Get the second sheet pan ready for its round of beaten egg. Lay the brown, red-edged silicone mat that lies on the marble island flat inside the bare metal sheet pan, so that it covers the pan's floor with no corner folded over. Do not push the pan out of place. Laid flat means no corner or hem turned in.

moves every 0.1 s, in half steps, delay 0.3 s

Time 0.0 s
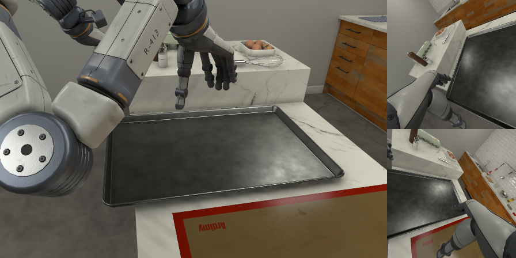C530 R506558382501600500554500584096t515488623i521606624m504606625r487607622l472604602e464551317 L450574440500600501445501416096t515512623i521394624m504394625r487393622l472396602e386521466

hold
R500504500 L500504500
R500512500e500512500 L500512500e500512500
R500524500e502526500 L500524500e500524500
R500536500e502536500 L500534500e500536500
R500544500e498542500 L500544500e500542500
R500552500e494546499 L500554500e500548498
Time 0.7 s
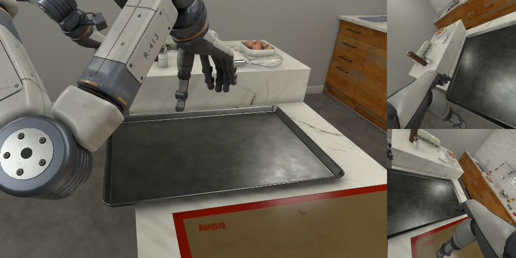C530 R505560382501600500554500584096t515488623i521606624m504606625r487607622l472604602e464552317 L450577440500600500445501416096t515512623i521394624m504394625r487393622l472396602e386522466

R500552500e494546499 L500552500e500548498
R500544500e498542500 L500544500e500544500
R500540500e500542500 L500540500e500542500
R500540500e500542500 L500540500e500542500
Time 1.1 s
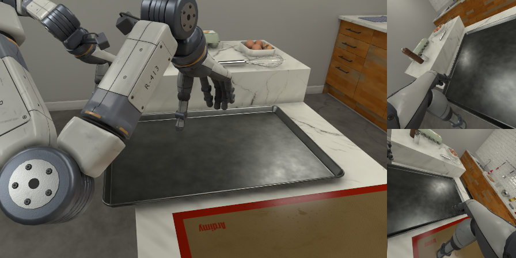C530 R506569382501600500554500584096t515488623i521606624m504606625r487607622l472604602e463561317 L450586440500600500445501416096t515512623i521394624m504394625r487393622l472396602e386531466

R500538500e502540500 L500538500e500540500
R500538500e502540500 L500538500e500540500
R500540500e500540500 L500540500e500540500
R500542500e500540500 L500542500e500540500
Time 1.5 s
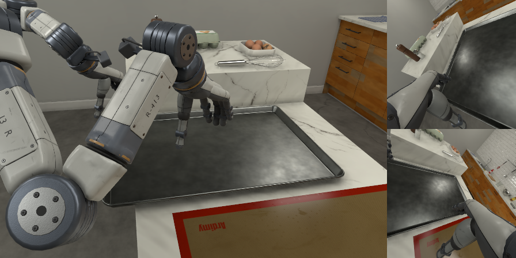C530 R506580382501600500554500584096t515488623i521606624m504606625r487607622l472604602e463570317 L450596440500600500445501416096t515512623i521394624m504394625r487393622l472396602e386541466

R500540500e500540500 L500540500e500540500
R500538500e502540500 L500538500e500538500
R500540500e500542500 L500540500e500540500
R500540500e500540500 L500540500e500542500
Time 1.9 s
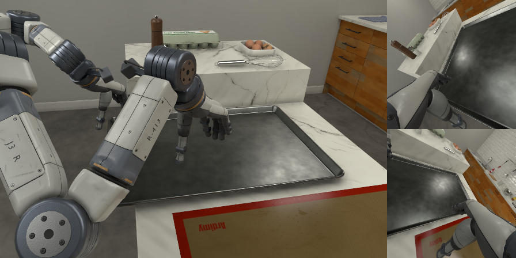C530 R506589382501600500554500584096t515488623i521606624m504606625r487607622l472604602e463579317 L450605440500600500445501416096t515512623i521394624m504394625r487393622l472396602e386550466

R500538500e500538500 L500538500e500540500
R500536500e502538500 L500536500e500536500
R500528500e508534501 L500528500e500532502
R500516500e508522501 L500516500e500520502
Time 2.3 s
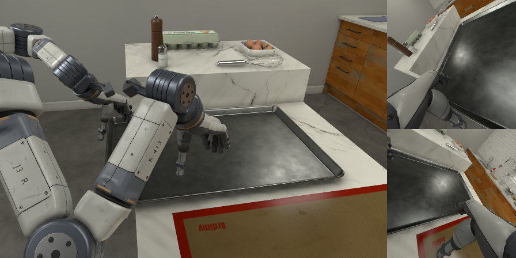C530 R506597382501600500554500584096t515488623i521606624m504606625r487607622l472604602e463588317 L450614440500600501445501416096t515512623i521394624m504394625r487393622l472396602e386559466

R500504500
hold
hold
hold
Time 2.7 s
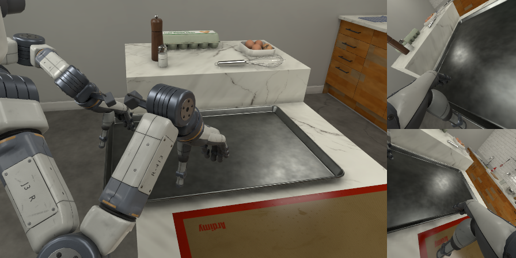C530 R506602382500600500554500584096t515488623i521606624m504606625r487607622l472604602e464595317 L450619440500600501446501416096t515512623i521394624m504394625r487393622l472396602e386565466

hold
R502512500500512500500t500505501i500495501m500495500r500495500l500497502 L482492534500502500500t500490501i500510501m500511500r500511500l500508504
R506524501500524500500 L463484569500504500500t500489501i500512501m500512500r500512500l500509505
R504528501500528500500i500493501m500495500r500495500l500497502 L454482584500506500500t500487501i500513501m500512500r500512500
R506528501500528498500t500505500i500495500m500495500r500495500l500496502 L455482582500506500500t500488500i500511500m500512500r500512500l501507503
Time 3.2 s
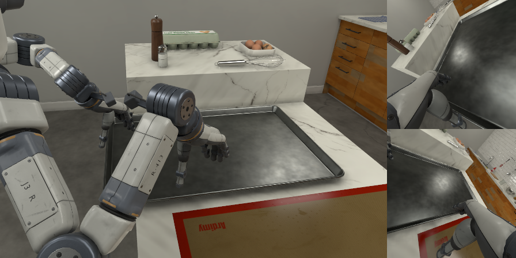C530 R506602382501600500554500584096t515488623i521606624m504606625r487607622l472604602e464595317 L450619440500600501446501416096t515512623i521394624m504394625r487393622l472396602e386565466

R508530501500528498500m500495500r500495500 L456480582500506500500t500488500i500511500m500512500r500512500l501509503e413476525
R506530501500528500500t500509501i500497500m500498500l500497501 L456480582t500488500i500510500m500512500r500512500l501510502e410476520
R506528501500528500500t500502500i500499500 L457482580500504500500t500499500i500501500m500503500r500505500l500508501e417478511
R506528501500528500500t500499500i500501500m500499500 L457482580500506500500t500490500i500504500m500502500r500505500l500507500
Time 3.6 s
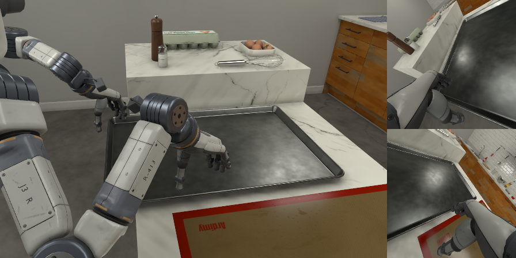C530 R507608382501600500569499572090t515494624i521597626m504600625r488600622l472600604e461598317 L441615456500600501442501418073t515498625i521410626m504408625r488408622l472405607e369562474

R506528501500528498500t500497500i500501500l501498501 L457482580500506500500t500497500i500504500m500505500r500504500l500503500
R506528499500528498500 L456480582500504498500m500505500l500504500
R506528501500528500500 L456480582502504498500t500495499i500504499m500503499
R506528501500530500500l500500501 L456482582502504500500t501480496i500511498m500505499
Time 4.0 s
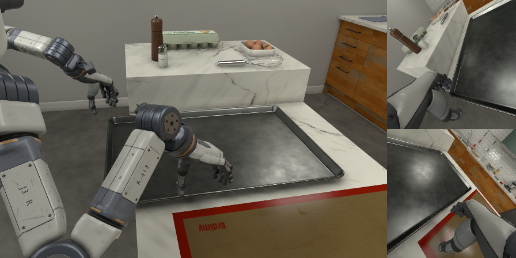C530 R508614382501600500583499555083t515499624i521595625m504598625r488597622l472597606e459600318 L431611474500600500439501421056t515489625i521417626m504418625r488419622l473417609e351557476

R508528501500528500500l500501500 L459482581500506500500t500496500i500503500m500502500
R506526501500526500500l500502499 L459482577500506500500t500505501i500498501m500500501
R504516501500516500500 L474488547
L492496515
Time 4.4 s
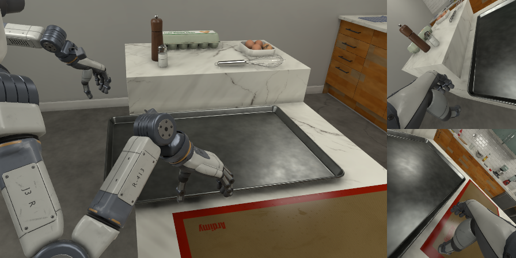C530 R510620382501600500593499536085t515497625i521596625m504597625r488597622l473596607e457603320 L421606492501600501436501423039t515478624i521425625m504423625r488422622l473421609e337556475

hold
Rl499502499
hold
hold
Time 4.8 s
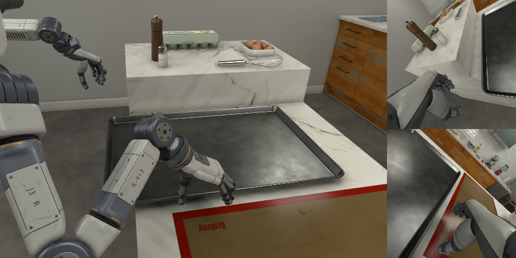C530 R511624382501600500597499523085t515497625i521596625m504597625r488597622l473595607e456605322 L416604502501600501434501425043t515482625i521424626m504423626r488422622l473421609e331555473

hold
L502502498
hold
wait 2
R501530496
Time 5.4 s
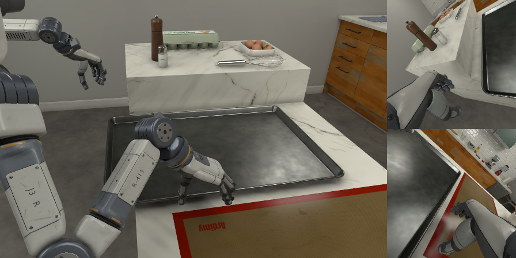C530 R511624382501600500597499524085t515497625i521596625m504597625r488597622l473594607e456605322 L416604502501600501434501425045t515483625i521423626m504423626r488422622l473421609e332555473

R501558494500502500500
R501556496
R500538500
R500524500
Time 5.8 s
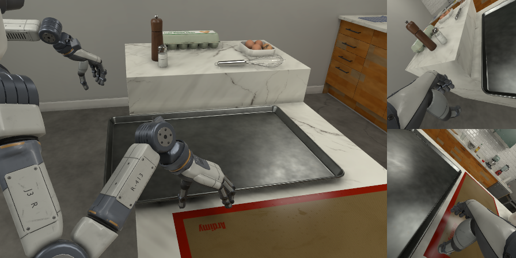C530 R511628382501600500597499524085t515497625i521596625m504597625r488597622l473594607e455605322 L416604502501600501434501425045t515483625i521423626m504423626r488422622l473421609e332555473

R500518500
R498518500t500501500
Rt501502500
Rt501503500
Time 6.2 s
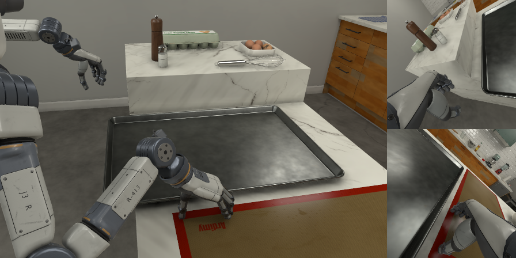C530 R512634382502600501597498523085t515496624i521596625m504596625r488597622l473594607e451607321 L416604502501600501434501425045t515483625i521423626m504423626r488422622l473421609e332555473

hold
hold
R500514498t501509501i500495500m500494501r500495500l500494502
R502512498
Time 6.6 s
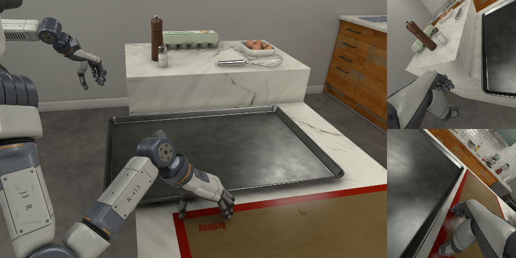C530 R512634382502600500597498523086t514495624i521596625m504596625r488597622l473594607e451607322 L416604502501600501434501425045t515483625i521423626m504423626r488422622l473421609e332555473

R504512501i500495500r500495500l500494501
R504512501t500508501i500495500m500495500r500495500l499498500
R504512501i500495500m500495500r500495500l499501499
R504512501t501508501i500495500m500495500r500495500
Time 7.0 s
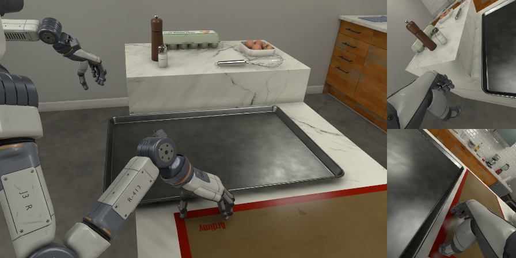C530 R512634382502600500597498523080t515498624i521592625m504594625r488592622l474586610e451607322 L416604502501600501434501425045t515483625i521423626m504423626r488422622l473421609e332555473

R506512501i500495500m500500501r500495500e501496496
Ri500495500r500495500e501496494
R504512499i500495500r500495500l499507498
R506514501500500500500t501502500i500495500r500495500l499508498
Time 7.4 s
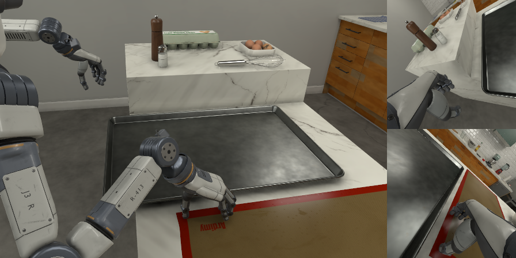C530 R513634382502600500597498523075t514499624i521586625m504590625r488587622l473582611e452607322 L416604502501600501434501425045t515483625i521423626m504423626r488422622l473421609e332555473

R506514501i500495500r500495500
R506514501i500495500r500495500
R506514499i500495500r500495500
R506514499i500495500r500495500
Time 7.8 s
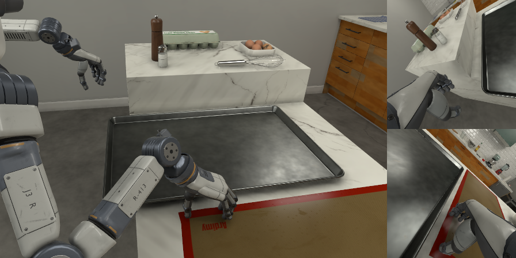C530 R514634383502600501597498523071t514499624i521582625m504589625r488580622l473587610e453606322 L416604502501600501434501425045t515483625i521423626m504423626r488422622l473421609e332555473

R506514501i500495500r500495500
R506514501i501495500m500504500r500495500
R506514501i501495500r500495500
R506514501i501495500r500495500
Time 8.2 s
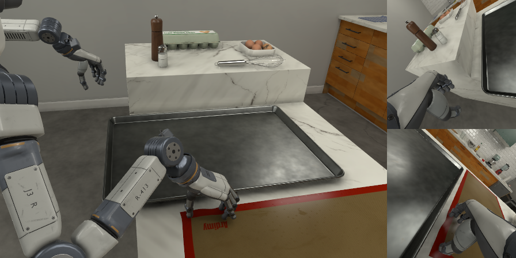C530 R515634383502600501597498523070t515499624i520579626m504588625r488575622l472590609e454606322 L416604502501600501434501425045t515483625i521423626m504423626r488422622l473421609e332555473

R504514501i500495500r500495500
R504514501i500495500r500495500
R504514501i500495500r500495500
R504514501i500495500r500495500
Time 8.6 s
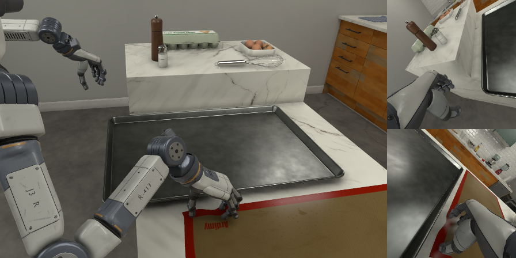C530 R517634383502600501597498523068t515499624i521573625m504591625r488568622l472590609e455606323 L416604502501600501434501425045t515483625i521423626m504423626r488422622l473421609e332555473

R504512501i500495500r500495500
R504512501i500495500r500495500
R504512501i500495500r500495500
R504510501i500495500r500495500
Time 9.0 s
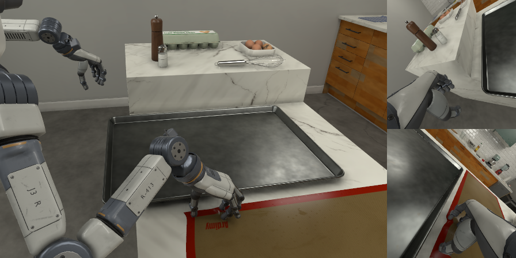C530 R518634383502600501597498523066t515499624i521569625m504591625r488562622l472590609e456606323 L416604502501600501434501425045t515483625i521423626m504423626r488422622l473421609e332555473

R504510501i500495500r500495500
R504508501i500494500r500495500
R504508501i500495500r500495500
R504506501i500494500r500494500
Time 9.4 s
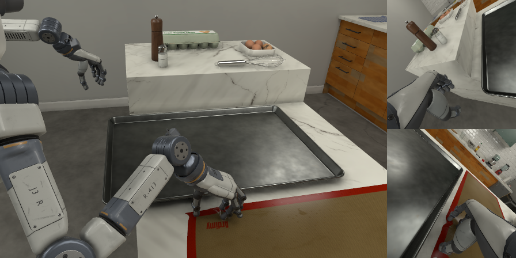C530 R519634384502600501597498523063t515499624i521564625m504591625r488556622l472590609e457606324 L416604502501600501434501425045t515483625i521423626m504423626r488422622l473421609e332555473

Ri500494500r500495500
Ri500494499
Ri500493499
Ri500494499
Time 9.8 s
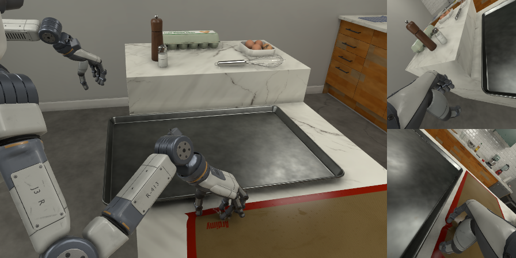C530 R520634384502600501597498523059t515501624i521558626m504591625r488549622l472590609e457606324 L416604502501600501434501425045t515483625i521423626m504423626r488422622l473421609e332555473

hold
Ri500495499
Ri500495499
Rt500507500i500498499m500499500r499507500
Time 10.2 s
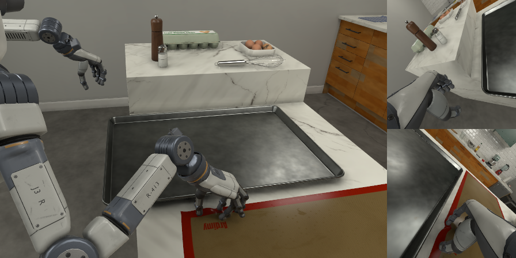C530 R521634384502600501597498523056t515501624i521553626m504591625r488547622l472590609e457606324 L416604502501600501434501425045t515483625i521423626m504423626r488422622l473421609e332555473

R494488497t501523500i499492497m500494500r500518500
R488466496t502537495i499485492m500490499l500499500
R488448496t503541490i498480490m500486498r500508500l500498501
R488446498t502531489m500485498r500496500
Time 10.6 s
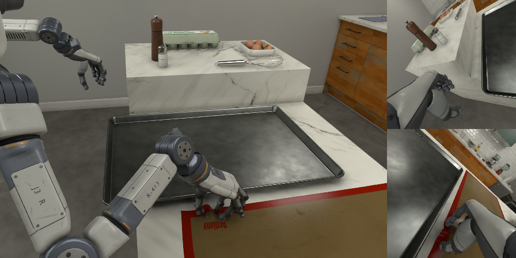C530 R520634384501600501597499523051t515504624i521549625m504591625r487550622l472590609e458606324 L416604502501600501434501425045t515483625i521423626m504423626r488422622l473421609e332555473

R492464499t499497503i502507504m500496501r500494500l500495500
Rt500497503i501510504m500498502r500494500l501496500
R500498500t500499503m500498502r500494500l501497499
Rt500504501r500494500l500496500
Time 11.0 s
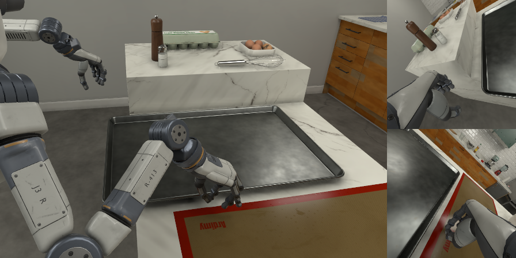C530 R518624383502600501597498523010t515532621i520540622m504574623r488560622l472589609e460604324 L416604502501600501434501425045t515483625i521423626m504423626r488422622l473421609e332555473

Rt500505500m500495500l500496500
Rt500506500i500501500m500494500l500495500
Rt500505500m500494500l500496500
Rt500505500m500495500l500495500
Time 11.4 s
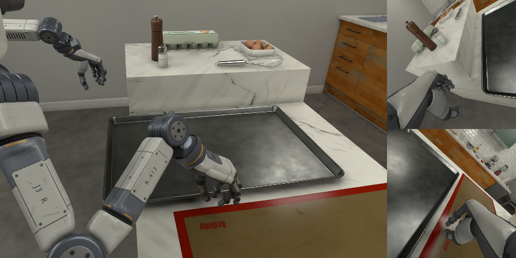C530 R517623383502600500597498523015t515531625i521550625m504572626r488553622l472582609e460604324 L416604502501600501434501425045t515483625i521423626m504423626r488422622l473421609e332555473

Rt500505500m500494500l500495500
Rt500505500m500494500l500495500
Rt500505500m500494500l500495500
Rm500494500l500495500
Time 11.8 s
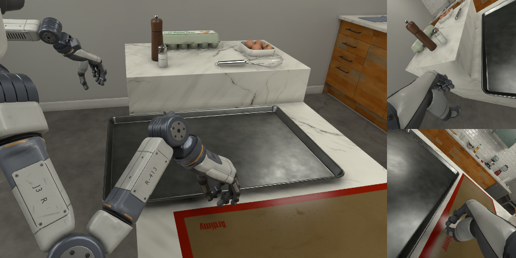C530 R517623383502600500597498523006t515537625i521550625m504566626r488551622l472577609e460604324 L416604502501600501434501425045t515483625i521423626m504423626r488422622l473421609e332555473

Rm500494500l500495500
Rm500494499l500495500
Rm500494499l500495500
Rt501506498i500496499m500499500l500488500
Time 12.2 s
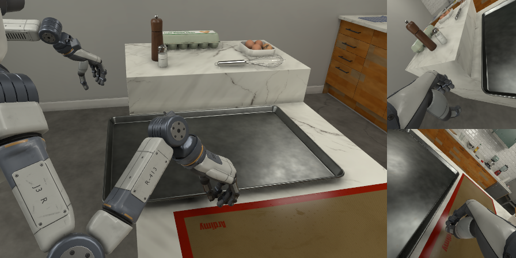C530 R517623383502600500597498523000t515541625i521552626m504559626r488551622l472571609e460604324 L416604502501600501434501425045t515483625i521423626m504423626r488422622l473421609e332555473

Rm500501500l500487500
Rt501506498m500501500
hold
hold
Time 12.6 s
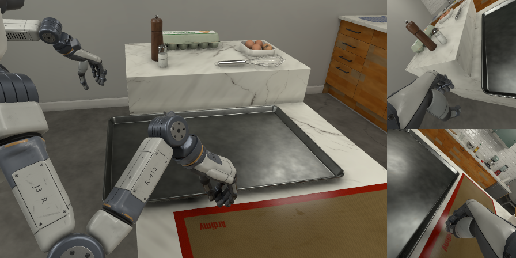C530 R517623383502600500597498523000t515542625i521552626m504553625r488551622l472560610e460604324 L416604502501600501434501425045t515483625i521423626m504423626r488422622l473421609e332555473

hold
hold
hold
hold
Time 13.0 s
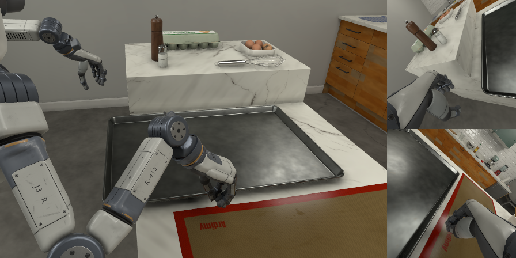C530 R517623383502600500597498523000t515543625i522552626m504554625r488551622l472553609e460604324 L416604502501600501434501425045t515483625i521423626m504423626r488422622l473421609e332555473

hold
hold
Rt500504498
hold
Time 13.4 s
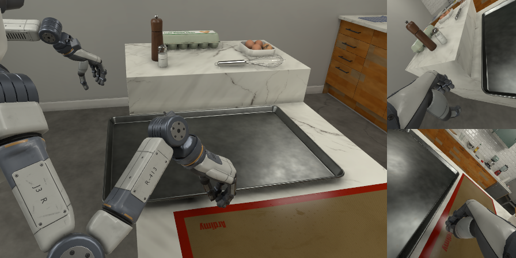C530 R517623383502600500597498523000t515543625i522552626m504554625r488551622l472553609e460604324 L416604502501600501434501425045t515483625i521423626m504423626r488422622l473421609e332555473

hold
hold
hold
hold
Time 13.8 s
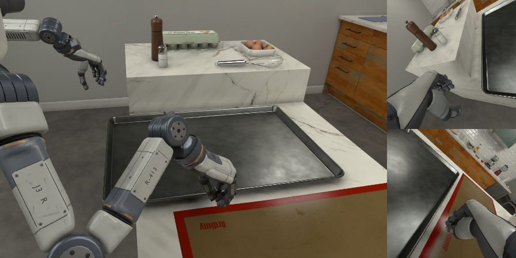C530 R517623383502600500597498523000t514542624i522552626m504554625r488551622l472553609e460604324 L416604502501600501434501425045t515483625i521423626m504423626r488422622l473421609e332555473

hold
hold
hold
hold
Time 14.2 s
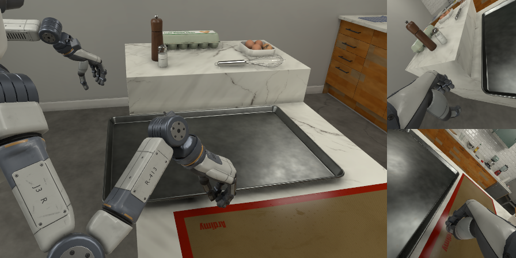C530 R517623383502600500597498523000t514542624i521552626m504554625r488551622l472553609e460604324 L416604502501600501434501425045t515483625i521423626m504423626r488422622l473421609e332555473

hold
hold
hold
hold
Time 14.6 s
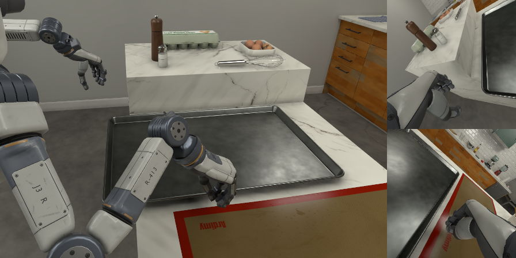C530 R517623383502600500597498523000t514542624i521552626m504554625r488551622l472553609e460604324 L416604502501600501434501425045t515483625i521423626m504423626r488422622l473421609e332555473

hold
hold
hold
hold
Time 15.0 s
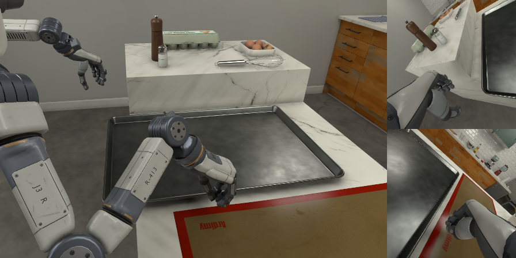C530 R517623383502600500597498523000t514542624i521552626m504554625r488551622l472553609e460604324 L416604502501600501434501425045t515483625i521423626m504423626r488422622l473421609e332555473

R496502499t501503499i500498499m500501500
R492504499t500490502i500511502m500512502r499511502l498511502
R490506498t500469502i502531502m500525502r499531502l497527502
R490506498t500457500i500540500m500535501r499541500l501536499
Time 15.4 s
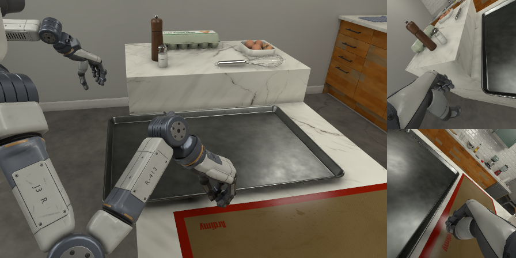C530 R517623383502600500597498523000t514542624i521552626m504554625r488551622l472553609e460604324 L416604502501600501434501425045t515483625i521423626m504423626r488422622l473421609e332555473

R492506499t501465498i499529498r501531498l502531495
R492506499i498518497m500517499l503516496
R492508499m500509498r501507498l501508497
R492508499
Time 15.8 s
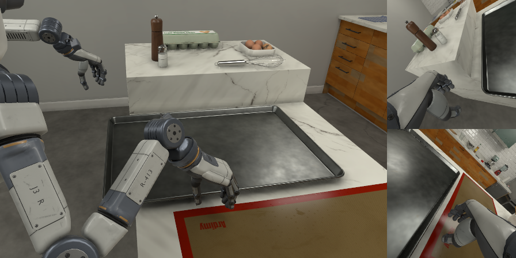C530 R515624383502600500597498523059t514509626i522585628m504583627r486585624l470585611e459604323 L416604502501600501434501425045t515483625i521423626m504423626r488422622l473421609e332555473

R492508499t500499500l500503499
R492508499r500501500
R494508499
R494510499
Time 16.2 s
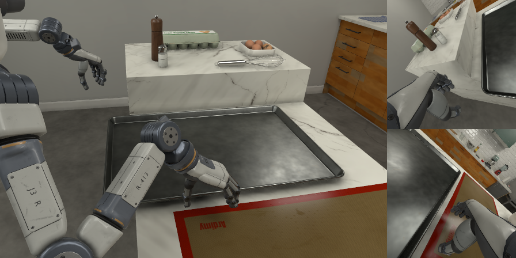C530 R514626383502600501597498523083t515498624i521596625m504596625r488596621l472596606e457605323 L416604502501600501434501425045t515483625i521423626m504423626r488422622l473421609e332555473

R494510501
R494510501
R496510499
R496510497
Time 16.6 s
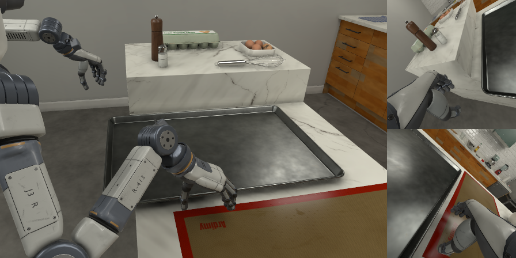C530 R512628382502600500597498523084t515497624i521596625m504596625r488597621l472597606e455606322 L416604502501600501434501425045t515483625i521423626m504423626r488422622l473421609e332555473

R496510499
R496510499
R498514500
R500518500
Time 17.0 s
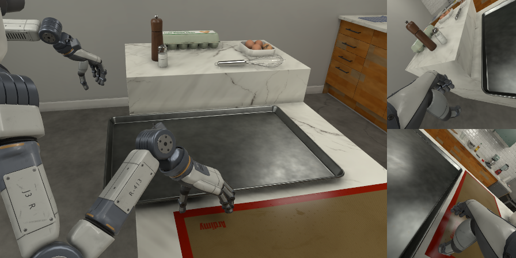C530 R511630382502600500597498523084t515497624i521596625m504596625r488597621l472597606e453606322 L416604502501600501434501425045t515483625i521423626m504423626r488422622l473421609e332555473

R500518500
R500514500
R500508500
hold
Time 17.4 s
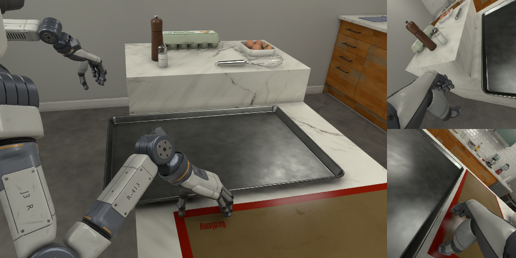C530 R511633382502600500597498523084t515497624i521596625m504596625r488597621l472597606e451607321 L416604502501600501434501425045t515483625i521423626m504423626r488422622l473421609e332555473

hold
hold
R502506500t500507501i500495500m500494501r500495500l500496502
R504506501 L500500500
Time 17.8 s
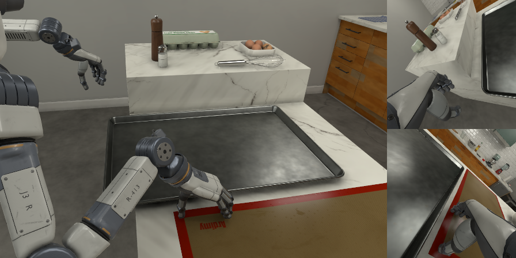C530 R511634382502600500597498523084t515497624i521596625m504596625r488597621l472597606e451607321 L416604502501600501434501425045t515483625i521423626m504423626r488422622l473421609e332555473

R506504501i500495500r500495500l500496502
R506506501i500495500m500495500r500495500l501496501
R506506501t500505500i500495500m500495500r500495500l501496501
R504506501t500501500i500495500m500495500r500495500l500495501
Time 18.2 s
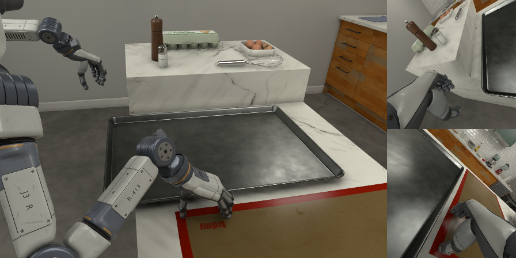C530 R511634382502600500597498523079t515499624i521592625m504593625r488593621l472594608e451607322 L416604502501600501434501425045t515483625i521423626m504423626r488422622l473421609e332555473

R506506501t500499500i500495500m500495500r500495500l499498500
R506506501i500495500m500495500r500495500l499501499
R504506501i500495500m500495500r500495500l499503498
R504506501i500495500m500495500r500495500
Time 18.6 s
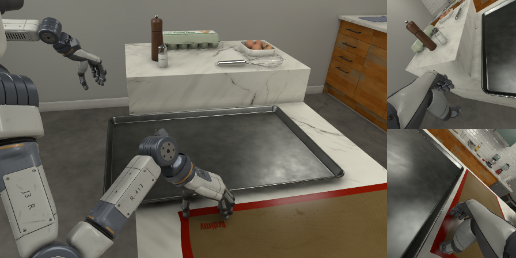C530 R513634383502600501597498523071t515500624i521586625m504587625r488587621l473584611e452607322 L416604502501600501434501425045t515483625i521423626m504423626r488422622l473421609e332555473

R506506501i500495500m500495500r500495500
R506504501i500495500m500495500r500495500l499508498
R504504501i500495500m500495500r500495500
R504506501t501502500i500495500m500495500r500495500
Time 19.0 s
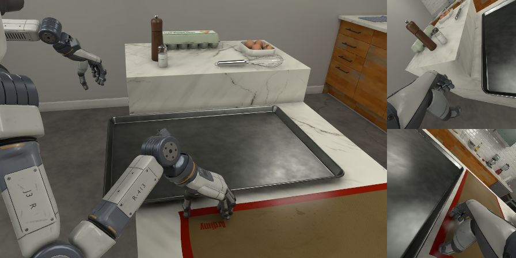C530 R514634383502600501597498523069t514497624i521580625m504582625r488581621l473582611e453607323 L416604502501600501434501425045t515483625i521423626m504423626r488422622l473421609e332555473

R506506501i500495500m500495500r500495500
R506504501i500495500m500495500r500495500
R504504501i500495500m500495500r500495500
R504504501i500495500m500495500r500495500
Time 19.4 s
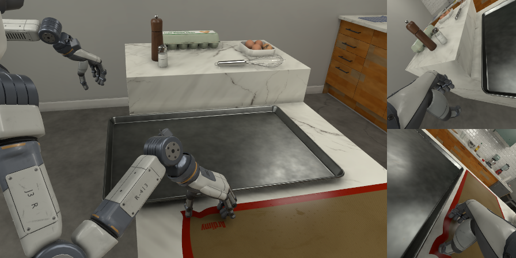C530 R515634383502600501597498523064t515497624i521575625m504577625r488575621l472590609e453607323 L416604502501600501434501425045t515483625i521423626m504423626r488422622l473421609e332555473

R504504501i500495500m500495500r500495500
R504506501i500494500m500495500r500495500
R504506501i500494500m500494500r500495500
R504504501i500494500m500494500r500495500
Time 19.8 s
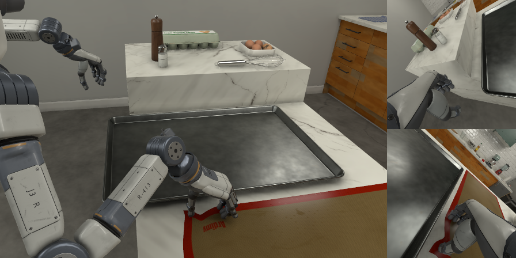C530 R516634383502600501597498523058t515498624i521570626m504572625r488568621l472590609e454607323 L416604502501600501434501425045t515483625i521423626m504423626r488422622l473421609e332555473

R504506501i500494500m500494500r500495500
R504506501i500494500m500494500r500495500
R504506501i500494500m500494500r500495500
R504506501i500493499m500494499r500495500
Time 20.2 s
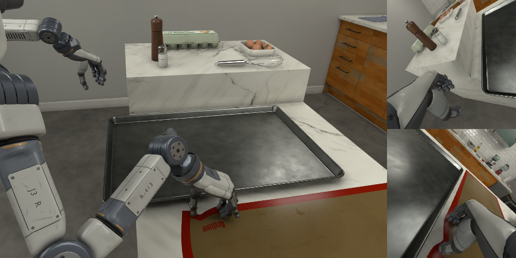C530 R518634384502600501597498523051t515499624i521563626m504566626r488562622l472590609e455607324 L416604502501600501434501425045t515483625i521423626m504423626r488422622l473421609e332555473

R502506500i501493499m500494499r500495500
R502506500i501494500m500494500r500495500
R504504501i500495500m500495500r500495500
R504504501i500495499m500495500r500495500
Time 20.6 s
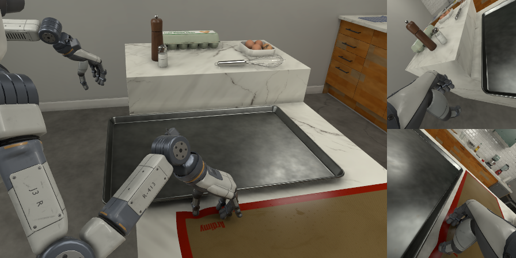C530 R519634384502600501597497523044t515499624i521556625m504559626r488556622l472590609e456607324 L416604502501600501434501425045t515483625i521423626m504423626r488422622l473421609e332555473

Ri500494499m500494500r500495500
hold
Rm500495500
Rt500518500i499495498m501497498
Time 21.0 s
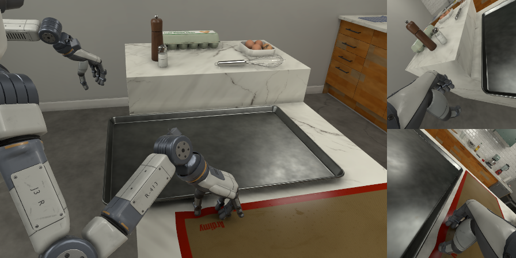C530 R520634384502600501597498523038t516499624i521551625m504553625r488551622l472590609e457606325 L416604502501600501434501425045t515483625i521423626m504423626r488422622l473421609e332555473

Rt501534498i498489495m501494496l500499500
Rt502545492i498483491m501491494l500498501
Rt503539490i498485492m501490496
Rt502526490m501494498l500498501
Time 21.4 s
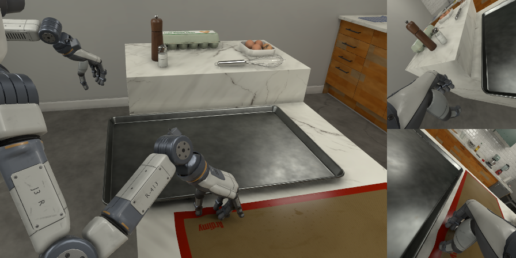C530 R520634384502600501597498523026t515505624i521544623m504547624r488547622l472590609e457606325 L416604502501600501434501425045t515483625i521423626m504423626r488422622l473421609e332555473

Rt500500502i501508503m499507505l501496500
Rt501500503i501508504l501497500
Rt501503502l500498499
Rt501505501m500502501l500497499
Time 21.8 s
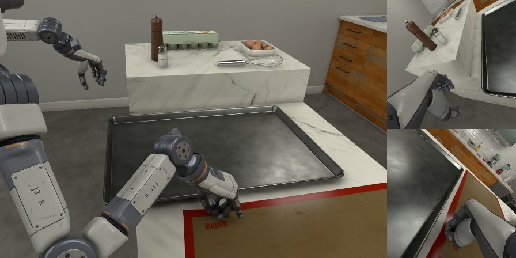C530 R520635384502600500597498523000t514531622i520538621m505539621r488547622l472588610e457606325 L416604502501600501434501425045t515483625i521423626m504423626r488422622l473421609e332555473

Rt501507500
Rl500495500
Rt500506500l500494500
Rt500506500l500494500
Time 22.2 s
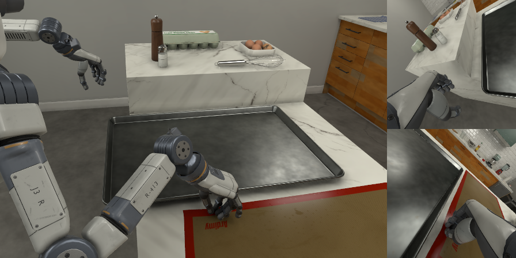C530 R520634384502600501597498523000t514533624i521546624m504546625r488547622l473583609e457606325 L416604502501600501434501425045t515483625i521423626m504423626r488422622l473421609e332555473

Rt500507500i500502501l500495500
Rt501508499l500495500
Rt501509499l500495500
Rt501511497i499495498m500498499l500491500
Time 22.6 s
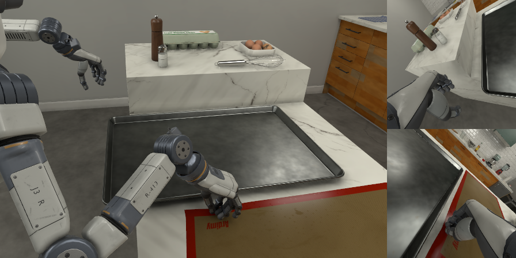C530 R520634384502600501597498523000t514537625i521548625m504547625r488547622l473576609e457606325 L416604502501600501434501425045t515483625i521423626m504423626r488422622l473421609e332555473

Rt503523490i499487495m501494497l500481500
Rt505535481i498480490m501490494l500479500
R500506500t506538478i497478489m502489494
hold
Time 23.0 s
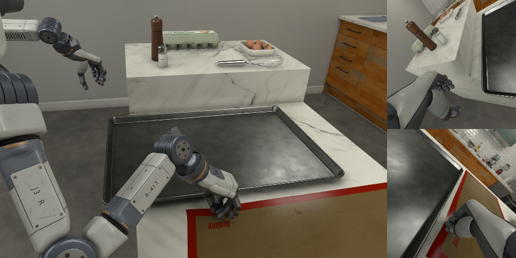C530 R520634384502600501597498523000t514541626i521551626m504548626r488547622l472570609e457606325 L416604502501600501434501425045t515483625i521423626m504423626r488422622l473421609e332555473

Rt505534480
Rt506532481
hold
hold
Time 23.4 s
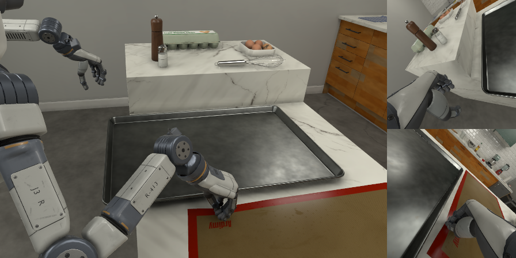C530 R520634384502600501597498523000t513548623i522550626m503546625r488547622l472549609e457606325 L416604502501600501434501425045t515483625i521423626m504423626r488422622l473421609e332555473

hold
hold
hold
hold
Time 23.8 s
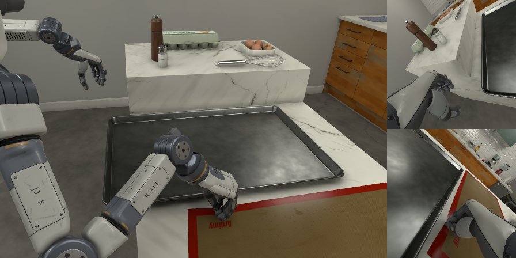C530 R520634384502600501597498523000t513548623i522550626m503546625r488547622l472549609e457606325 L416604502501600501434501425045t515483625i521423626m504423626r488422622l473421609e332555473

hold
hold
hold
hold
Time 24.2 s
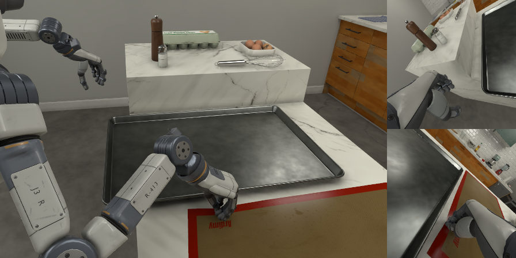C530 R520634384502600501597498523000t513548623i522550626m503546625r488547622l472549609e457606325 L416604502501600501434501425045t515483625i521423626m504423626r488422622l473421609e332555473

hold
hold
hold
hold
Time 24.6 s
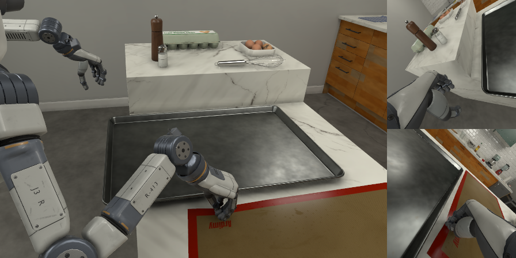C530 R520634384502600501597498523000t513548623i522550626m503546625r488547622l472549609e457606325 L416604502501600501434501425045t515483625i521423626m504423626r488422622l473421609e332555473

hold
hold
hold
hold
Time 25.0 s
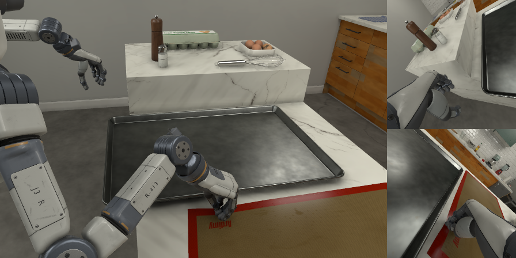C530 R520634384502600501597498523000t513548623i522550626m503546625r488547622l472549609e457606325 L416604502501600501434501425045t515483625i521423626m504423626r488422622l473421609e332555473

hold
hold
hold
hold
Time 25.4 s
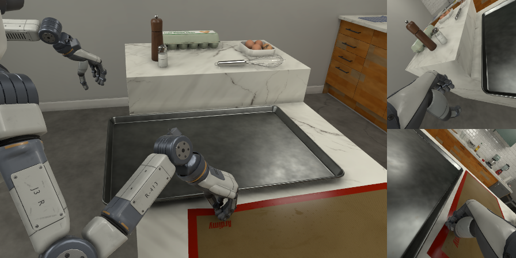C530 R520634384502600501597498523000t513548623i522550626m503546625r488547622l472549609e457606325 L416604502501600501434501425045t515483625i521423626m504423626r488422622l473421609e332555473

R494482499e509490493
R488458496
R490458496
R494480499
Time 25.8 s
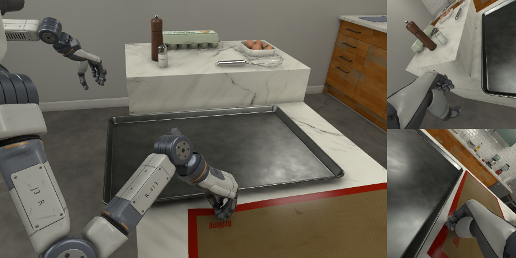C530 R520634384502600501597498523000t513548623i522550626m503546625r488547622l472549609e457606325 L416604502501600501434501425045t515483625i521423626m504423626r488422622l473421609e332555473

hold
Rt502495502i499500500m501505501r500504500l500504500
Rt501494501i500501500
hold
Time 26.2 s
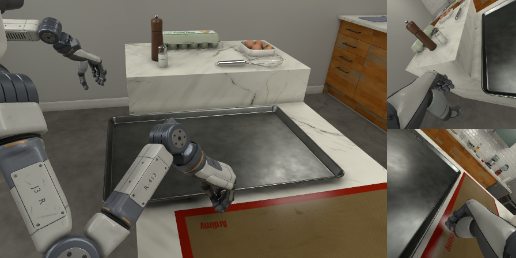C530 R518627384502600501597498523000t513548623i522550626m503546625r488547622l472549609e459604324 L416604502501600501434501425045t515483625i521423626m504423626r488422622l473421609e332555473

Rt500498499
Rt500501499i500497499m500501500
Rt500503499i500497499
hold
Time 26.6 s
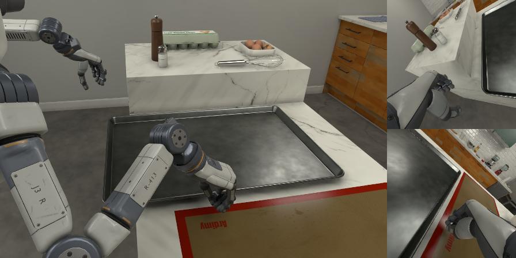C530 R518627384502600500597498523000t514544624i522552626m504549625r488551622l472553609e459604324 L416604502501600501434501425045t515483625i521423626m504423626r488422622l473421609e332555473

hold
hold
hold
hold
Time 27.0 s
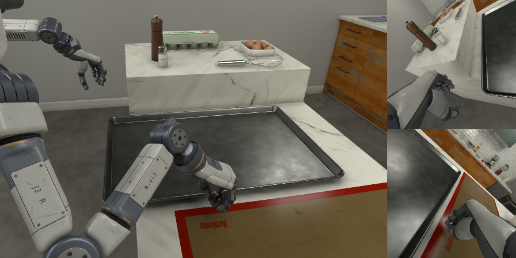C530 R518627384502600500597498523000t514544623i523552626m504550625r488551622l472553609e459604324 L416604502501600501434501425045t515483625i521423626m504423626r488422622l473421609e332555473

hold
hold
hold
hold
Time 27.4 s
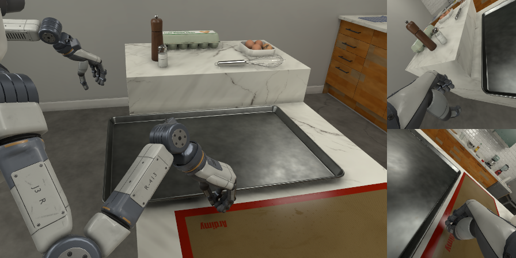C530 R518627384502600500597498523000t514544623i523552626m504550625r488551622l472553609e459604324 L416604502501600501434501425045t515483625i521423626m504423626r488422622l473421609e332555473

hold
hold
hold
hold
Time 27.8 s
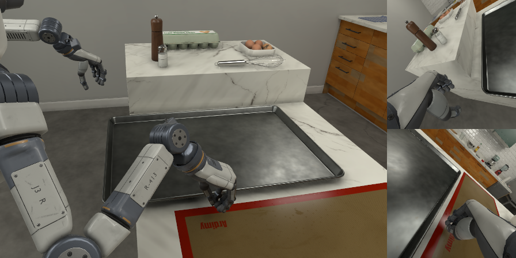C530 R518627384502600500597498523000t514544623i523552626m504550625r488551622l472553609e459604324 L416604502501600501434501425045t515483625i521423626m504423626r488422622l473421609e332555473

hold
hold
hold
hold
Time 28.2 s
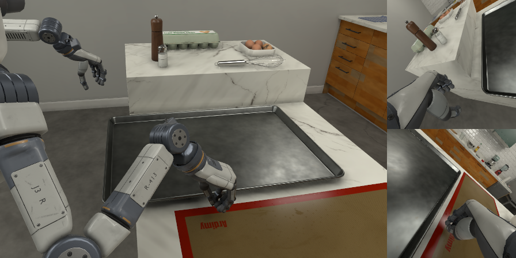C530 R518627384502600500597498523000t514544623i523552626m504550625r488551622l472553609e459604324 L416604502501600501434501425045t515483625i521423626m504423626r488422622l473421609e332555473

hold
Rt500502499
hold
hold
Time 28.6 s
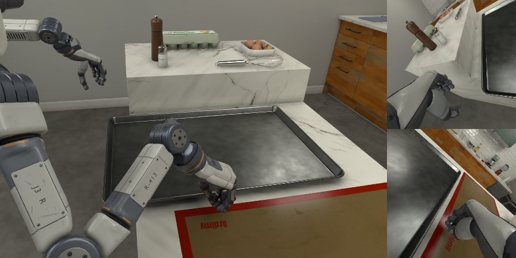C530 R518627384502600500597498523000t514544623i523552626m504550625r488551622l472553609e459604324 L416604502501600501434501425045t515483625i521423626m504423626r488422622l473421609e332555473

Rm500499500
hold
hold
hold
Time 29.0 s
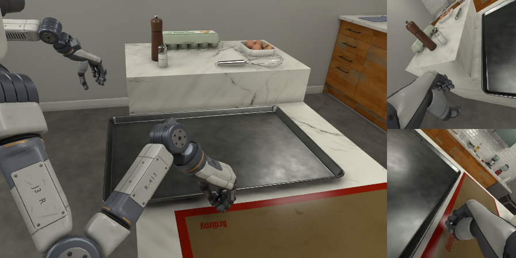C530 R518627384502600500597498523000t514544623i523551626m504550625r488551622l472553609e459604324 L416604502501600501434501425045t515483625i521423626m504423626r488422622l473421609e332555473

hold
hold
hold
hold
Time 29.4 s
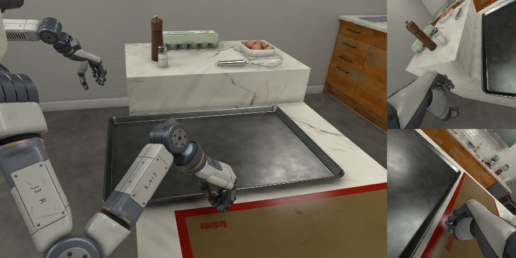C530 R518627384502600500597498523000t514544623i523551626m504550625r488551622l472553609e459604324 L416604502501600501434501425045t515483625i521423626m504423626r488422622l473421609e332555473

hold
hold
hold
hold
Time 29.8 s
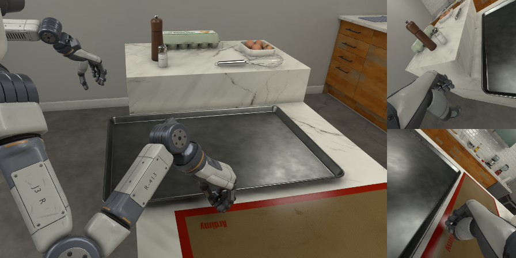C530 R518627384502600500597498523000t514544623i523551626m504550625r488551622l472553609e459604324 L416604502501600501434501425045t515483625i521423626m504423626r488422622l473421609e332555473

hold
R496500499t500501500i500499500m500501500r500501500l500501500
R492502499t499487503i501512503m499513503r499512503l497512503
R492502497t499464503i501534503m498532503r499533503l497531502
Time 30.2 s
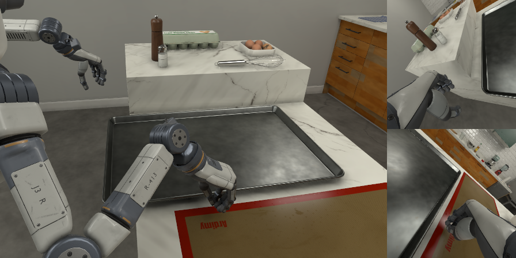C530 R518627384502600500597498523000t514544623i523551626m504550625r488551622l472553609e459604324 L416604502501600501434501425045t515483625i521423626m504423626r488422622l473421609e332555473

R492502497t500452501i500541501m501546500r500544500l500542496
R492502499t501462498i499535497
R492502499t501480497i498519497m502519497
R494504499i498510497m501506498r500507498l502506497
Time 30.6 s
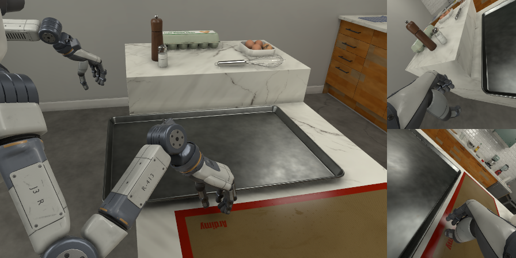C530 R517628383502600500597498523034t513522627i524572630m502571629r487573625l468574612e458605323 L416604502501600501434501425045t515483625i521423626m504423626r488422622l473421609e332555473

R494504499m500502499
R494504499t501500500i499503498
R494504499
R494504499i500503498
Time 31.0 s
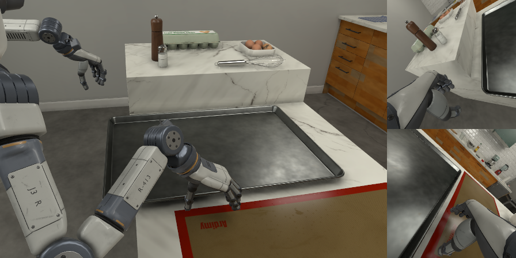C530 R515628383502600500597498523089t514494624i521597627m504598626r487599622l472598606e457605323 L416604502501600501434501425045t515483625i521423626m504423626r488422622l473421609e332555473

R494504499
R494504499i500504498
R496504499
R496504499
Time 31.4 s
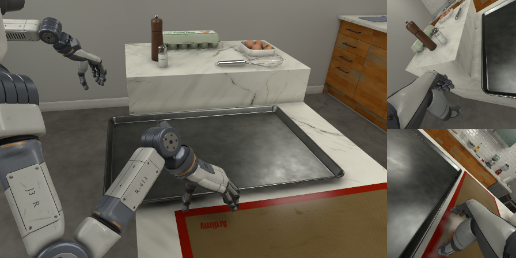C530 R514629383502600500597498523089t515494624i521595627m504599625r487600622l473597606e455605322 L416604502501600501434501425045t515483625i521423626m504423626r488422622l473421609e332555473

R496506499
R496506499
R498506500
R498510500
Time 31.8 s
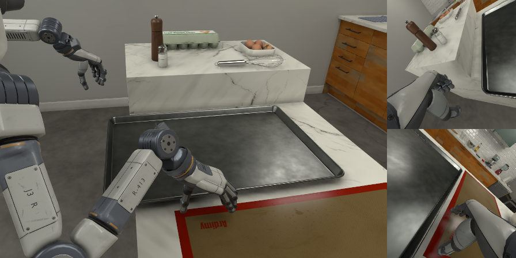C530 R513630383502600500597498523088t515494624i521595627m504599625r487600622l473597606e454606322 L416604502501600501434501425045t515483625i521423626m504423626r488422622l473421609e332555473

R498516500
R500518500
R500516500
R500512500
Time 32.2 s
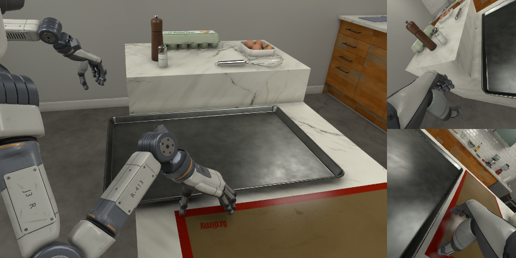C530 R512632382502600500597498523088t515494624i521595627m504599625r487600622l473597606e453606322 L416604502501600501434501425045t515483625i521423626m504423626r488422622l473421609e332555473

R500510500t500503501i501508498r500496500l499500500
Rt500507501i501506498m500499500
Rt500512502i501503499m500497500r500497500
Rt501513502i500499500
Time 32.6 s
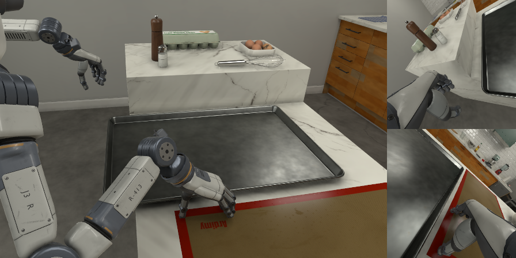C530 R512634383502600501597498523089t515493624i520595627m504599625r487600622l473597606e452607321 L416604502501600501434501425045t515483625i521423626m504423626r488422622l473421609e332555473

Rt501510501r500499500l500501500
Rt501506501i500500501
Rt501503500i500502500
R502510500t501502500r500499500
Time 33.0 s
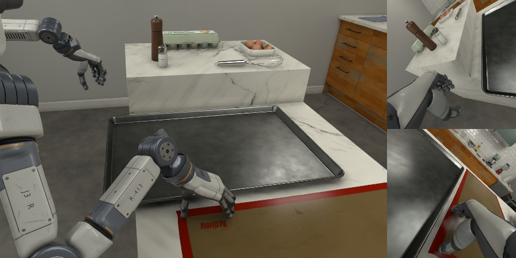C530 R512634383502600501597498523085t514498625i521599626m504597625r487596622l472595607e452607322 L416604502501600501434501425045t515483625i521423626m504423626r488422622l473421609e332555473

R504510501t501501500l500499500
R506510501
R506510501t501506501i500499500r500499500
R508510501t501519501i500493501m500497500
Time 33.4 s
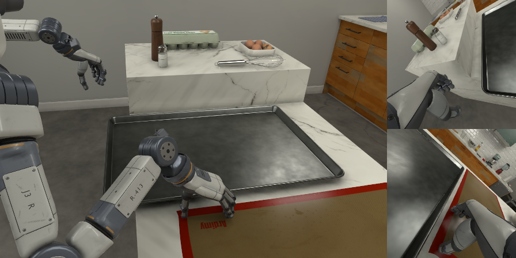C530 R512634383502600500597498523086t514497624i521600626m504596625r487595622l472596607e452607322 L416604502501600501434501425045t515483625i521423626m504423626r488422622l473421609e332555473

R508510501t502534499i499485502m500493500
R508510501t503543496i499480502m500490500r500499500l500499501
R508512499t504538494i500482500m500489500r500496500l500497502
R506512499t503529490i500479496m500484498r500488500l500489502
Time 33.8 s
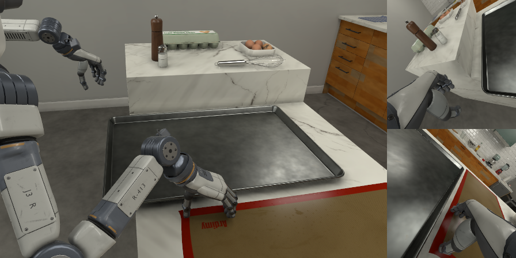C530 R514634383502600501597498523083t514498624i521598626m504594625r487594622l472595607e453607322 L416604502501600501434501425045t515483625i521423626m504423626r488422622l473421609e332555473

R502512498t502517492i500478495m500484498r500484500l500485502
R502512500497500504500t501517492i500476493m500480497r500483500l500484501
R504510503t501510496m500486498r500484500l500486500
R506508501t501508498i500488497m500489499r500487500l500488500
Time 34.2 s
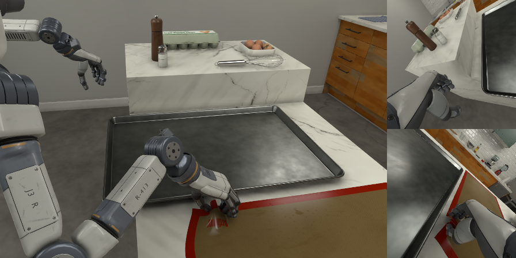C530 R516634383503600501597497523016t517545618i520575626m504577624r488586622l472587609e454606323 L416604502501600501434501425045t515483625i521423626m504423626r488422622l473421609e332555473

R506506501t501508497i500488497m500493499r500491500l500491500
R506506501t501509497i500487497m500493499r500495500
R506508501t501510496i500486496m501492498r500496500l500496500
R506508501t501511495m501491497r500497500l500497500
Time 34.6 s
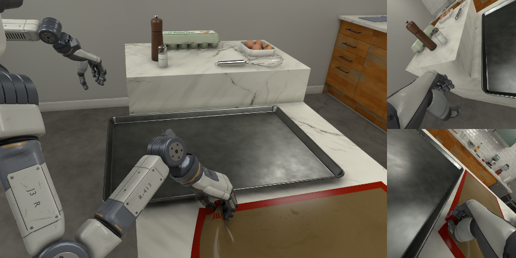C530 R517635384502600500597498523000t518552615i520564623m504563623r487569622l472571609e455606323 L416604502501600501434501425045t515483625i521423626m504423626r488422622l473421609e332555473

R508508501t500512495i500484495m501491497r500497500l500497500
R508508501
R508508501m500491497r500498500l501498500
R506510501t500513494i499483494m500490496r500498500
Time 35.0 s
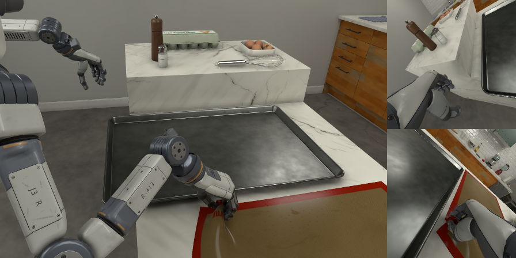C530 R518634384502600501597498523000t519552616i521564624m504562624r488562622l472564610e456606324 L416604502501600501434501425045t515483625i521423626m504423626r488422622l473421609e332555473

R506510501l500498500
R508510501i499482494m501490496
R508510501r500499500
R508510501t500513493m501490496
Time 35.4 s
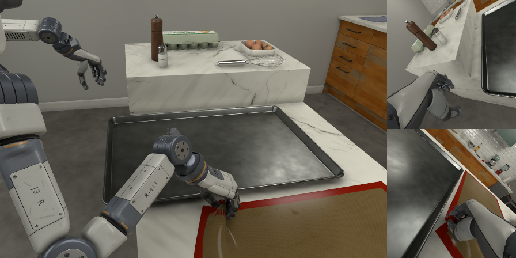C530 R520634384502600501597498523000t519553616i521565625m503561625r488560622l473562610e457606325 L416604502501600501434501425045t515483625i521423626m504423626r488422622l473421609e332555473

R506510501
R506510501
R508510501
R508510501m501490496l500499500
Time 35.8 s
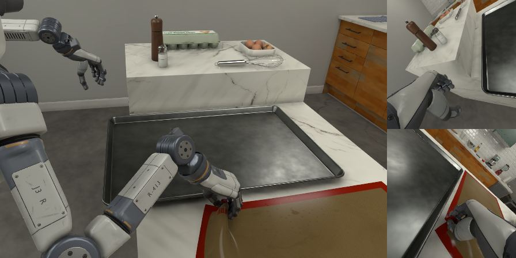C530 R521634385502600501597498523000t520553616i522564625m503561625r488559622l472561610e458606325 L416604502501600501434501425045t515483625i521423626m504423626r488422622l473421609e332555473

R508510501t499514493r500499500
R506510501i499481493
R506510499
R506510499
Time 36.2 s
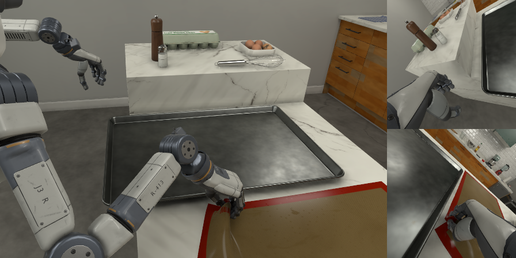C530 R523634385502600501597498523000t520553616i522564625m503560624r488558622l472560610e459606326 L416604502501600501434501425045t515483625i521423626m504423626r488422622l473421609e332555473

R508510501
R508510501t499514493
R506510501
hold
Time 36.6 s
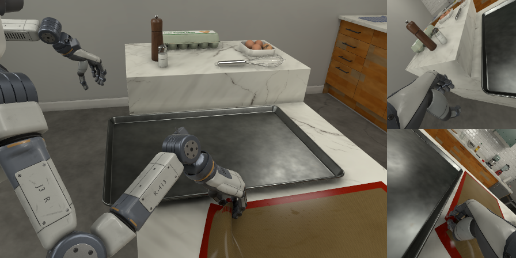C530 R524634385502600501597498523000t520553616i522565625m503560625r488558622l472560609e460606327 L416604502501600501434501425045t515483625i521423626m504423626r488422622l473421609e332555473

hold
hold
hold
hold
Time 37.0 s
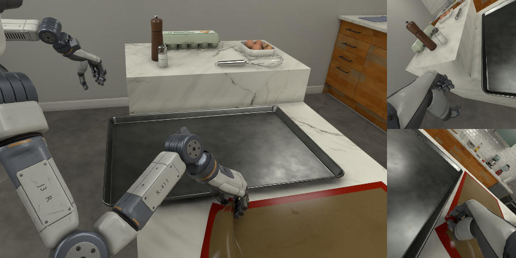C530 R525634386502600501597498523000t520553616i522565625m503560625r488558622l472560609e461605327 L416604502501600501434501425045t515483625i521423626m504423626r488422622l473421609e332555473

R496494497
R492476497
R490462496t499514492m501490496r500499500l501499500
R490456498i498479492
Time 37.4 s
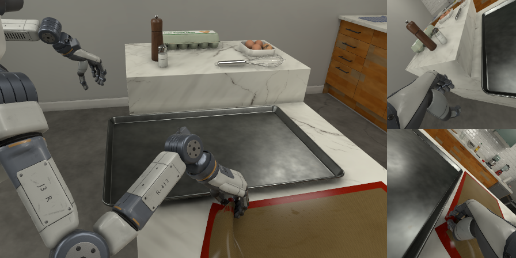C530 R525634386502600501597498523000t520553616i522565625m503560625r488558622l472560609e461605327 L416604502501600501434501425045t515483625i521423626m504423626r488422622l473421609e332555473

R490456498t499514492
R492462499e515486494
R494476497i499478492l500499500
hold
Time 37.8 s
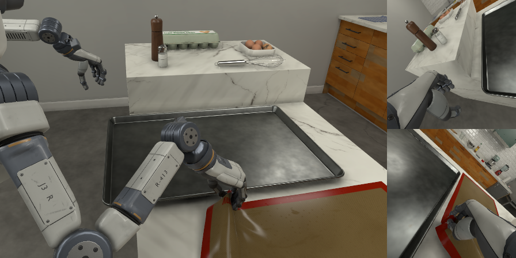C530 R523626385502600500597498523000t521554617i522566625m503556624r488557622l473559610e462604327 L416604502501600501434501425045t515483625i521423626m504423626r488422622l473421609e332555473

Rr500499500
Rt499515492
hold
Rm501493497
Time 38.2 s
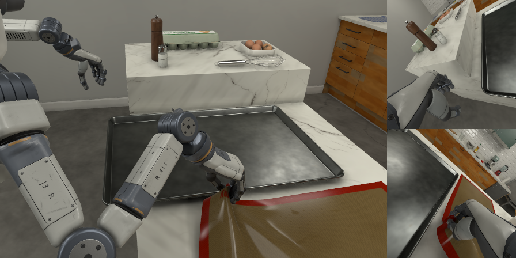C530 R522622385501600500597499523000t521554617i522566626m503556624r488557622l473558610e464602326 L416604502501600501434501425045t515483625i521423626m504423626r488422622l473421609e332555473

Ri498477492m501492497
Rl500499500
Rt499515491r500499500
Ri500476491
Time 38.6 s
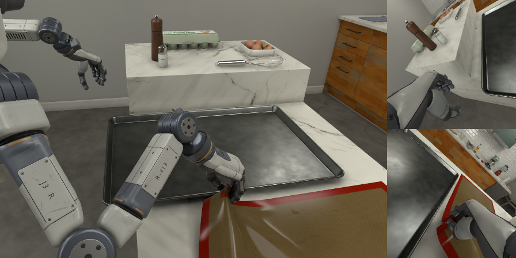C530 R522622385501600500597499523000t521555617i522566626m503556624r488556622l473558610e464602326 L416604502501600501434501425045t515483625i521423626m504423626r488422622l473421609e332555473

Rl500499500
hold
Rt499516491
hold
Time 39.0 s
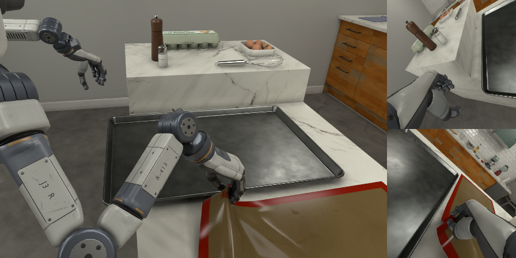C530 R522622385501600500597499523000t520555617i521567626m503554624r488555622l473557610e464602326 L416604502501600501434501425045t515483625i521423626m504423626r488422622l473421609e332555473

hold
Rm501493497r500499500
hold
hold
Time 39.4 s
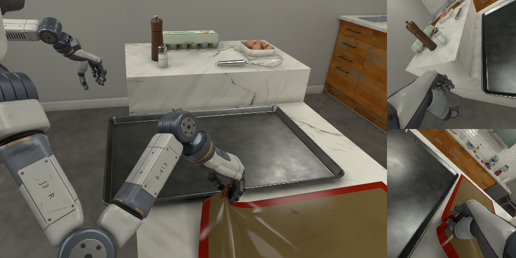C530 R522622385501600500597499523000t521555617i522567626m503554624r488555622l473556610e464602326 L416604502501600501434501425045t515483625i521423626m504423626r488422622l473421609e332555473

Ri497475491m501493496
hold
Ri498475491
hold
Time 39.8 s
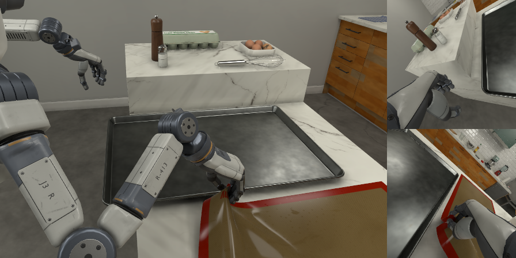C530 R522622385501600500597499523000t521555617i523567626m504554624r488554622l473556610e464602326 L416604502501600501434501425045t515483625i521423626m504423626r488422622l473421609e332555473

hold
hold
hold
hold
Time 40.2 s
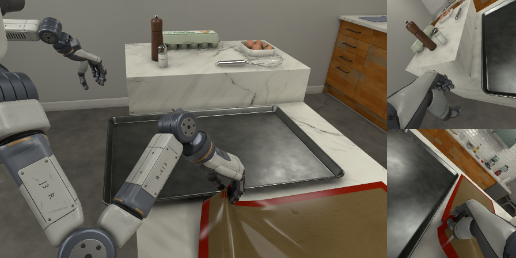C530 R522622385501600500597499523000t521555617i520567626m504553624r488554622l473556610e464602326 L416604502501600501434501425045t515483625i521423626m504423626r488422622l473421609e332555473

hold
hold
hold
hold
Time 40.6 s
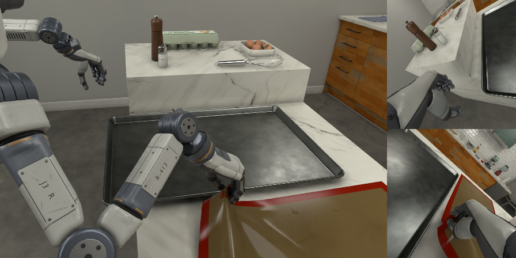C530 R522622385501600500597499523000t521555617i520567626m504553624r488554622l473556610e464602326 L416604502501600501434501425045t515483625i521423626m504423626r488422622l473421609e332555473

hold
hold
hold
hold
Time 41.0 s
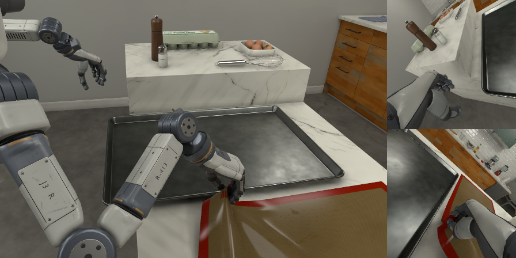C530 R522622385501600500597499523000t521555617i520567626m504553624r488554622l473556610e464602326 L416604502501600501434501425045t515483625i521423626m504423626r488422622l473421609e332555473

hold
hold
hold
hold
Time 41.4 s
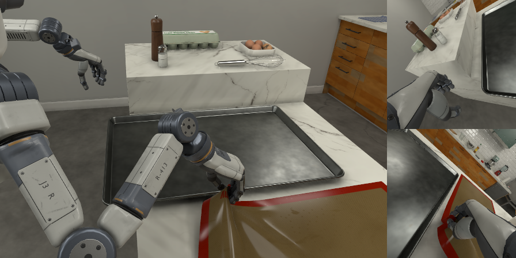C530 R522622385501600500597499523000t521555617i520567626m504553624r488554622l473556610e464602326 L416604502501600501434501425045t515483625i521423626m504423626r488422622l473421609e332555473

hold
hold
hold
hold
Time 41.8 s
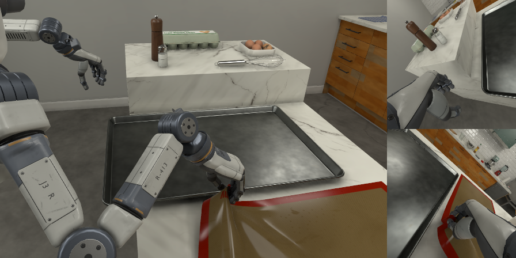C530 R522622385501600500597499523000t521555617i520567626m504553624r488554622l473556610e464602326 L416604502501600501434501425045t515483625i521423626m504423626r488422622l473421609e332555473

R494492539500494498500
R486486577501490496500
R481484592501488494500
R479488592503486494500
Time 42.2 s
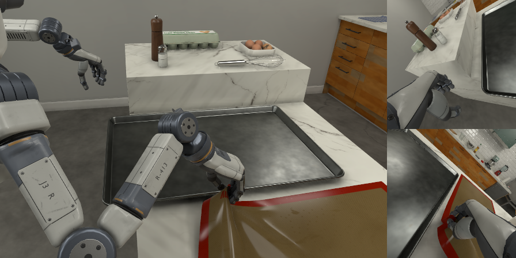C530 R522622385502600500597498523000t521555617i520567626m504553624r488554622l473556610e464602326 L416604502501600501434501425045t515483625i521423626m504423626r488422622l473421609e332555473

R477490592503486494500
R477492592503486496500
R477494594503484494500
R475496593503484494500
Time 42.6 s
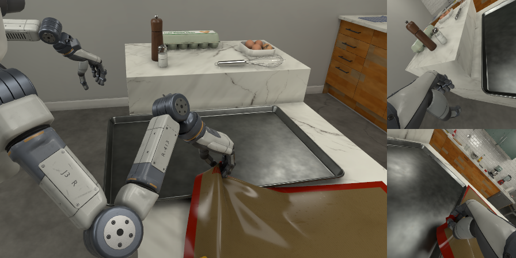C530 R518619405506600501594494533000t521555617i520567626m504553623r488554622l473556610e472602336 L416604502501600501434501425045t515483625i521423626m504423626r488422622l473421609e332555473

R473498595505484495500
R472500597505482495500
R471502595503482494500
R467500594503484494500
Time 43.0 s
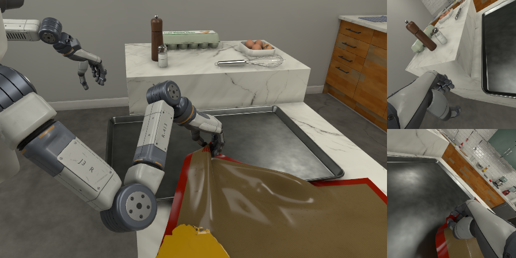C530 R513618425509600503590490543000t521555617i520567626m504552623r488554622l473556610e475603351 L416604502501600501434501425045t515483625i521423626m504423626r488422622l473421609e332555473

R458500588505486497500
R448502585505488497500
R442502582503492496500
R436502581502492498500
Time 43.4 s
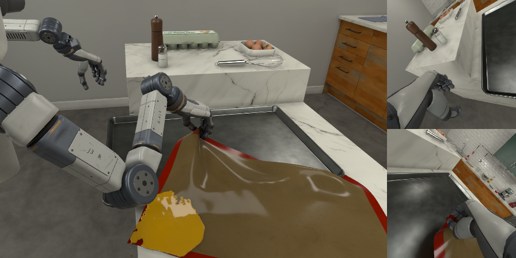C530 R508619443512599506584487552000t521555617i520567626m504552623r488554622l473556610e474604367 L416604502501600501434501425045t515483625i521423626m504423626r488422622l473421609e332555473

R433502576502494498500e472494560
R431504566502496498500
R422506546e473496540
R413508525e477498529
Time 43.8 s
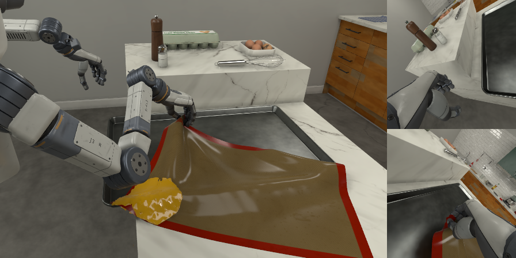C530 R493620464513599509580484558000t521555617i520567626m504552623r488554622l473556610e468604381 L416604502501600501434501425045t515483625i521423626m504423626r488422622l473421609e332555473

R411510512500504502500e472504522
R418514505
R448520498500504502500
R481528493
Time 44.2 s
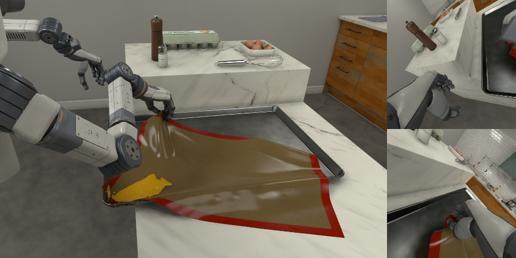C530 R476621473514599510579483559000t521555617i520567626m504552623r488554622l473556610e463603391 L416604502501600501434501425045t515483625i521423626m504423626r488422622l473421609e332555473

R508536487500502502500
R523540481498502502500
R518526487
hold
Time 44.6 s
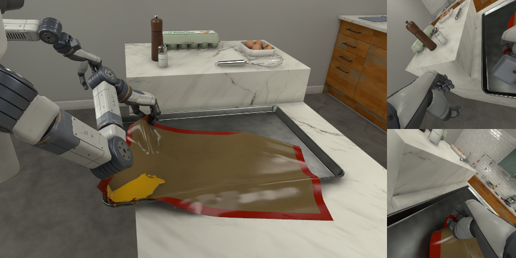C530 R467626472513599509581484557000t521555617i520567626m504551623r488554622l473556610e457606392 L416604502501600501434501425045t515483625i521423626m504423626r488422622l473421609e332555473

hold
R500500500
hold
hold
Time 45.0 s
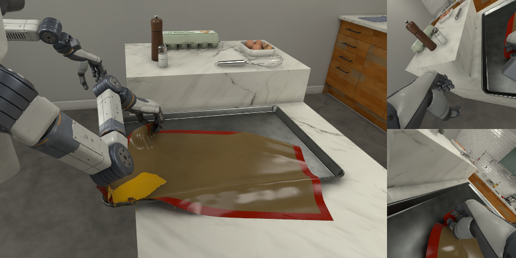C530 R470631470512599508582485556000t521555617i520567626m504551622r488554622l473556610e458607389 L416604502501600501434501425045t515483625i521423626m504423626r488422622l473421609e332555473

hold
hold
hold
hold
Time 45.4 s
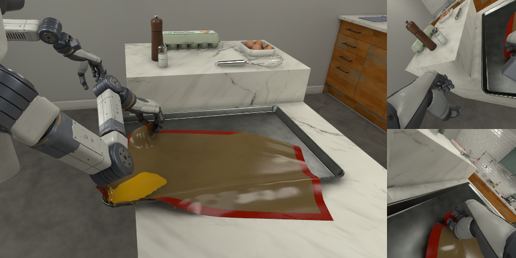C530 R470631470512599508582485556000t521555617i520567626m504551622r488554622l473556610e458607389 L416604502501600501434501425045t515483625i521423626m504423626r488422622l473421609e332555473

hold
hold
hold
hold
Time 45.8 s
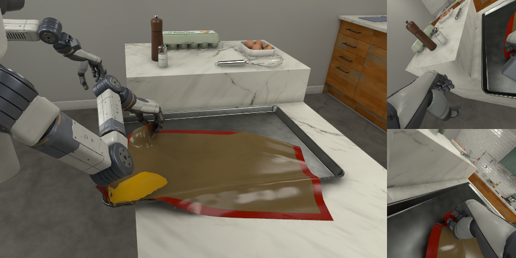C530 R470631470512599508582485556000t521555617i520567626m504551622r488554622l473556610e458607389 L416604502501600501434501425045t515483625i521423626m504423626r488422622l473421609e332555473

hold
hold
hold
hold
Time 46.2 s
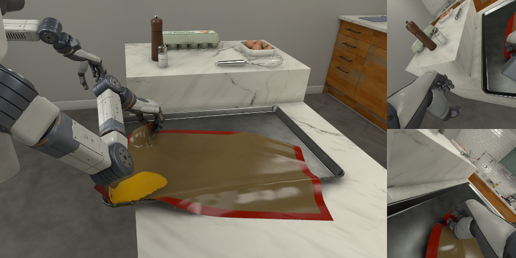C530 R470631470512599508582485556000t521555617i520567626m504551622r488554622l473556610e458607389 L416604502501600501434501425045t515483625i521423626m504423626r488422622l473421609e332555473

hold
hold
hold
hold
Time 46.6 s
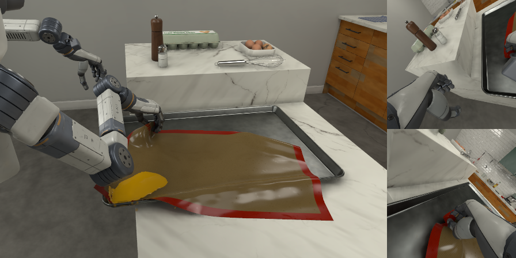C530 R470631470512599508582485556000t521555617i520567626m504551622r488554622l473556610e458607389 L416604502501600501434501425045t515483625i521423626m504423626r488422622l473421609e332555473

hold
hold
hold
hold
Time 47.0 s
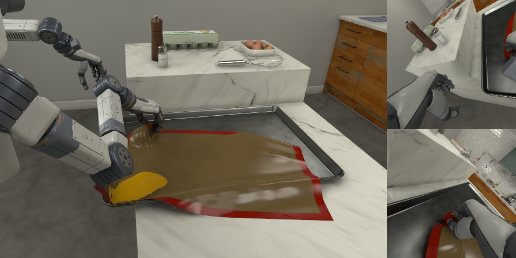C530 R470631470512599508582485556000t521555617i520567626m504551622r488554622l473556610e458607389 L416604502501600501434501425045t515483625i521423626m504423626r488422622l473421609e332555473

hold
Rt497506497i500481494m500501500r500504500l499504500
Rt495485504i500494497m500512502r500509500l499510500
Rt494468507i501505499m500520503r500518500l499516500
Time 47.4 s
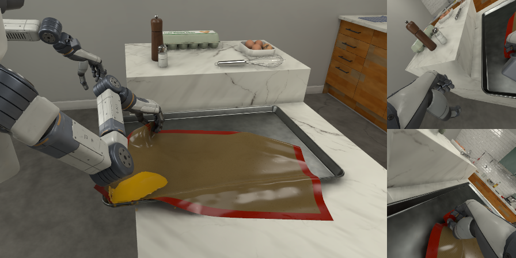C530 R470631470512599508582485556000t521555617i520567626m504551622r488554622l473556610e458607389 L416604502501600501434501425045t515483625i521423626m504423626r488422622l473421609e332555473

Rt494465507i501508499m500519502l501512500
Rt497474504m500513501r500510500l501510500
Rt499490501m500505500r500504500
Rt500498500m500501500r500502500
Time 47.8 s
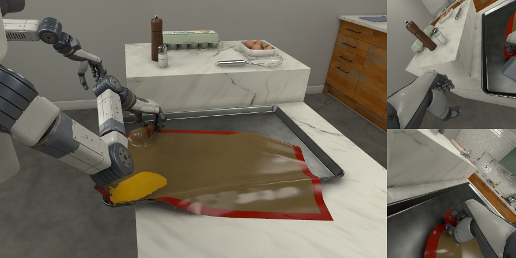C530 R470631470512599508582485556016t517535623i521567625m504566625r488567622l471569610e458607389 L416604502501600501434501425045t515483625i521423626m504423626r488422622l473421609e332555473

Rt500501500
Rt500501500
hold
hold
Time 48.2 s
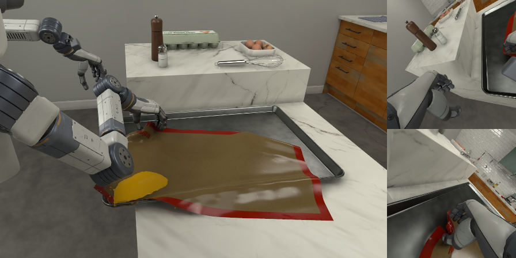C530 R470631470512599508582485556040t515519625i521574625m504574625r488573622l472575610e458607389 L416604502501600501434501425045t515483625i521423626m504423626r488422622l473421609e332555473

hold
R500472500t500489500i500511501m500511500r500511500l500511499
R502444500500502500500t500484500i500516501m500516500r500514500l500516499
R508446499r500514500
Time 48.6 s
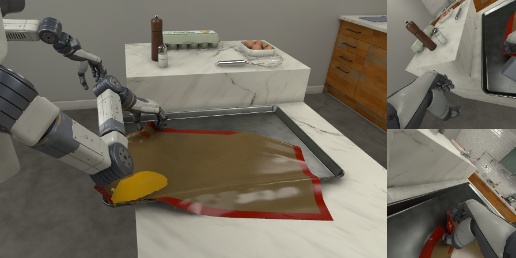C530 R470631470512599508582485556039t515520625i521574625m504574625r488574622l472576610e458607389 L416604502501600501434501425045t515483625i521423626m504423626r488422622l473421609e332555473

R517466497500500502500
R540484490497498504500
R561496485495498507500
R580500482492500509500e542482480
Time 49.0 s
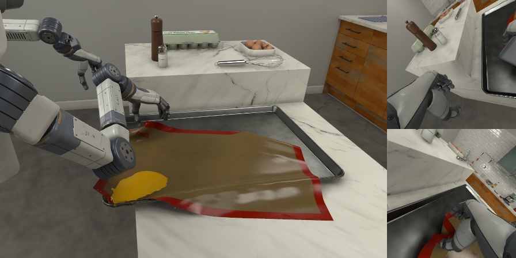C530 R471622470512599508582485555068t515505625i521589626m504588625r487588622l472591608e459605391 L416604502501600501434501425045t515483625i521423626m504423626r488422622l473421609e332555473

R592500480492500509500
R603500476492498509500
R607500475492498509500
R609500475492498509500
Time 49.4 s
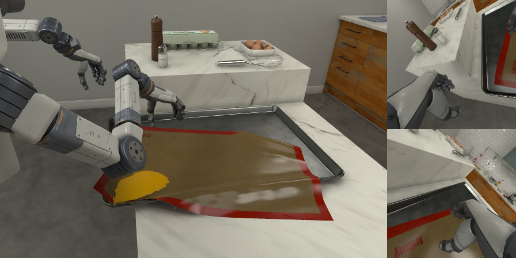C530 R485620467507600504582492557071t515504625i521590626m504589625r487590622l472591609e465603389 L416604502501600501434501425045t515483625i521423626m504423626r488422622l473421609e332555473

R609500475492500509500
R605500474494500509500
R601502476495500507500
R595512477
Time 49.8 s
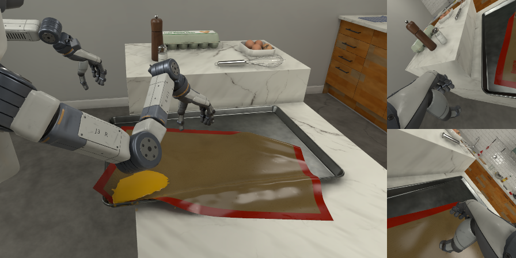C530 R508620461499600499581502558071t515504625i521590626m504589625r487590622l472591609e474597385 L416604502501600501434501425045t515483625i521423626m504423626r488422622l473421609e331555473

R586524479
R570540483500500500500
R551548486
R525546494
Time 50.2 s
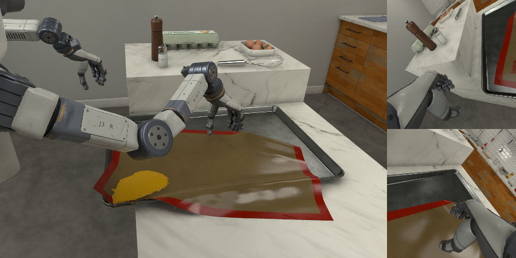C530 R529622456494600496581507558071t515504625i521590626m504589625r487590622l472591609e480589386 L416604502501600501434501425045t515483625i521423626m504423626r488422622l473421609e331555473

R506540499
R500528500
R500516498
R500508486i500500499
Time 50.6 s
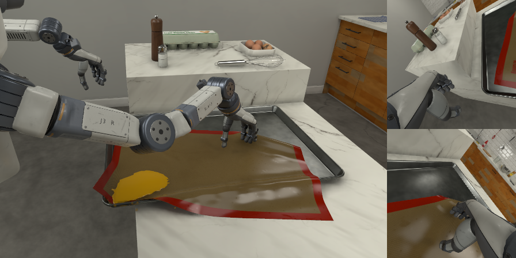C530 R538630453493600496581508558071t515504625i521590626m504589625r487590622l472591609e481586387 L416604502501600501434501425045t515483625i521423626m504423626r488422622l473421609e331555473

R503508468498502500500
R507508446498504502500i499499499
R507508430498506502500
R507508416498508502500
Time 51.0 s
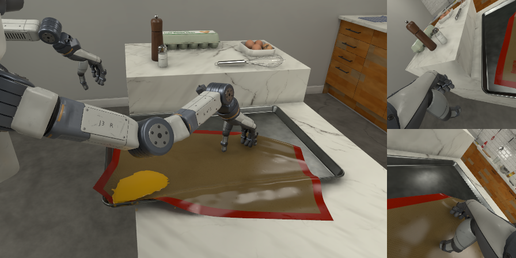C530 R539633452495600497581506558071t515504625i521590625m504589625r487590622l472591609e481588386 L416604502501600501434501425045t515483625i521423626m504423626r488422622l473421609e332555473

R508508410497508504500i500500501
R510508410497506504500m499499501
R509510416497506504500e506504426
R505510428497506504500
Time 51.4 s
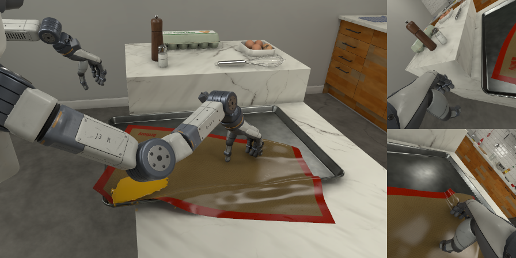C530 R540633439496600497583505555071t515504625i521589625m505590625r487590622l472591609e482593373 L416604502501600501434501425045t515483625i521423626m504423626r488422622l473421609e332555473

R506510440497506504500
R504510452
R502510460497504504500m499500501
R500510476i501500499
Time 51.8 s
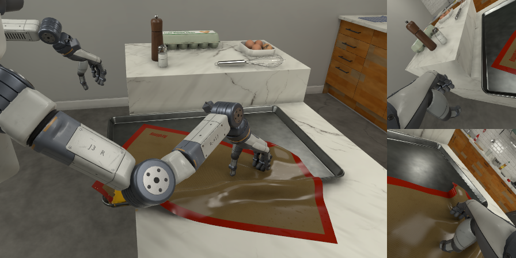C530 R543633421496600497586505552070t515504625i521589626m504589625r488590622l472591609e484595358 L416604502501600501434501425045t515483625i521423626m504423626r488422622l473421609e332555473

Rt500503500m499499500r500495500l500495501
Rt500508500i500498500m500497500r500494500l500495501
Rt500508500i500497501r500494500l500496500
Rt500505500m500497501r500495500l500499499
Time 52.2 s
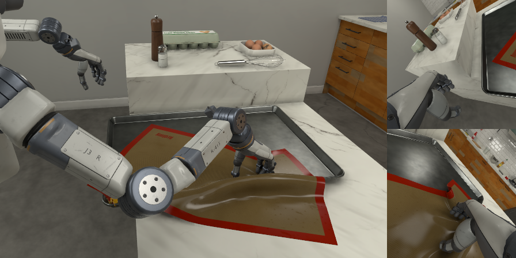C530 R543633415496600498586505550070t515504625i521589625m504589625r488590622l472591609e483594351 L416604502501600501434501425045t515483625i521423626m504423626r488422622l473421609e332555473

R497510495i500497500m500497500r500495500l499500498
Rm500497500l499500498
Ri500497500m500497500r500497500
Rr500497500l500499499
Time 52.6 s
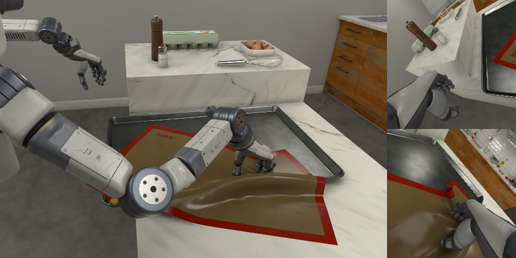C530 R544633415496600498587505550061t515511625i521588626m504587625r488584622l474582611e483594351 L416604502501600501434501425045t515483625i521423626m504423626r488422622l473421609e332555473

Rm500498500l500499500
Rt500499500m500498500
Rr500498500l500499500
hold
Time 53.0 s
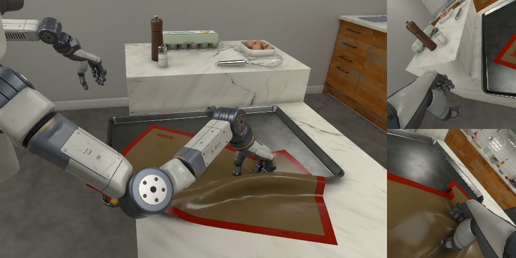C530 R544633415496600498587505550059t515512625i521586625m504584625r488581622l473582609e483594351 L416604502501600501434501425045t515483625i521423626m504423626r488422622l473421609e332555473

hold
hold
hold
hold
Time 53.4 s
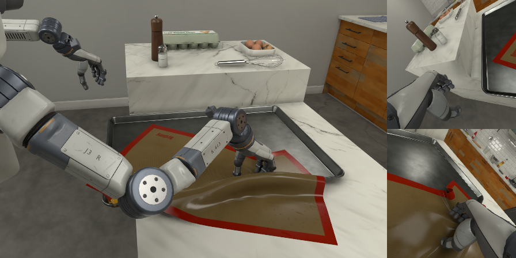C530 R544633415496600498587505550058t515511625i521586625m504583625r488579622l473580609e483594351 L416604502501600501434501425045t515483625i521423626m504423626r488422622l473421609e332555473

hold
hold
hold
hold
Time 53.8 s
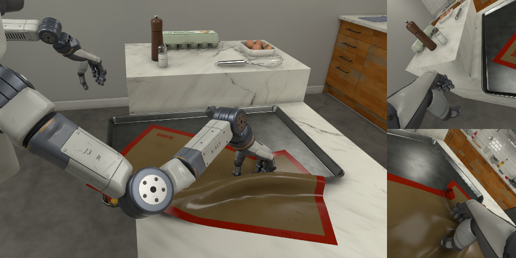C530 R544633415496600498587505550059t515511625i521586625m504583625r488579622l473580609e483594351 L416604502501600501434501425045t515483625i521423626m504423626r488422622l473421609e332555473

hold
hold
hold
hold
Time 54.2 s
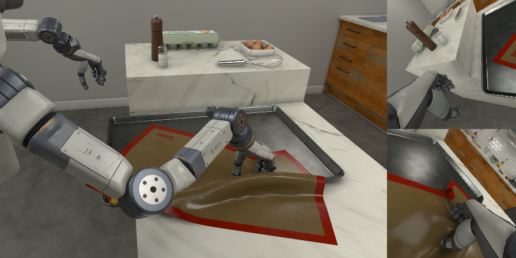C530 R544633415496600498587505550059t515511625i521586625m504583625r488579622l473580609e483594351 L416604502501600501434501425045t515483625i521423626m504423626r488422622l473421609e332555473

hold
hold
hold
L521506467500508500500
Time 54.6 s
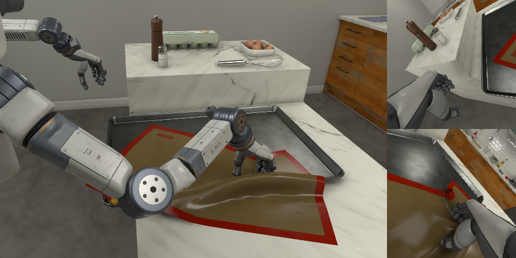C530 R544633415496600498587505550059t515511625i521586625m504583625r488579622l473580609e483594351 L416604502501600501434501425045t515483625i521423626m504423626r488422622l473421609e332555473

L541512436500516500500
L550516425500518500500
L552518429500518500500
L555520432500520500500
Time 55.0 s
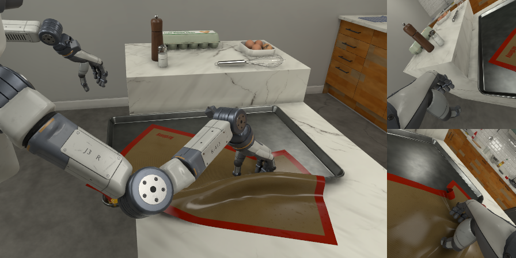C530 R543633415496600498587505550058t515511625i521586625m504583625r488579622l473580609e483594351 L419605497501600501431501427045t515483625i521423626m504423626r488422622l473421609e332555473

L559520436500520500500e558506507
L566522444500522500500e562506506
L574522453500524500500e568508503
L586530459498526500500
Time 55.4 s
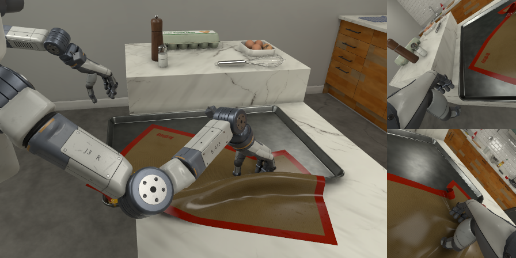C530 R543633415496600498587505550058t515511625i521586625m504583625r488579622l473580609e483594351 L429608484501600501423502436045t515483625i521423626m504423626r488422622l473421609e341558475

L594530466500528500500
L600534471500532500500
L601534476500532498500
L595536479500528498500
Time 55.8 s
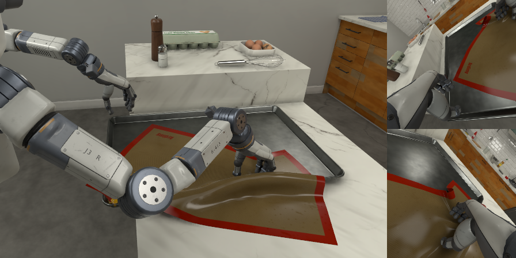C530 R544633415496600498587505550058t515511625i521586625m504583625r488579622l473580609e483594351 L447614472501600500411501454045t515483625i521423626m504423626r488422622l473421609e357560476

L586536481500522498500e580518466
L567538486500514498500e564518468
L548540491e547522471
L529538497500502498500e526520480
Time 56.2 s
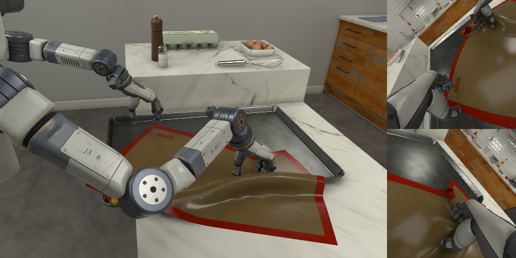C530 R544633415496600498587505550058t515511625i521586625m504583625r488579622l473580609e483594351 L468622466500600500403500474045t515483625i521423626m504423626r488422622l473421609e376565471

L516536501
L506532501
L502528500
L502518500
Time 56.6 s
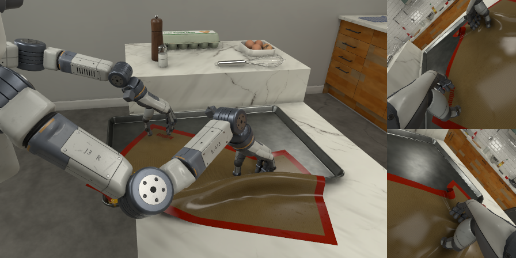C530 R544633415496600498587505550058t515511625i521586625m504583625r488579622l473580609e483594351 L478630464501600500402501479045t515483625i521423626m504423626r488422622l473421609e387569465

R498510502 L498514502
R497510516497496504500 L493514503500496500500t500499500
R499510534497492504500 L489514506500490500500
R497510554497488504500i500499500 L484514510500486502500
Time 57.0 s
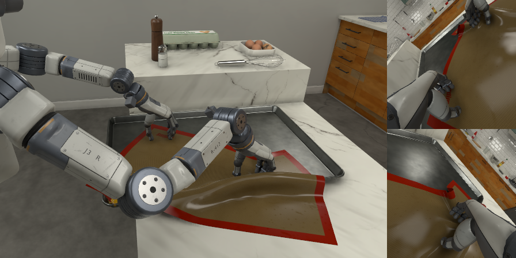C530 R543633415496600498587505550058t515511625i521586626m504583625r488579622l473580609e483594351 L478634464502600500402502479046t515484624i521423626m504423626r488422622l473421609e388571463

R497508568498486502500t500493500i500506500m500507500r500512500l500509500 L480514513500482502500
R496508578498484502500i500508500 L475514514500478502500
R495508582498482502500i501509500m500508501 L473514516500478502500
R493508580498482502500i501506500 L473514516500478502500t499504500m500500499
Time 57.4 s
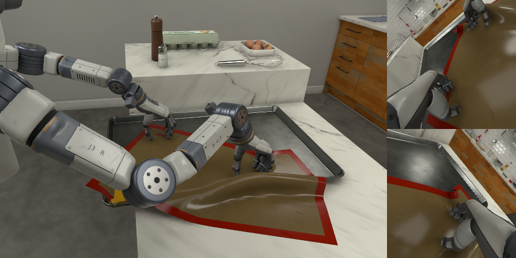C530 R544633423495600497583506555057t515511625i521583625m504582625r488578622l473580609e484594357 L476634465502600500404502472043t515481624i521423626m504423625r488422622l473421609e387572464

R492508576498482502500m500504501l500502500 L471514516500478502500
R484508574498482502500 L467514515500478502500t499505501
R476508573498482502500l500502499 L463514516500478502500m500500501
R473508569498482502500i500499500 L461514516500478502500i500501499m500500501
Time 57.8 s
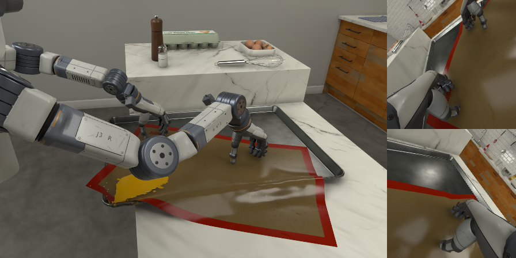C530 R543633438496600496577506564071t515504625i521592625m504589625r488590622l473589609e484591372 L473634467502600501409502459042t516481624i521423626m504423625r488422622l473421609e383572466

R471506566498482502500 L461514514500478502500
R468506562498484502500i500498500m501501501 L464514512500480502500t498505501e478502509
R467506555498486502500i500498500 L468514513500482502500
R466506549500486502500i500498500m501500500 L472514512502484502500t498505500i500499501
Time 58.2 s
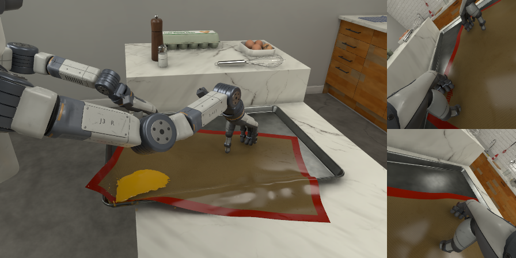C530 R539633454496600495567506574073t515504625i521592626m503591625r488590622l473588609e482585386 L465634470502600500417502444043t516482624i521424625m504423625r488422622l473421609e379573468

R464506547500488502500 L474514510502486500500t498505500
R464506545498488502500 L476514508500486500500
R465506541498490500500 L481514507500488502500
R476506526 L485514506t498503500
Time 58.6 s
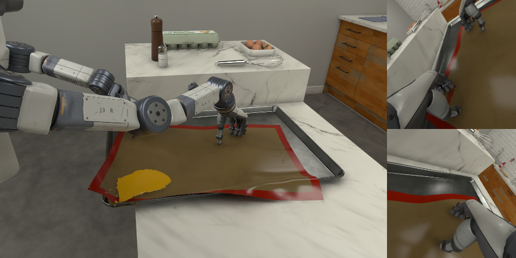C530 R532633466496600495559506580071t515504625i521590625m504590625r488590622l473588609e479580396 L460634472501600501425501434045t516483625i521423625m504423625r488422622l473421609e375572470

R491504509498498502500m501500501
hold
Lt498501500
Li500501499
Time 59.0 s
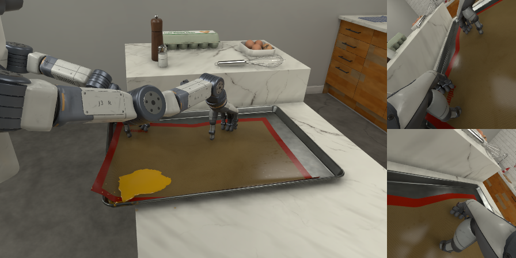C530 R527634473497600495555506583071t515504625i521589625m504590625r488590622l473588609e476577402 L457634473501600501429501430047t515485625i521423626m504423625r488422622l473421609e373573470

Lt498500500
Lm499499500
Lt498499500
Li500499501
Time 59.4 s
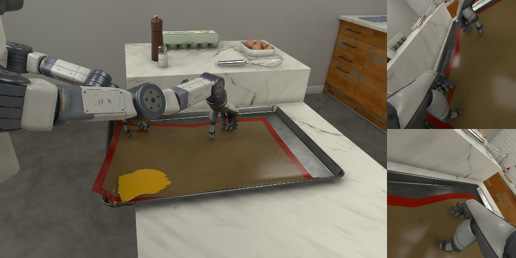C530 R527633473497600494555506583071t515504625i521590625m504590626r488590622l473588609e475576403 L457634473501600501429501430047t515485624i521423625m504423625r488422622l473421609e373573470

Lt500497500i500500501m500501500r500506500l500505500
Rt500495500i500505500m500506500r500506500l499507498 Lt501492499i500503500m501502500
R498506502500500502500t500484498i500516498m500519499r500514500l499516493 L494514501t501490499i500504499m501503500l500505500
R500506502500502500500i500515499m500522499r500512500 L492514501t501492500r500503500
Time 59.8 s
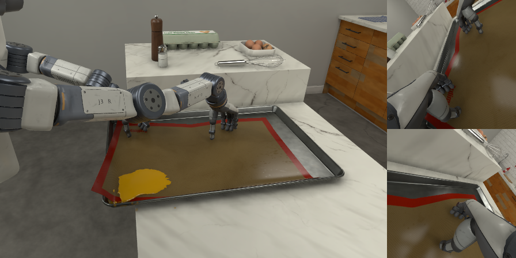C530 R527633473497600494555506583071t515504625i521590625m504590626r488590622l473588609e475576403 L457634473501600501429501430047t515485624i521423625m503423625r488422622l473421609e373573470

R502508502500504500500m500521498r500509499 L490512498t500497500i500502500m500502500l500502500
R504508503m500513498r500505499 L490512498r500503500l500503500
R502506502500504502500t500499500 L490512498m500502500
R500504502m500502500r500502500 L490512498i500501500r500502500l500502500
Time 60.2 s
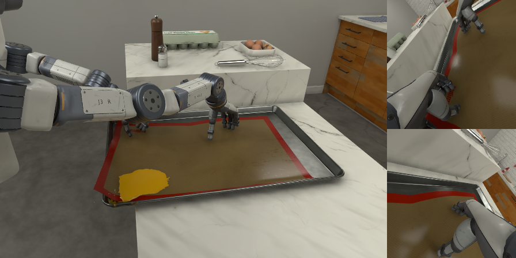C530 R527633473497600495556505583096t515490623i521605624m504607625r488603622l472603603e475576403 L456634473501600501429501430036t516478624i521427625m504426625r488429622l473427609e373573470

R500504500498504500500m500499500 L490512496t499503500r500502500l500502500
R502504502m500497500 L488512496t499503501
R502504500500502502500m500496501
R500504500500502502500m500495501
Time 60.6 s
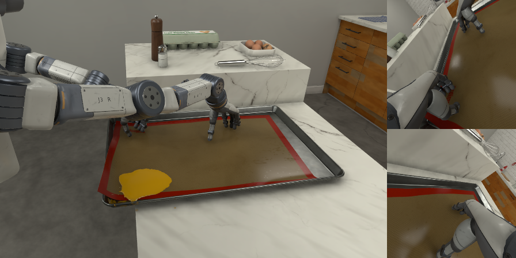C530 R528634474497600496558505581096t515488623i521606624m504615624r488607621l472604602e475575404 L455634473502600501429502429033t516475623i521427625m504427625r488432622l472429609e372573471

R500504500m500494502
R500504500498502500500m500494502
R500500500m500493502
R499494496498502502500m500494501
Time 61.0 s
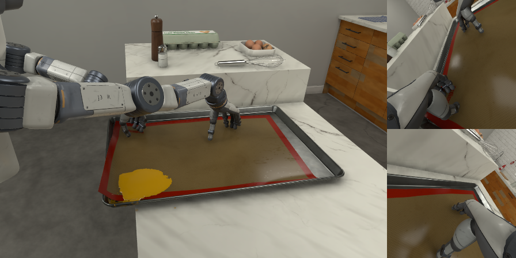C530 R528634474497600496560505580096t515488623i521605624m504612624r488607621l472604602e474573405 L455634472501600501429502429032t516475623i521428625m504428625r488433622l472431609e371573471

R498478489m500494501
R498466486500504500500m500499500
R501474468500508500500m500502500
R504492448500512502500
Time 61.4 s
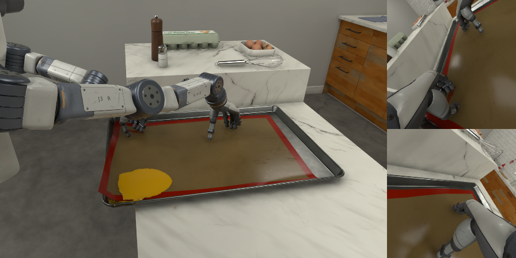C530 R528633474497600495561505579096t515488623i521605624m504605626r488607621l472604602e475574404 L455634472501600501429502429032t516475624i521428625m504428625r488433622l472431609e371573471

R509500433500516502500
R511502429502518500500
R511508443500516500500
R510514463500510502500
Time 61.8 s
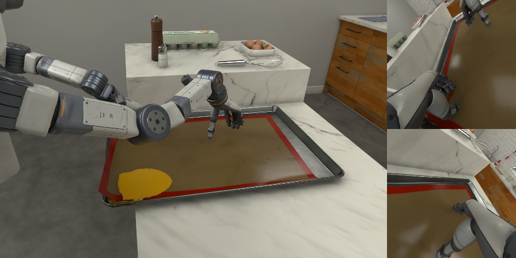C530 R528628466497600496565505576096t515488623i521605624m504606626r488607621l472604602e479584393 L455634472501600501429502429032t516475624i521428625m504428625r488433622l472431609e371573471

R507522481500504502500
R504530488500502500500
R503524496500502500500
R502514500
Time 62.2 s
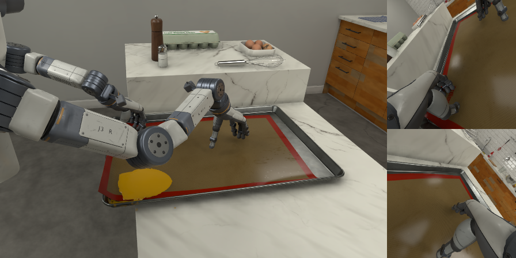C530 R531630454496600496573505568096t515488623i521605624m504606626r488607621l472604602e481591382 L455634472501600501429502429032t516475624i521428625m504428625r488433622l472431609e371573471

R509510508
R516510513 Lr500501500l500501500
R523510520498498502500m500501500
R528510525
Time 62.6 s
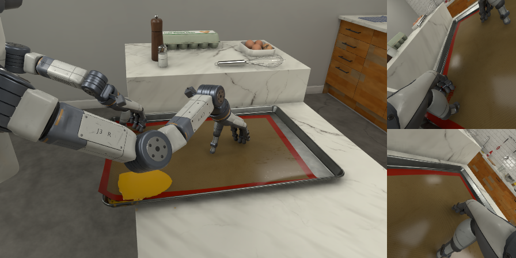C530 R532633453497600497574504567096t515488623i521605624m504606625r488607621l472604602e480593380 L455634472501600501429502429032t516475624i521428625m504428625r488433622l472431609e371573471

R530508527m500502500
R528508525m500503500
R527508523498498502500
R518506515m500504500
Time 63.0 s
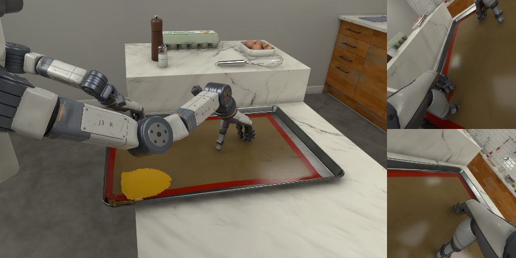C530 R537633457497600498574504568096t515488623i521605624m504604625r488607621l472604602e481588387 L455634472501600501429502429032t516475624i521428625m504428625r488434622l472432609e371573471

R505508505496498501500
Rm499506499
R500508498m499507499
Rm499508499
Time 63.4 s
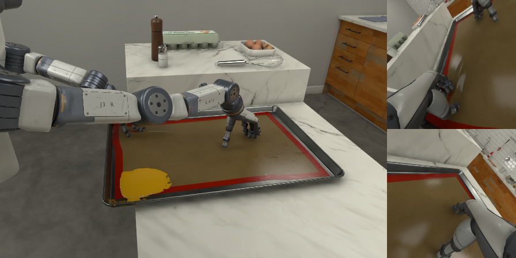C530 R541634461497600498573504568096t515488623i521605624m505603626r488607621l472604602e480576398 L455634472501600501429502429032t516475624i521428625m504428625r488434622l472432609e371573471

Rm498509499
Rm498509499
Rm498510499
hold
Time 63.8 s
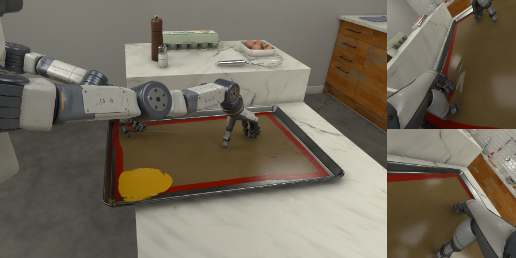C530 R541634462497600497573504569096t515488623i521605624m505603625r488607621l472604602e479573400 L455634472501600501429502429032t516475624i521428625m504428625r488434622l472432609e371573471

hold
Rm498509499 Lm500501500
hold
hold
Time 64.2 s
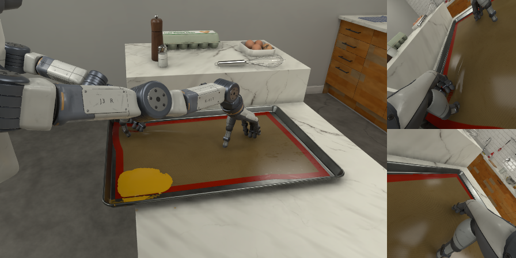C530 R541634462497600497573504569096t515488623i521605624m504605625r488607621l472604602e479573400 L455634472501600501429502429032t516475624i521427625m504428625r488434622l472432609e371573471

Rm498509498
hold
hold
hold
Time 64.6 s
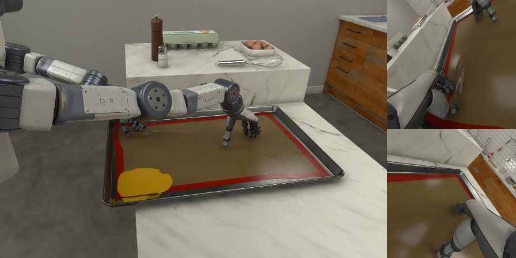C530 R541634462497600497573504569096t515488623i521605624m504606626r488607621l472604602e479573399 L455634472501600501429502429032t516475624i521427625m504428625r488434622l472432609e371573471

Rm498504500
Rm499502500
hold
Rm499501500
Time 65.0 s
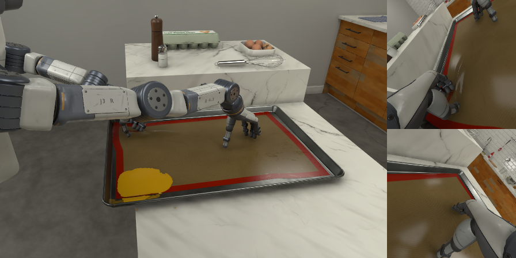C530 R541634462497600497573504569096t515488623i521605624m504611624r488607621l472604602e479573399 L455634472501600501429502429032t516475624i521427625m504428625r488434622l472432609e371573471

Rm499500500
Rm499499500
hold
Rm499498501
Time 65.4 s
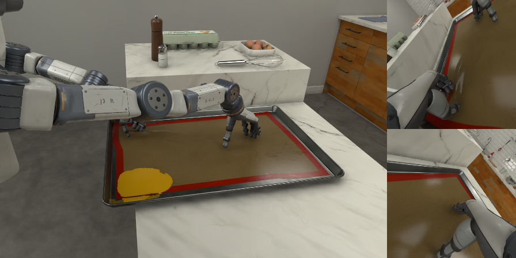C530 R541634462497600497573504569096t515488623i521605624m504610625r488607621l472604602e479573400 L455634472501600501429502429032t516475624i521427625m504428625r488434622l472432609e371573471

hold
Rm499498501
Rm499497501
hold
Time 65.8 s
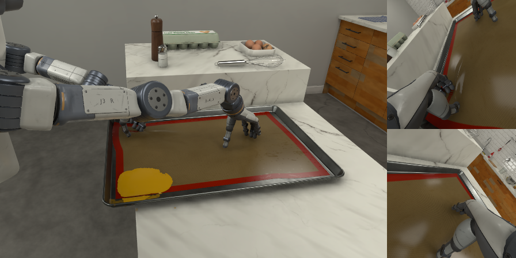C530 R542634462497600497573504569096t515488623i521605624m504609625r488607621l472604602e479573400 L455634472501600501429502429032t516475624i521427625m504428625r488434622l472432609e371573471

Rm500497501
Rm500497501
hold
Rm500497500
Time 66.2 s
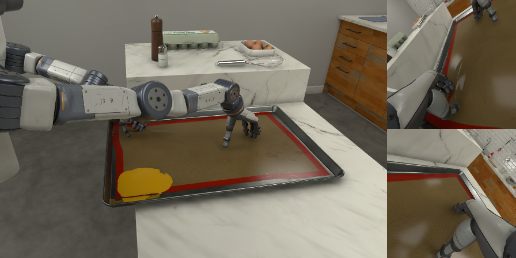C530 R542634462497600497573504569096t515488623i521605624m503608625r488607621l472604602e479573400 L455634472501600501429502429032t516475624i521427625m504428625r488434622l472432609e371573471

R499500496m500497500
R498484498
R498470498500502500500m500498501
R497470493500504500500m500501500
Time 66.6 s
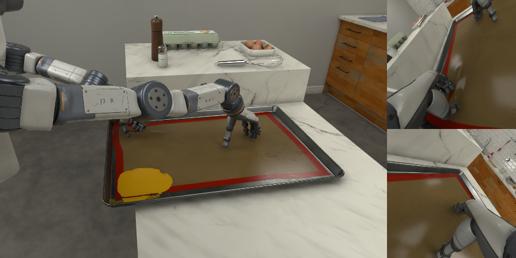C530 R542634462497600497573504569096t515488623i521605624m504607625r488607621l472604602e479573400 L455634472501600501429502429032t516475624i521427625m504428625r488434622l472432609e371573471

R495484479500508500500
R494496461502514500500
R489502442502522498500
R485502427503528496500e510554412
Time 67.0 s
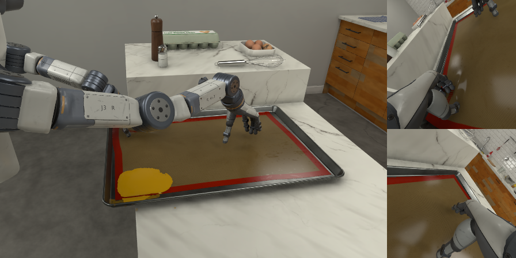C530 R541628460497600497574505567096t515488623i521605624m504605626r488607621l472604602e481577395 L455634472501600501429502429032t516475624i521428625m504429625r488434622l472432609e371573471

R485500419503530496500
R483500416503532496500
R484502421503530496500
R486502433502526498500
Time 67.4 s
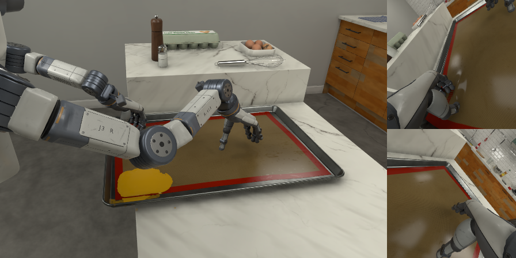C530 R539628446499600498585502553096t515488623i521605624m504606625r488607621l472604602e483589380 L455634472501600501429502429032t516475624i521428625m504429625r488434622l472432609e371573471

R490504446502520500500
R495514469500512500500
R496526485
R497530493
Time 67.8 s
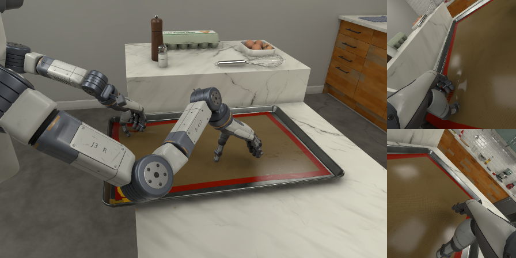C530 R536628430502600501594498534096t515488623i521605624m504606625r488607621l472604602e482596363 L455634472501600501429502429032t516475624i521428625m504429625r488434622l472432609e371573471

R499528496500502502500
R500518498
R500510498
R504506488
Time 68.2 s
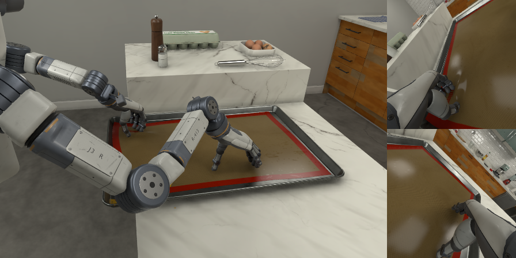C530 R535633426502600500595498530096t515488623i521605624m504606625r488607621l472604602e481598359 L455634472501600501429502429032t516475624i521428625m504429625r488434622l472432609e371573471

R510506477
R513506470
R513506470
R510508475t498501500m499501500
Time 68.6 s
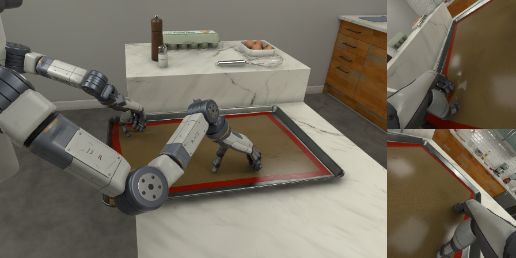C530 R535634425501600501596498529096t516487623i521605624m504606625r488607621l472604602e480599358 L455634472501600501429502429032t516475624i521428625m504429625r488434622l472432609e371573471

R509506483 L496508499
R504496488t497502500m499502500 L496498501
R502482490m498502500 L496484501
R499460494t499500500 L498458502i500501500
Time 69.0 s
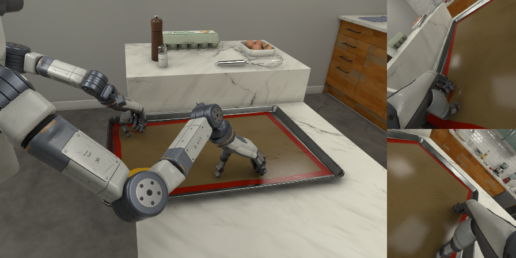C530 R537634420502600501595498530096t517487623i521605624m505605625r488607621l472604602e480598353 L455634472501600501429502429032t516475624i521428625m504429625r488434622l472432609e371573471

R495444491t500499500 L498440500t500505500i500495500m500494500r500489500l500489500e496466510
R492444487t501499500m501500500 L496442501t500505500e496464510
R490456484 L491456503
R494476489 L493474503
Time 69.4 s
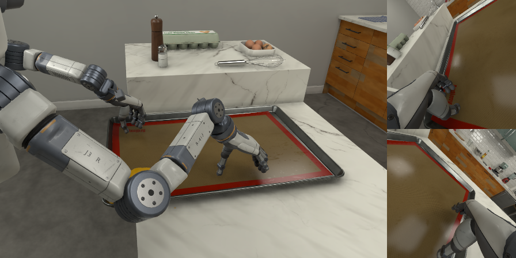C530 R537630418501600500596499530096t514489623i521605624m503607625r488607621l472604602e481597352 L454630472501600501429501429035t515478624i521428625m504429625r488434622l472432609e370571471

hold
hold
hold
R500500500
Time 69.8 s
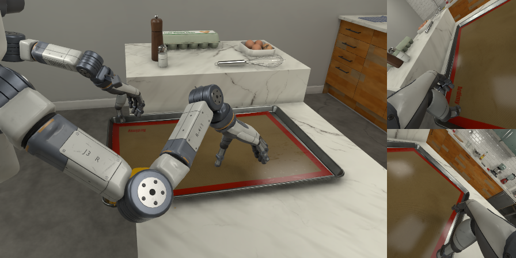C530 R536620415501600500595498530096t515488623i521605624m504607625r488607621l472604602e483594349 L453620472501600501429501429045t515483624i521423625m504423625r488423622l472421610e369565473

hold
hold
hold
hold
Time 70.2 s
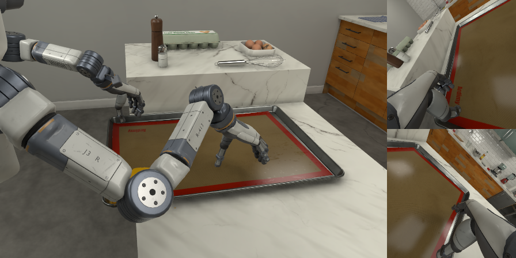C530 R536620415501600500595499530096t515488623i521605624m504607625r488607621l472604602e483594349 L453620472501600501429501429045t515483624i521423625m504423625r488423622l472421609e369565473

hold
hold
hold
hold
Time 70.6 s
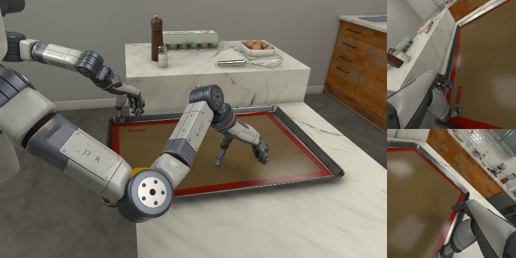C530 R536620415501600500595499530096t515488623i521605624m504607625r488607621l472604602e483594349 L453620472501600501429501429045t515483624i521423625m504423625r488423622l472421609e369565473

hold
hold
hold
hold
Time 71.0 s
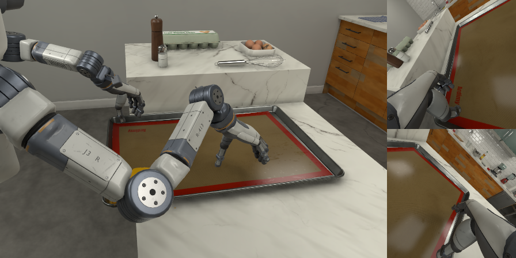C530 R536620415501600500595499530096t515488623i521605624m504607625r488607621l472604602e483594349 L453620472501600501429501429045t515483624i521423625m504423625r488423622l472421609e369565473

hold
hold
hold
hold
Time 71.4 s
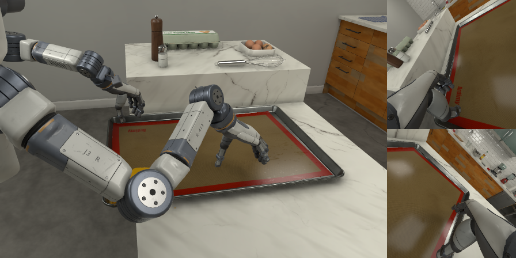C530 R536620415501600500595499530096t515488623i521605624m504607625r488607621l472604602e483594349 L453620472501600501429501429045t515483624i521423625m504423625r488423622l472421609e369565473

hold
hold
hold
hold
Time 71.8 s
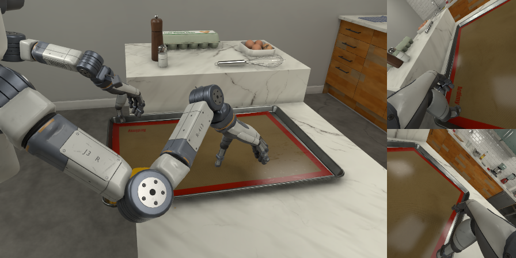C530 R536620415501600500595499530096t515488623i521605624m504607625r488607621l472604602e483594349 L453620472501600501429501429045t515483624i521423625m504423625r488423622l472421609e369565473

hold
hold
hold
hold
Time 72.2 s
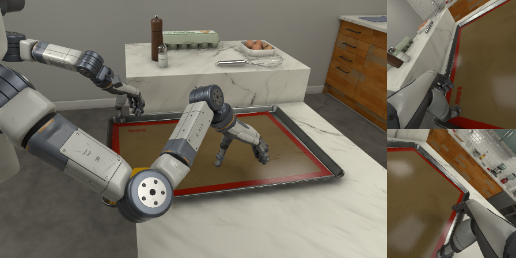C530 R536620415501600500595499530096t515488623i521605624m504607625r488607621l472604602e483594349 L453620472501600501429501429045t515483624i521423625m504423625r488423622l472421609e369565473

hold
R484484463500504500500 L472486510500498500500
R465468426500506500500 L444474521500496500500
R456462410500504500500 L431466523
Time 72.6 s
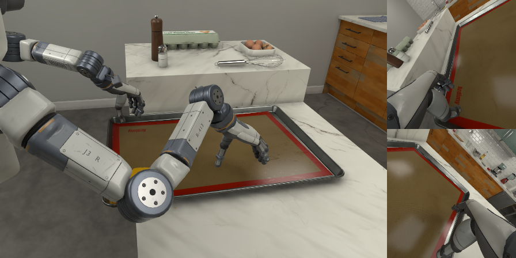C530 R536620415501600500595499530096t515488623i521605624m504607625r488607621l472604602e483594349 L453620472501600501429501429045t515483624i521423625m504423625r488423622l472421610e369565473

R458464410500504500500 L433468524500498500500
R460464411500504502500 L435470524
R458462410500504502500 L435470524500498500500e433476501
R456462410500506502500 L435468524500496500500
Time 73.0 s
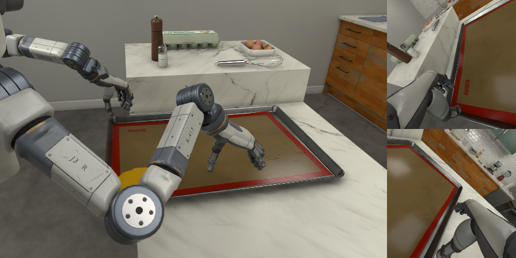C530 R528614400502600501596498527096t515488623i521605624m504607625r488607621l472604602e481592336 L441614476501600501431502428045t515483624i521423625m504423625r488423622l472421609e359563475

R457464412498506502500 L435470524
R458464410498504502500 L433470524500498502500
R459466414498504502500e451508464 L438470522500498502500
R474480447e470494471 L463482514
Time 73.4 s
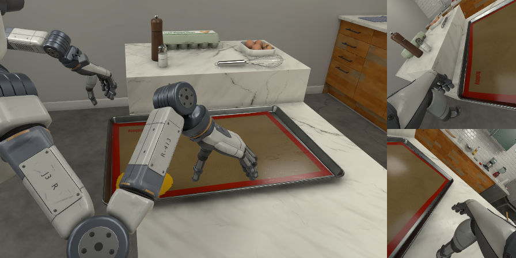C530 R519606381502600501597498523096t515488623i521605624m504607625r488607621l472604602e472593323 L427608482501600501432502426045t515483624i521423625m504423625r488423622l472421609e344559476

R491494480e492494487 L489494504
R500500498
hold
hold
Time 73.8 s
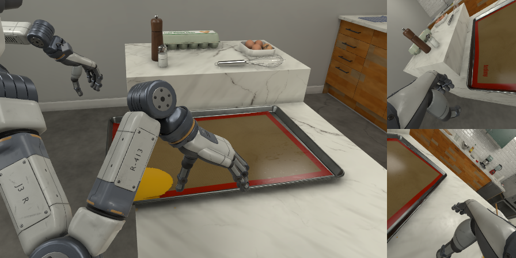C530 R512600367502600500598498521096t515488623i521605624m504607625r488607621l472604602e462596316 L417603485501600501433502426045t515483624i521423625m504423625r488423622l472421609e331556473

hold
L502500502
L499500504
hold
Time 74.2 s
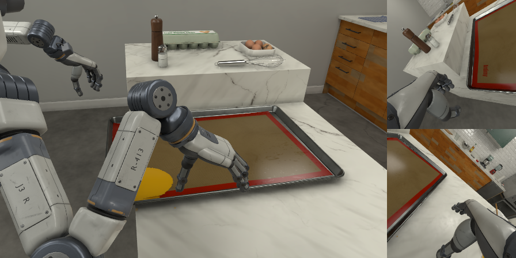C530 R512600367501600500598499521096t515488623i521605624m504607625r488607621l472604602e462595316 L417603485500600501433501426045t515483624i521423625m504423625r488423622l472421609e331556473

L500500500
hold
hold
hold
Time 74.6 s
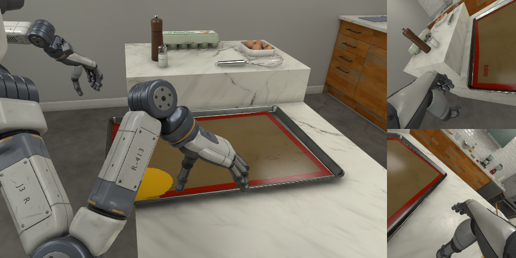C530 R512600367501600500598499521096t515488623i521605624m504607625r488607621l472604602e462595316 L417603486500600501433501426045t515483624i521423625m504423625r488423622l472421609e331556473

hold
hold
hold
hold
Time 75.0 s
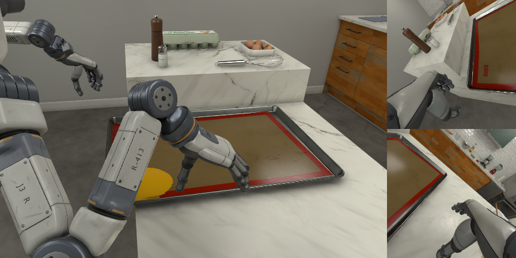C530 R512600367501600500598499521096t515488623i521605624m504607625r488607621l472604602e462595316 L417603486500600501433501426045t515483624i521423625m504423625r488423622l472421609e332556473

hold
hold
hold
hold
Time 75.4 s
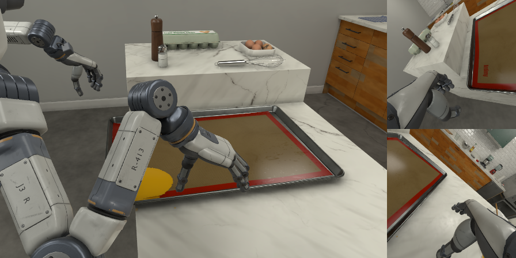C530 R512600367501600500598499521096t515488623i521605624m504607625r488607621l472604602e462595316 L417603486500600501433501426045t515483624i521423625m504423625r488423622l472421609e332556473

hold
hold
hold
hold
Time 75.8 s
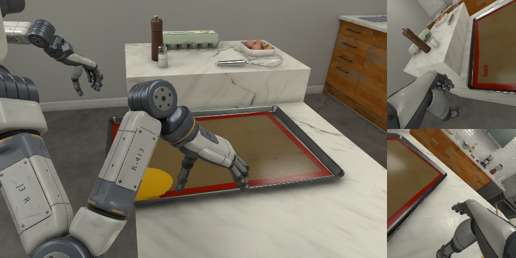C530 R512600367501600500598499521096t515488623i521605624m504607625r488607621l472604602e462595316 L417603486500600501433501426045t515483624i521423625m504423625r488423622l472421609e332556473

hold
hold
hold
hold
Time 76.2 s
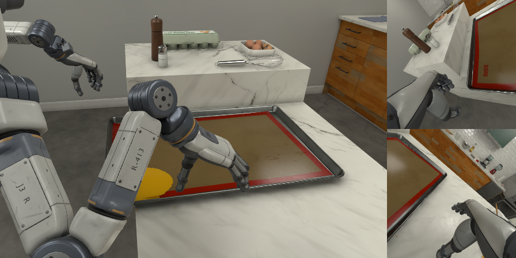C530 R512600367501600500598499521096t515488623i521605624m504607625r488607621l472604602e462595316 L417603486500600501433501426045t515483624i521423625m504423625r488423622l472421609e332556473

hold
hold
hold
hold
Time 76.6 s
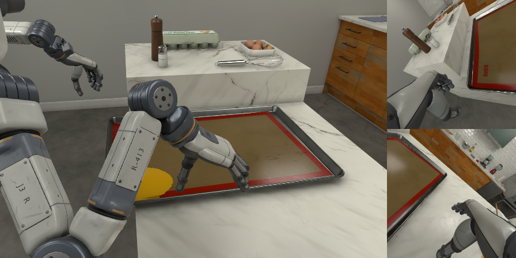C530 R512600367501600500598499521096t515488623i521605624m504607625r488607621l472604602e462595316 L417603486500600501433501426045t515483624i521423625m504423625r488423622l472421609e332556473

done
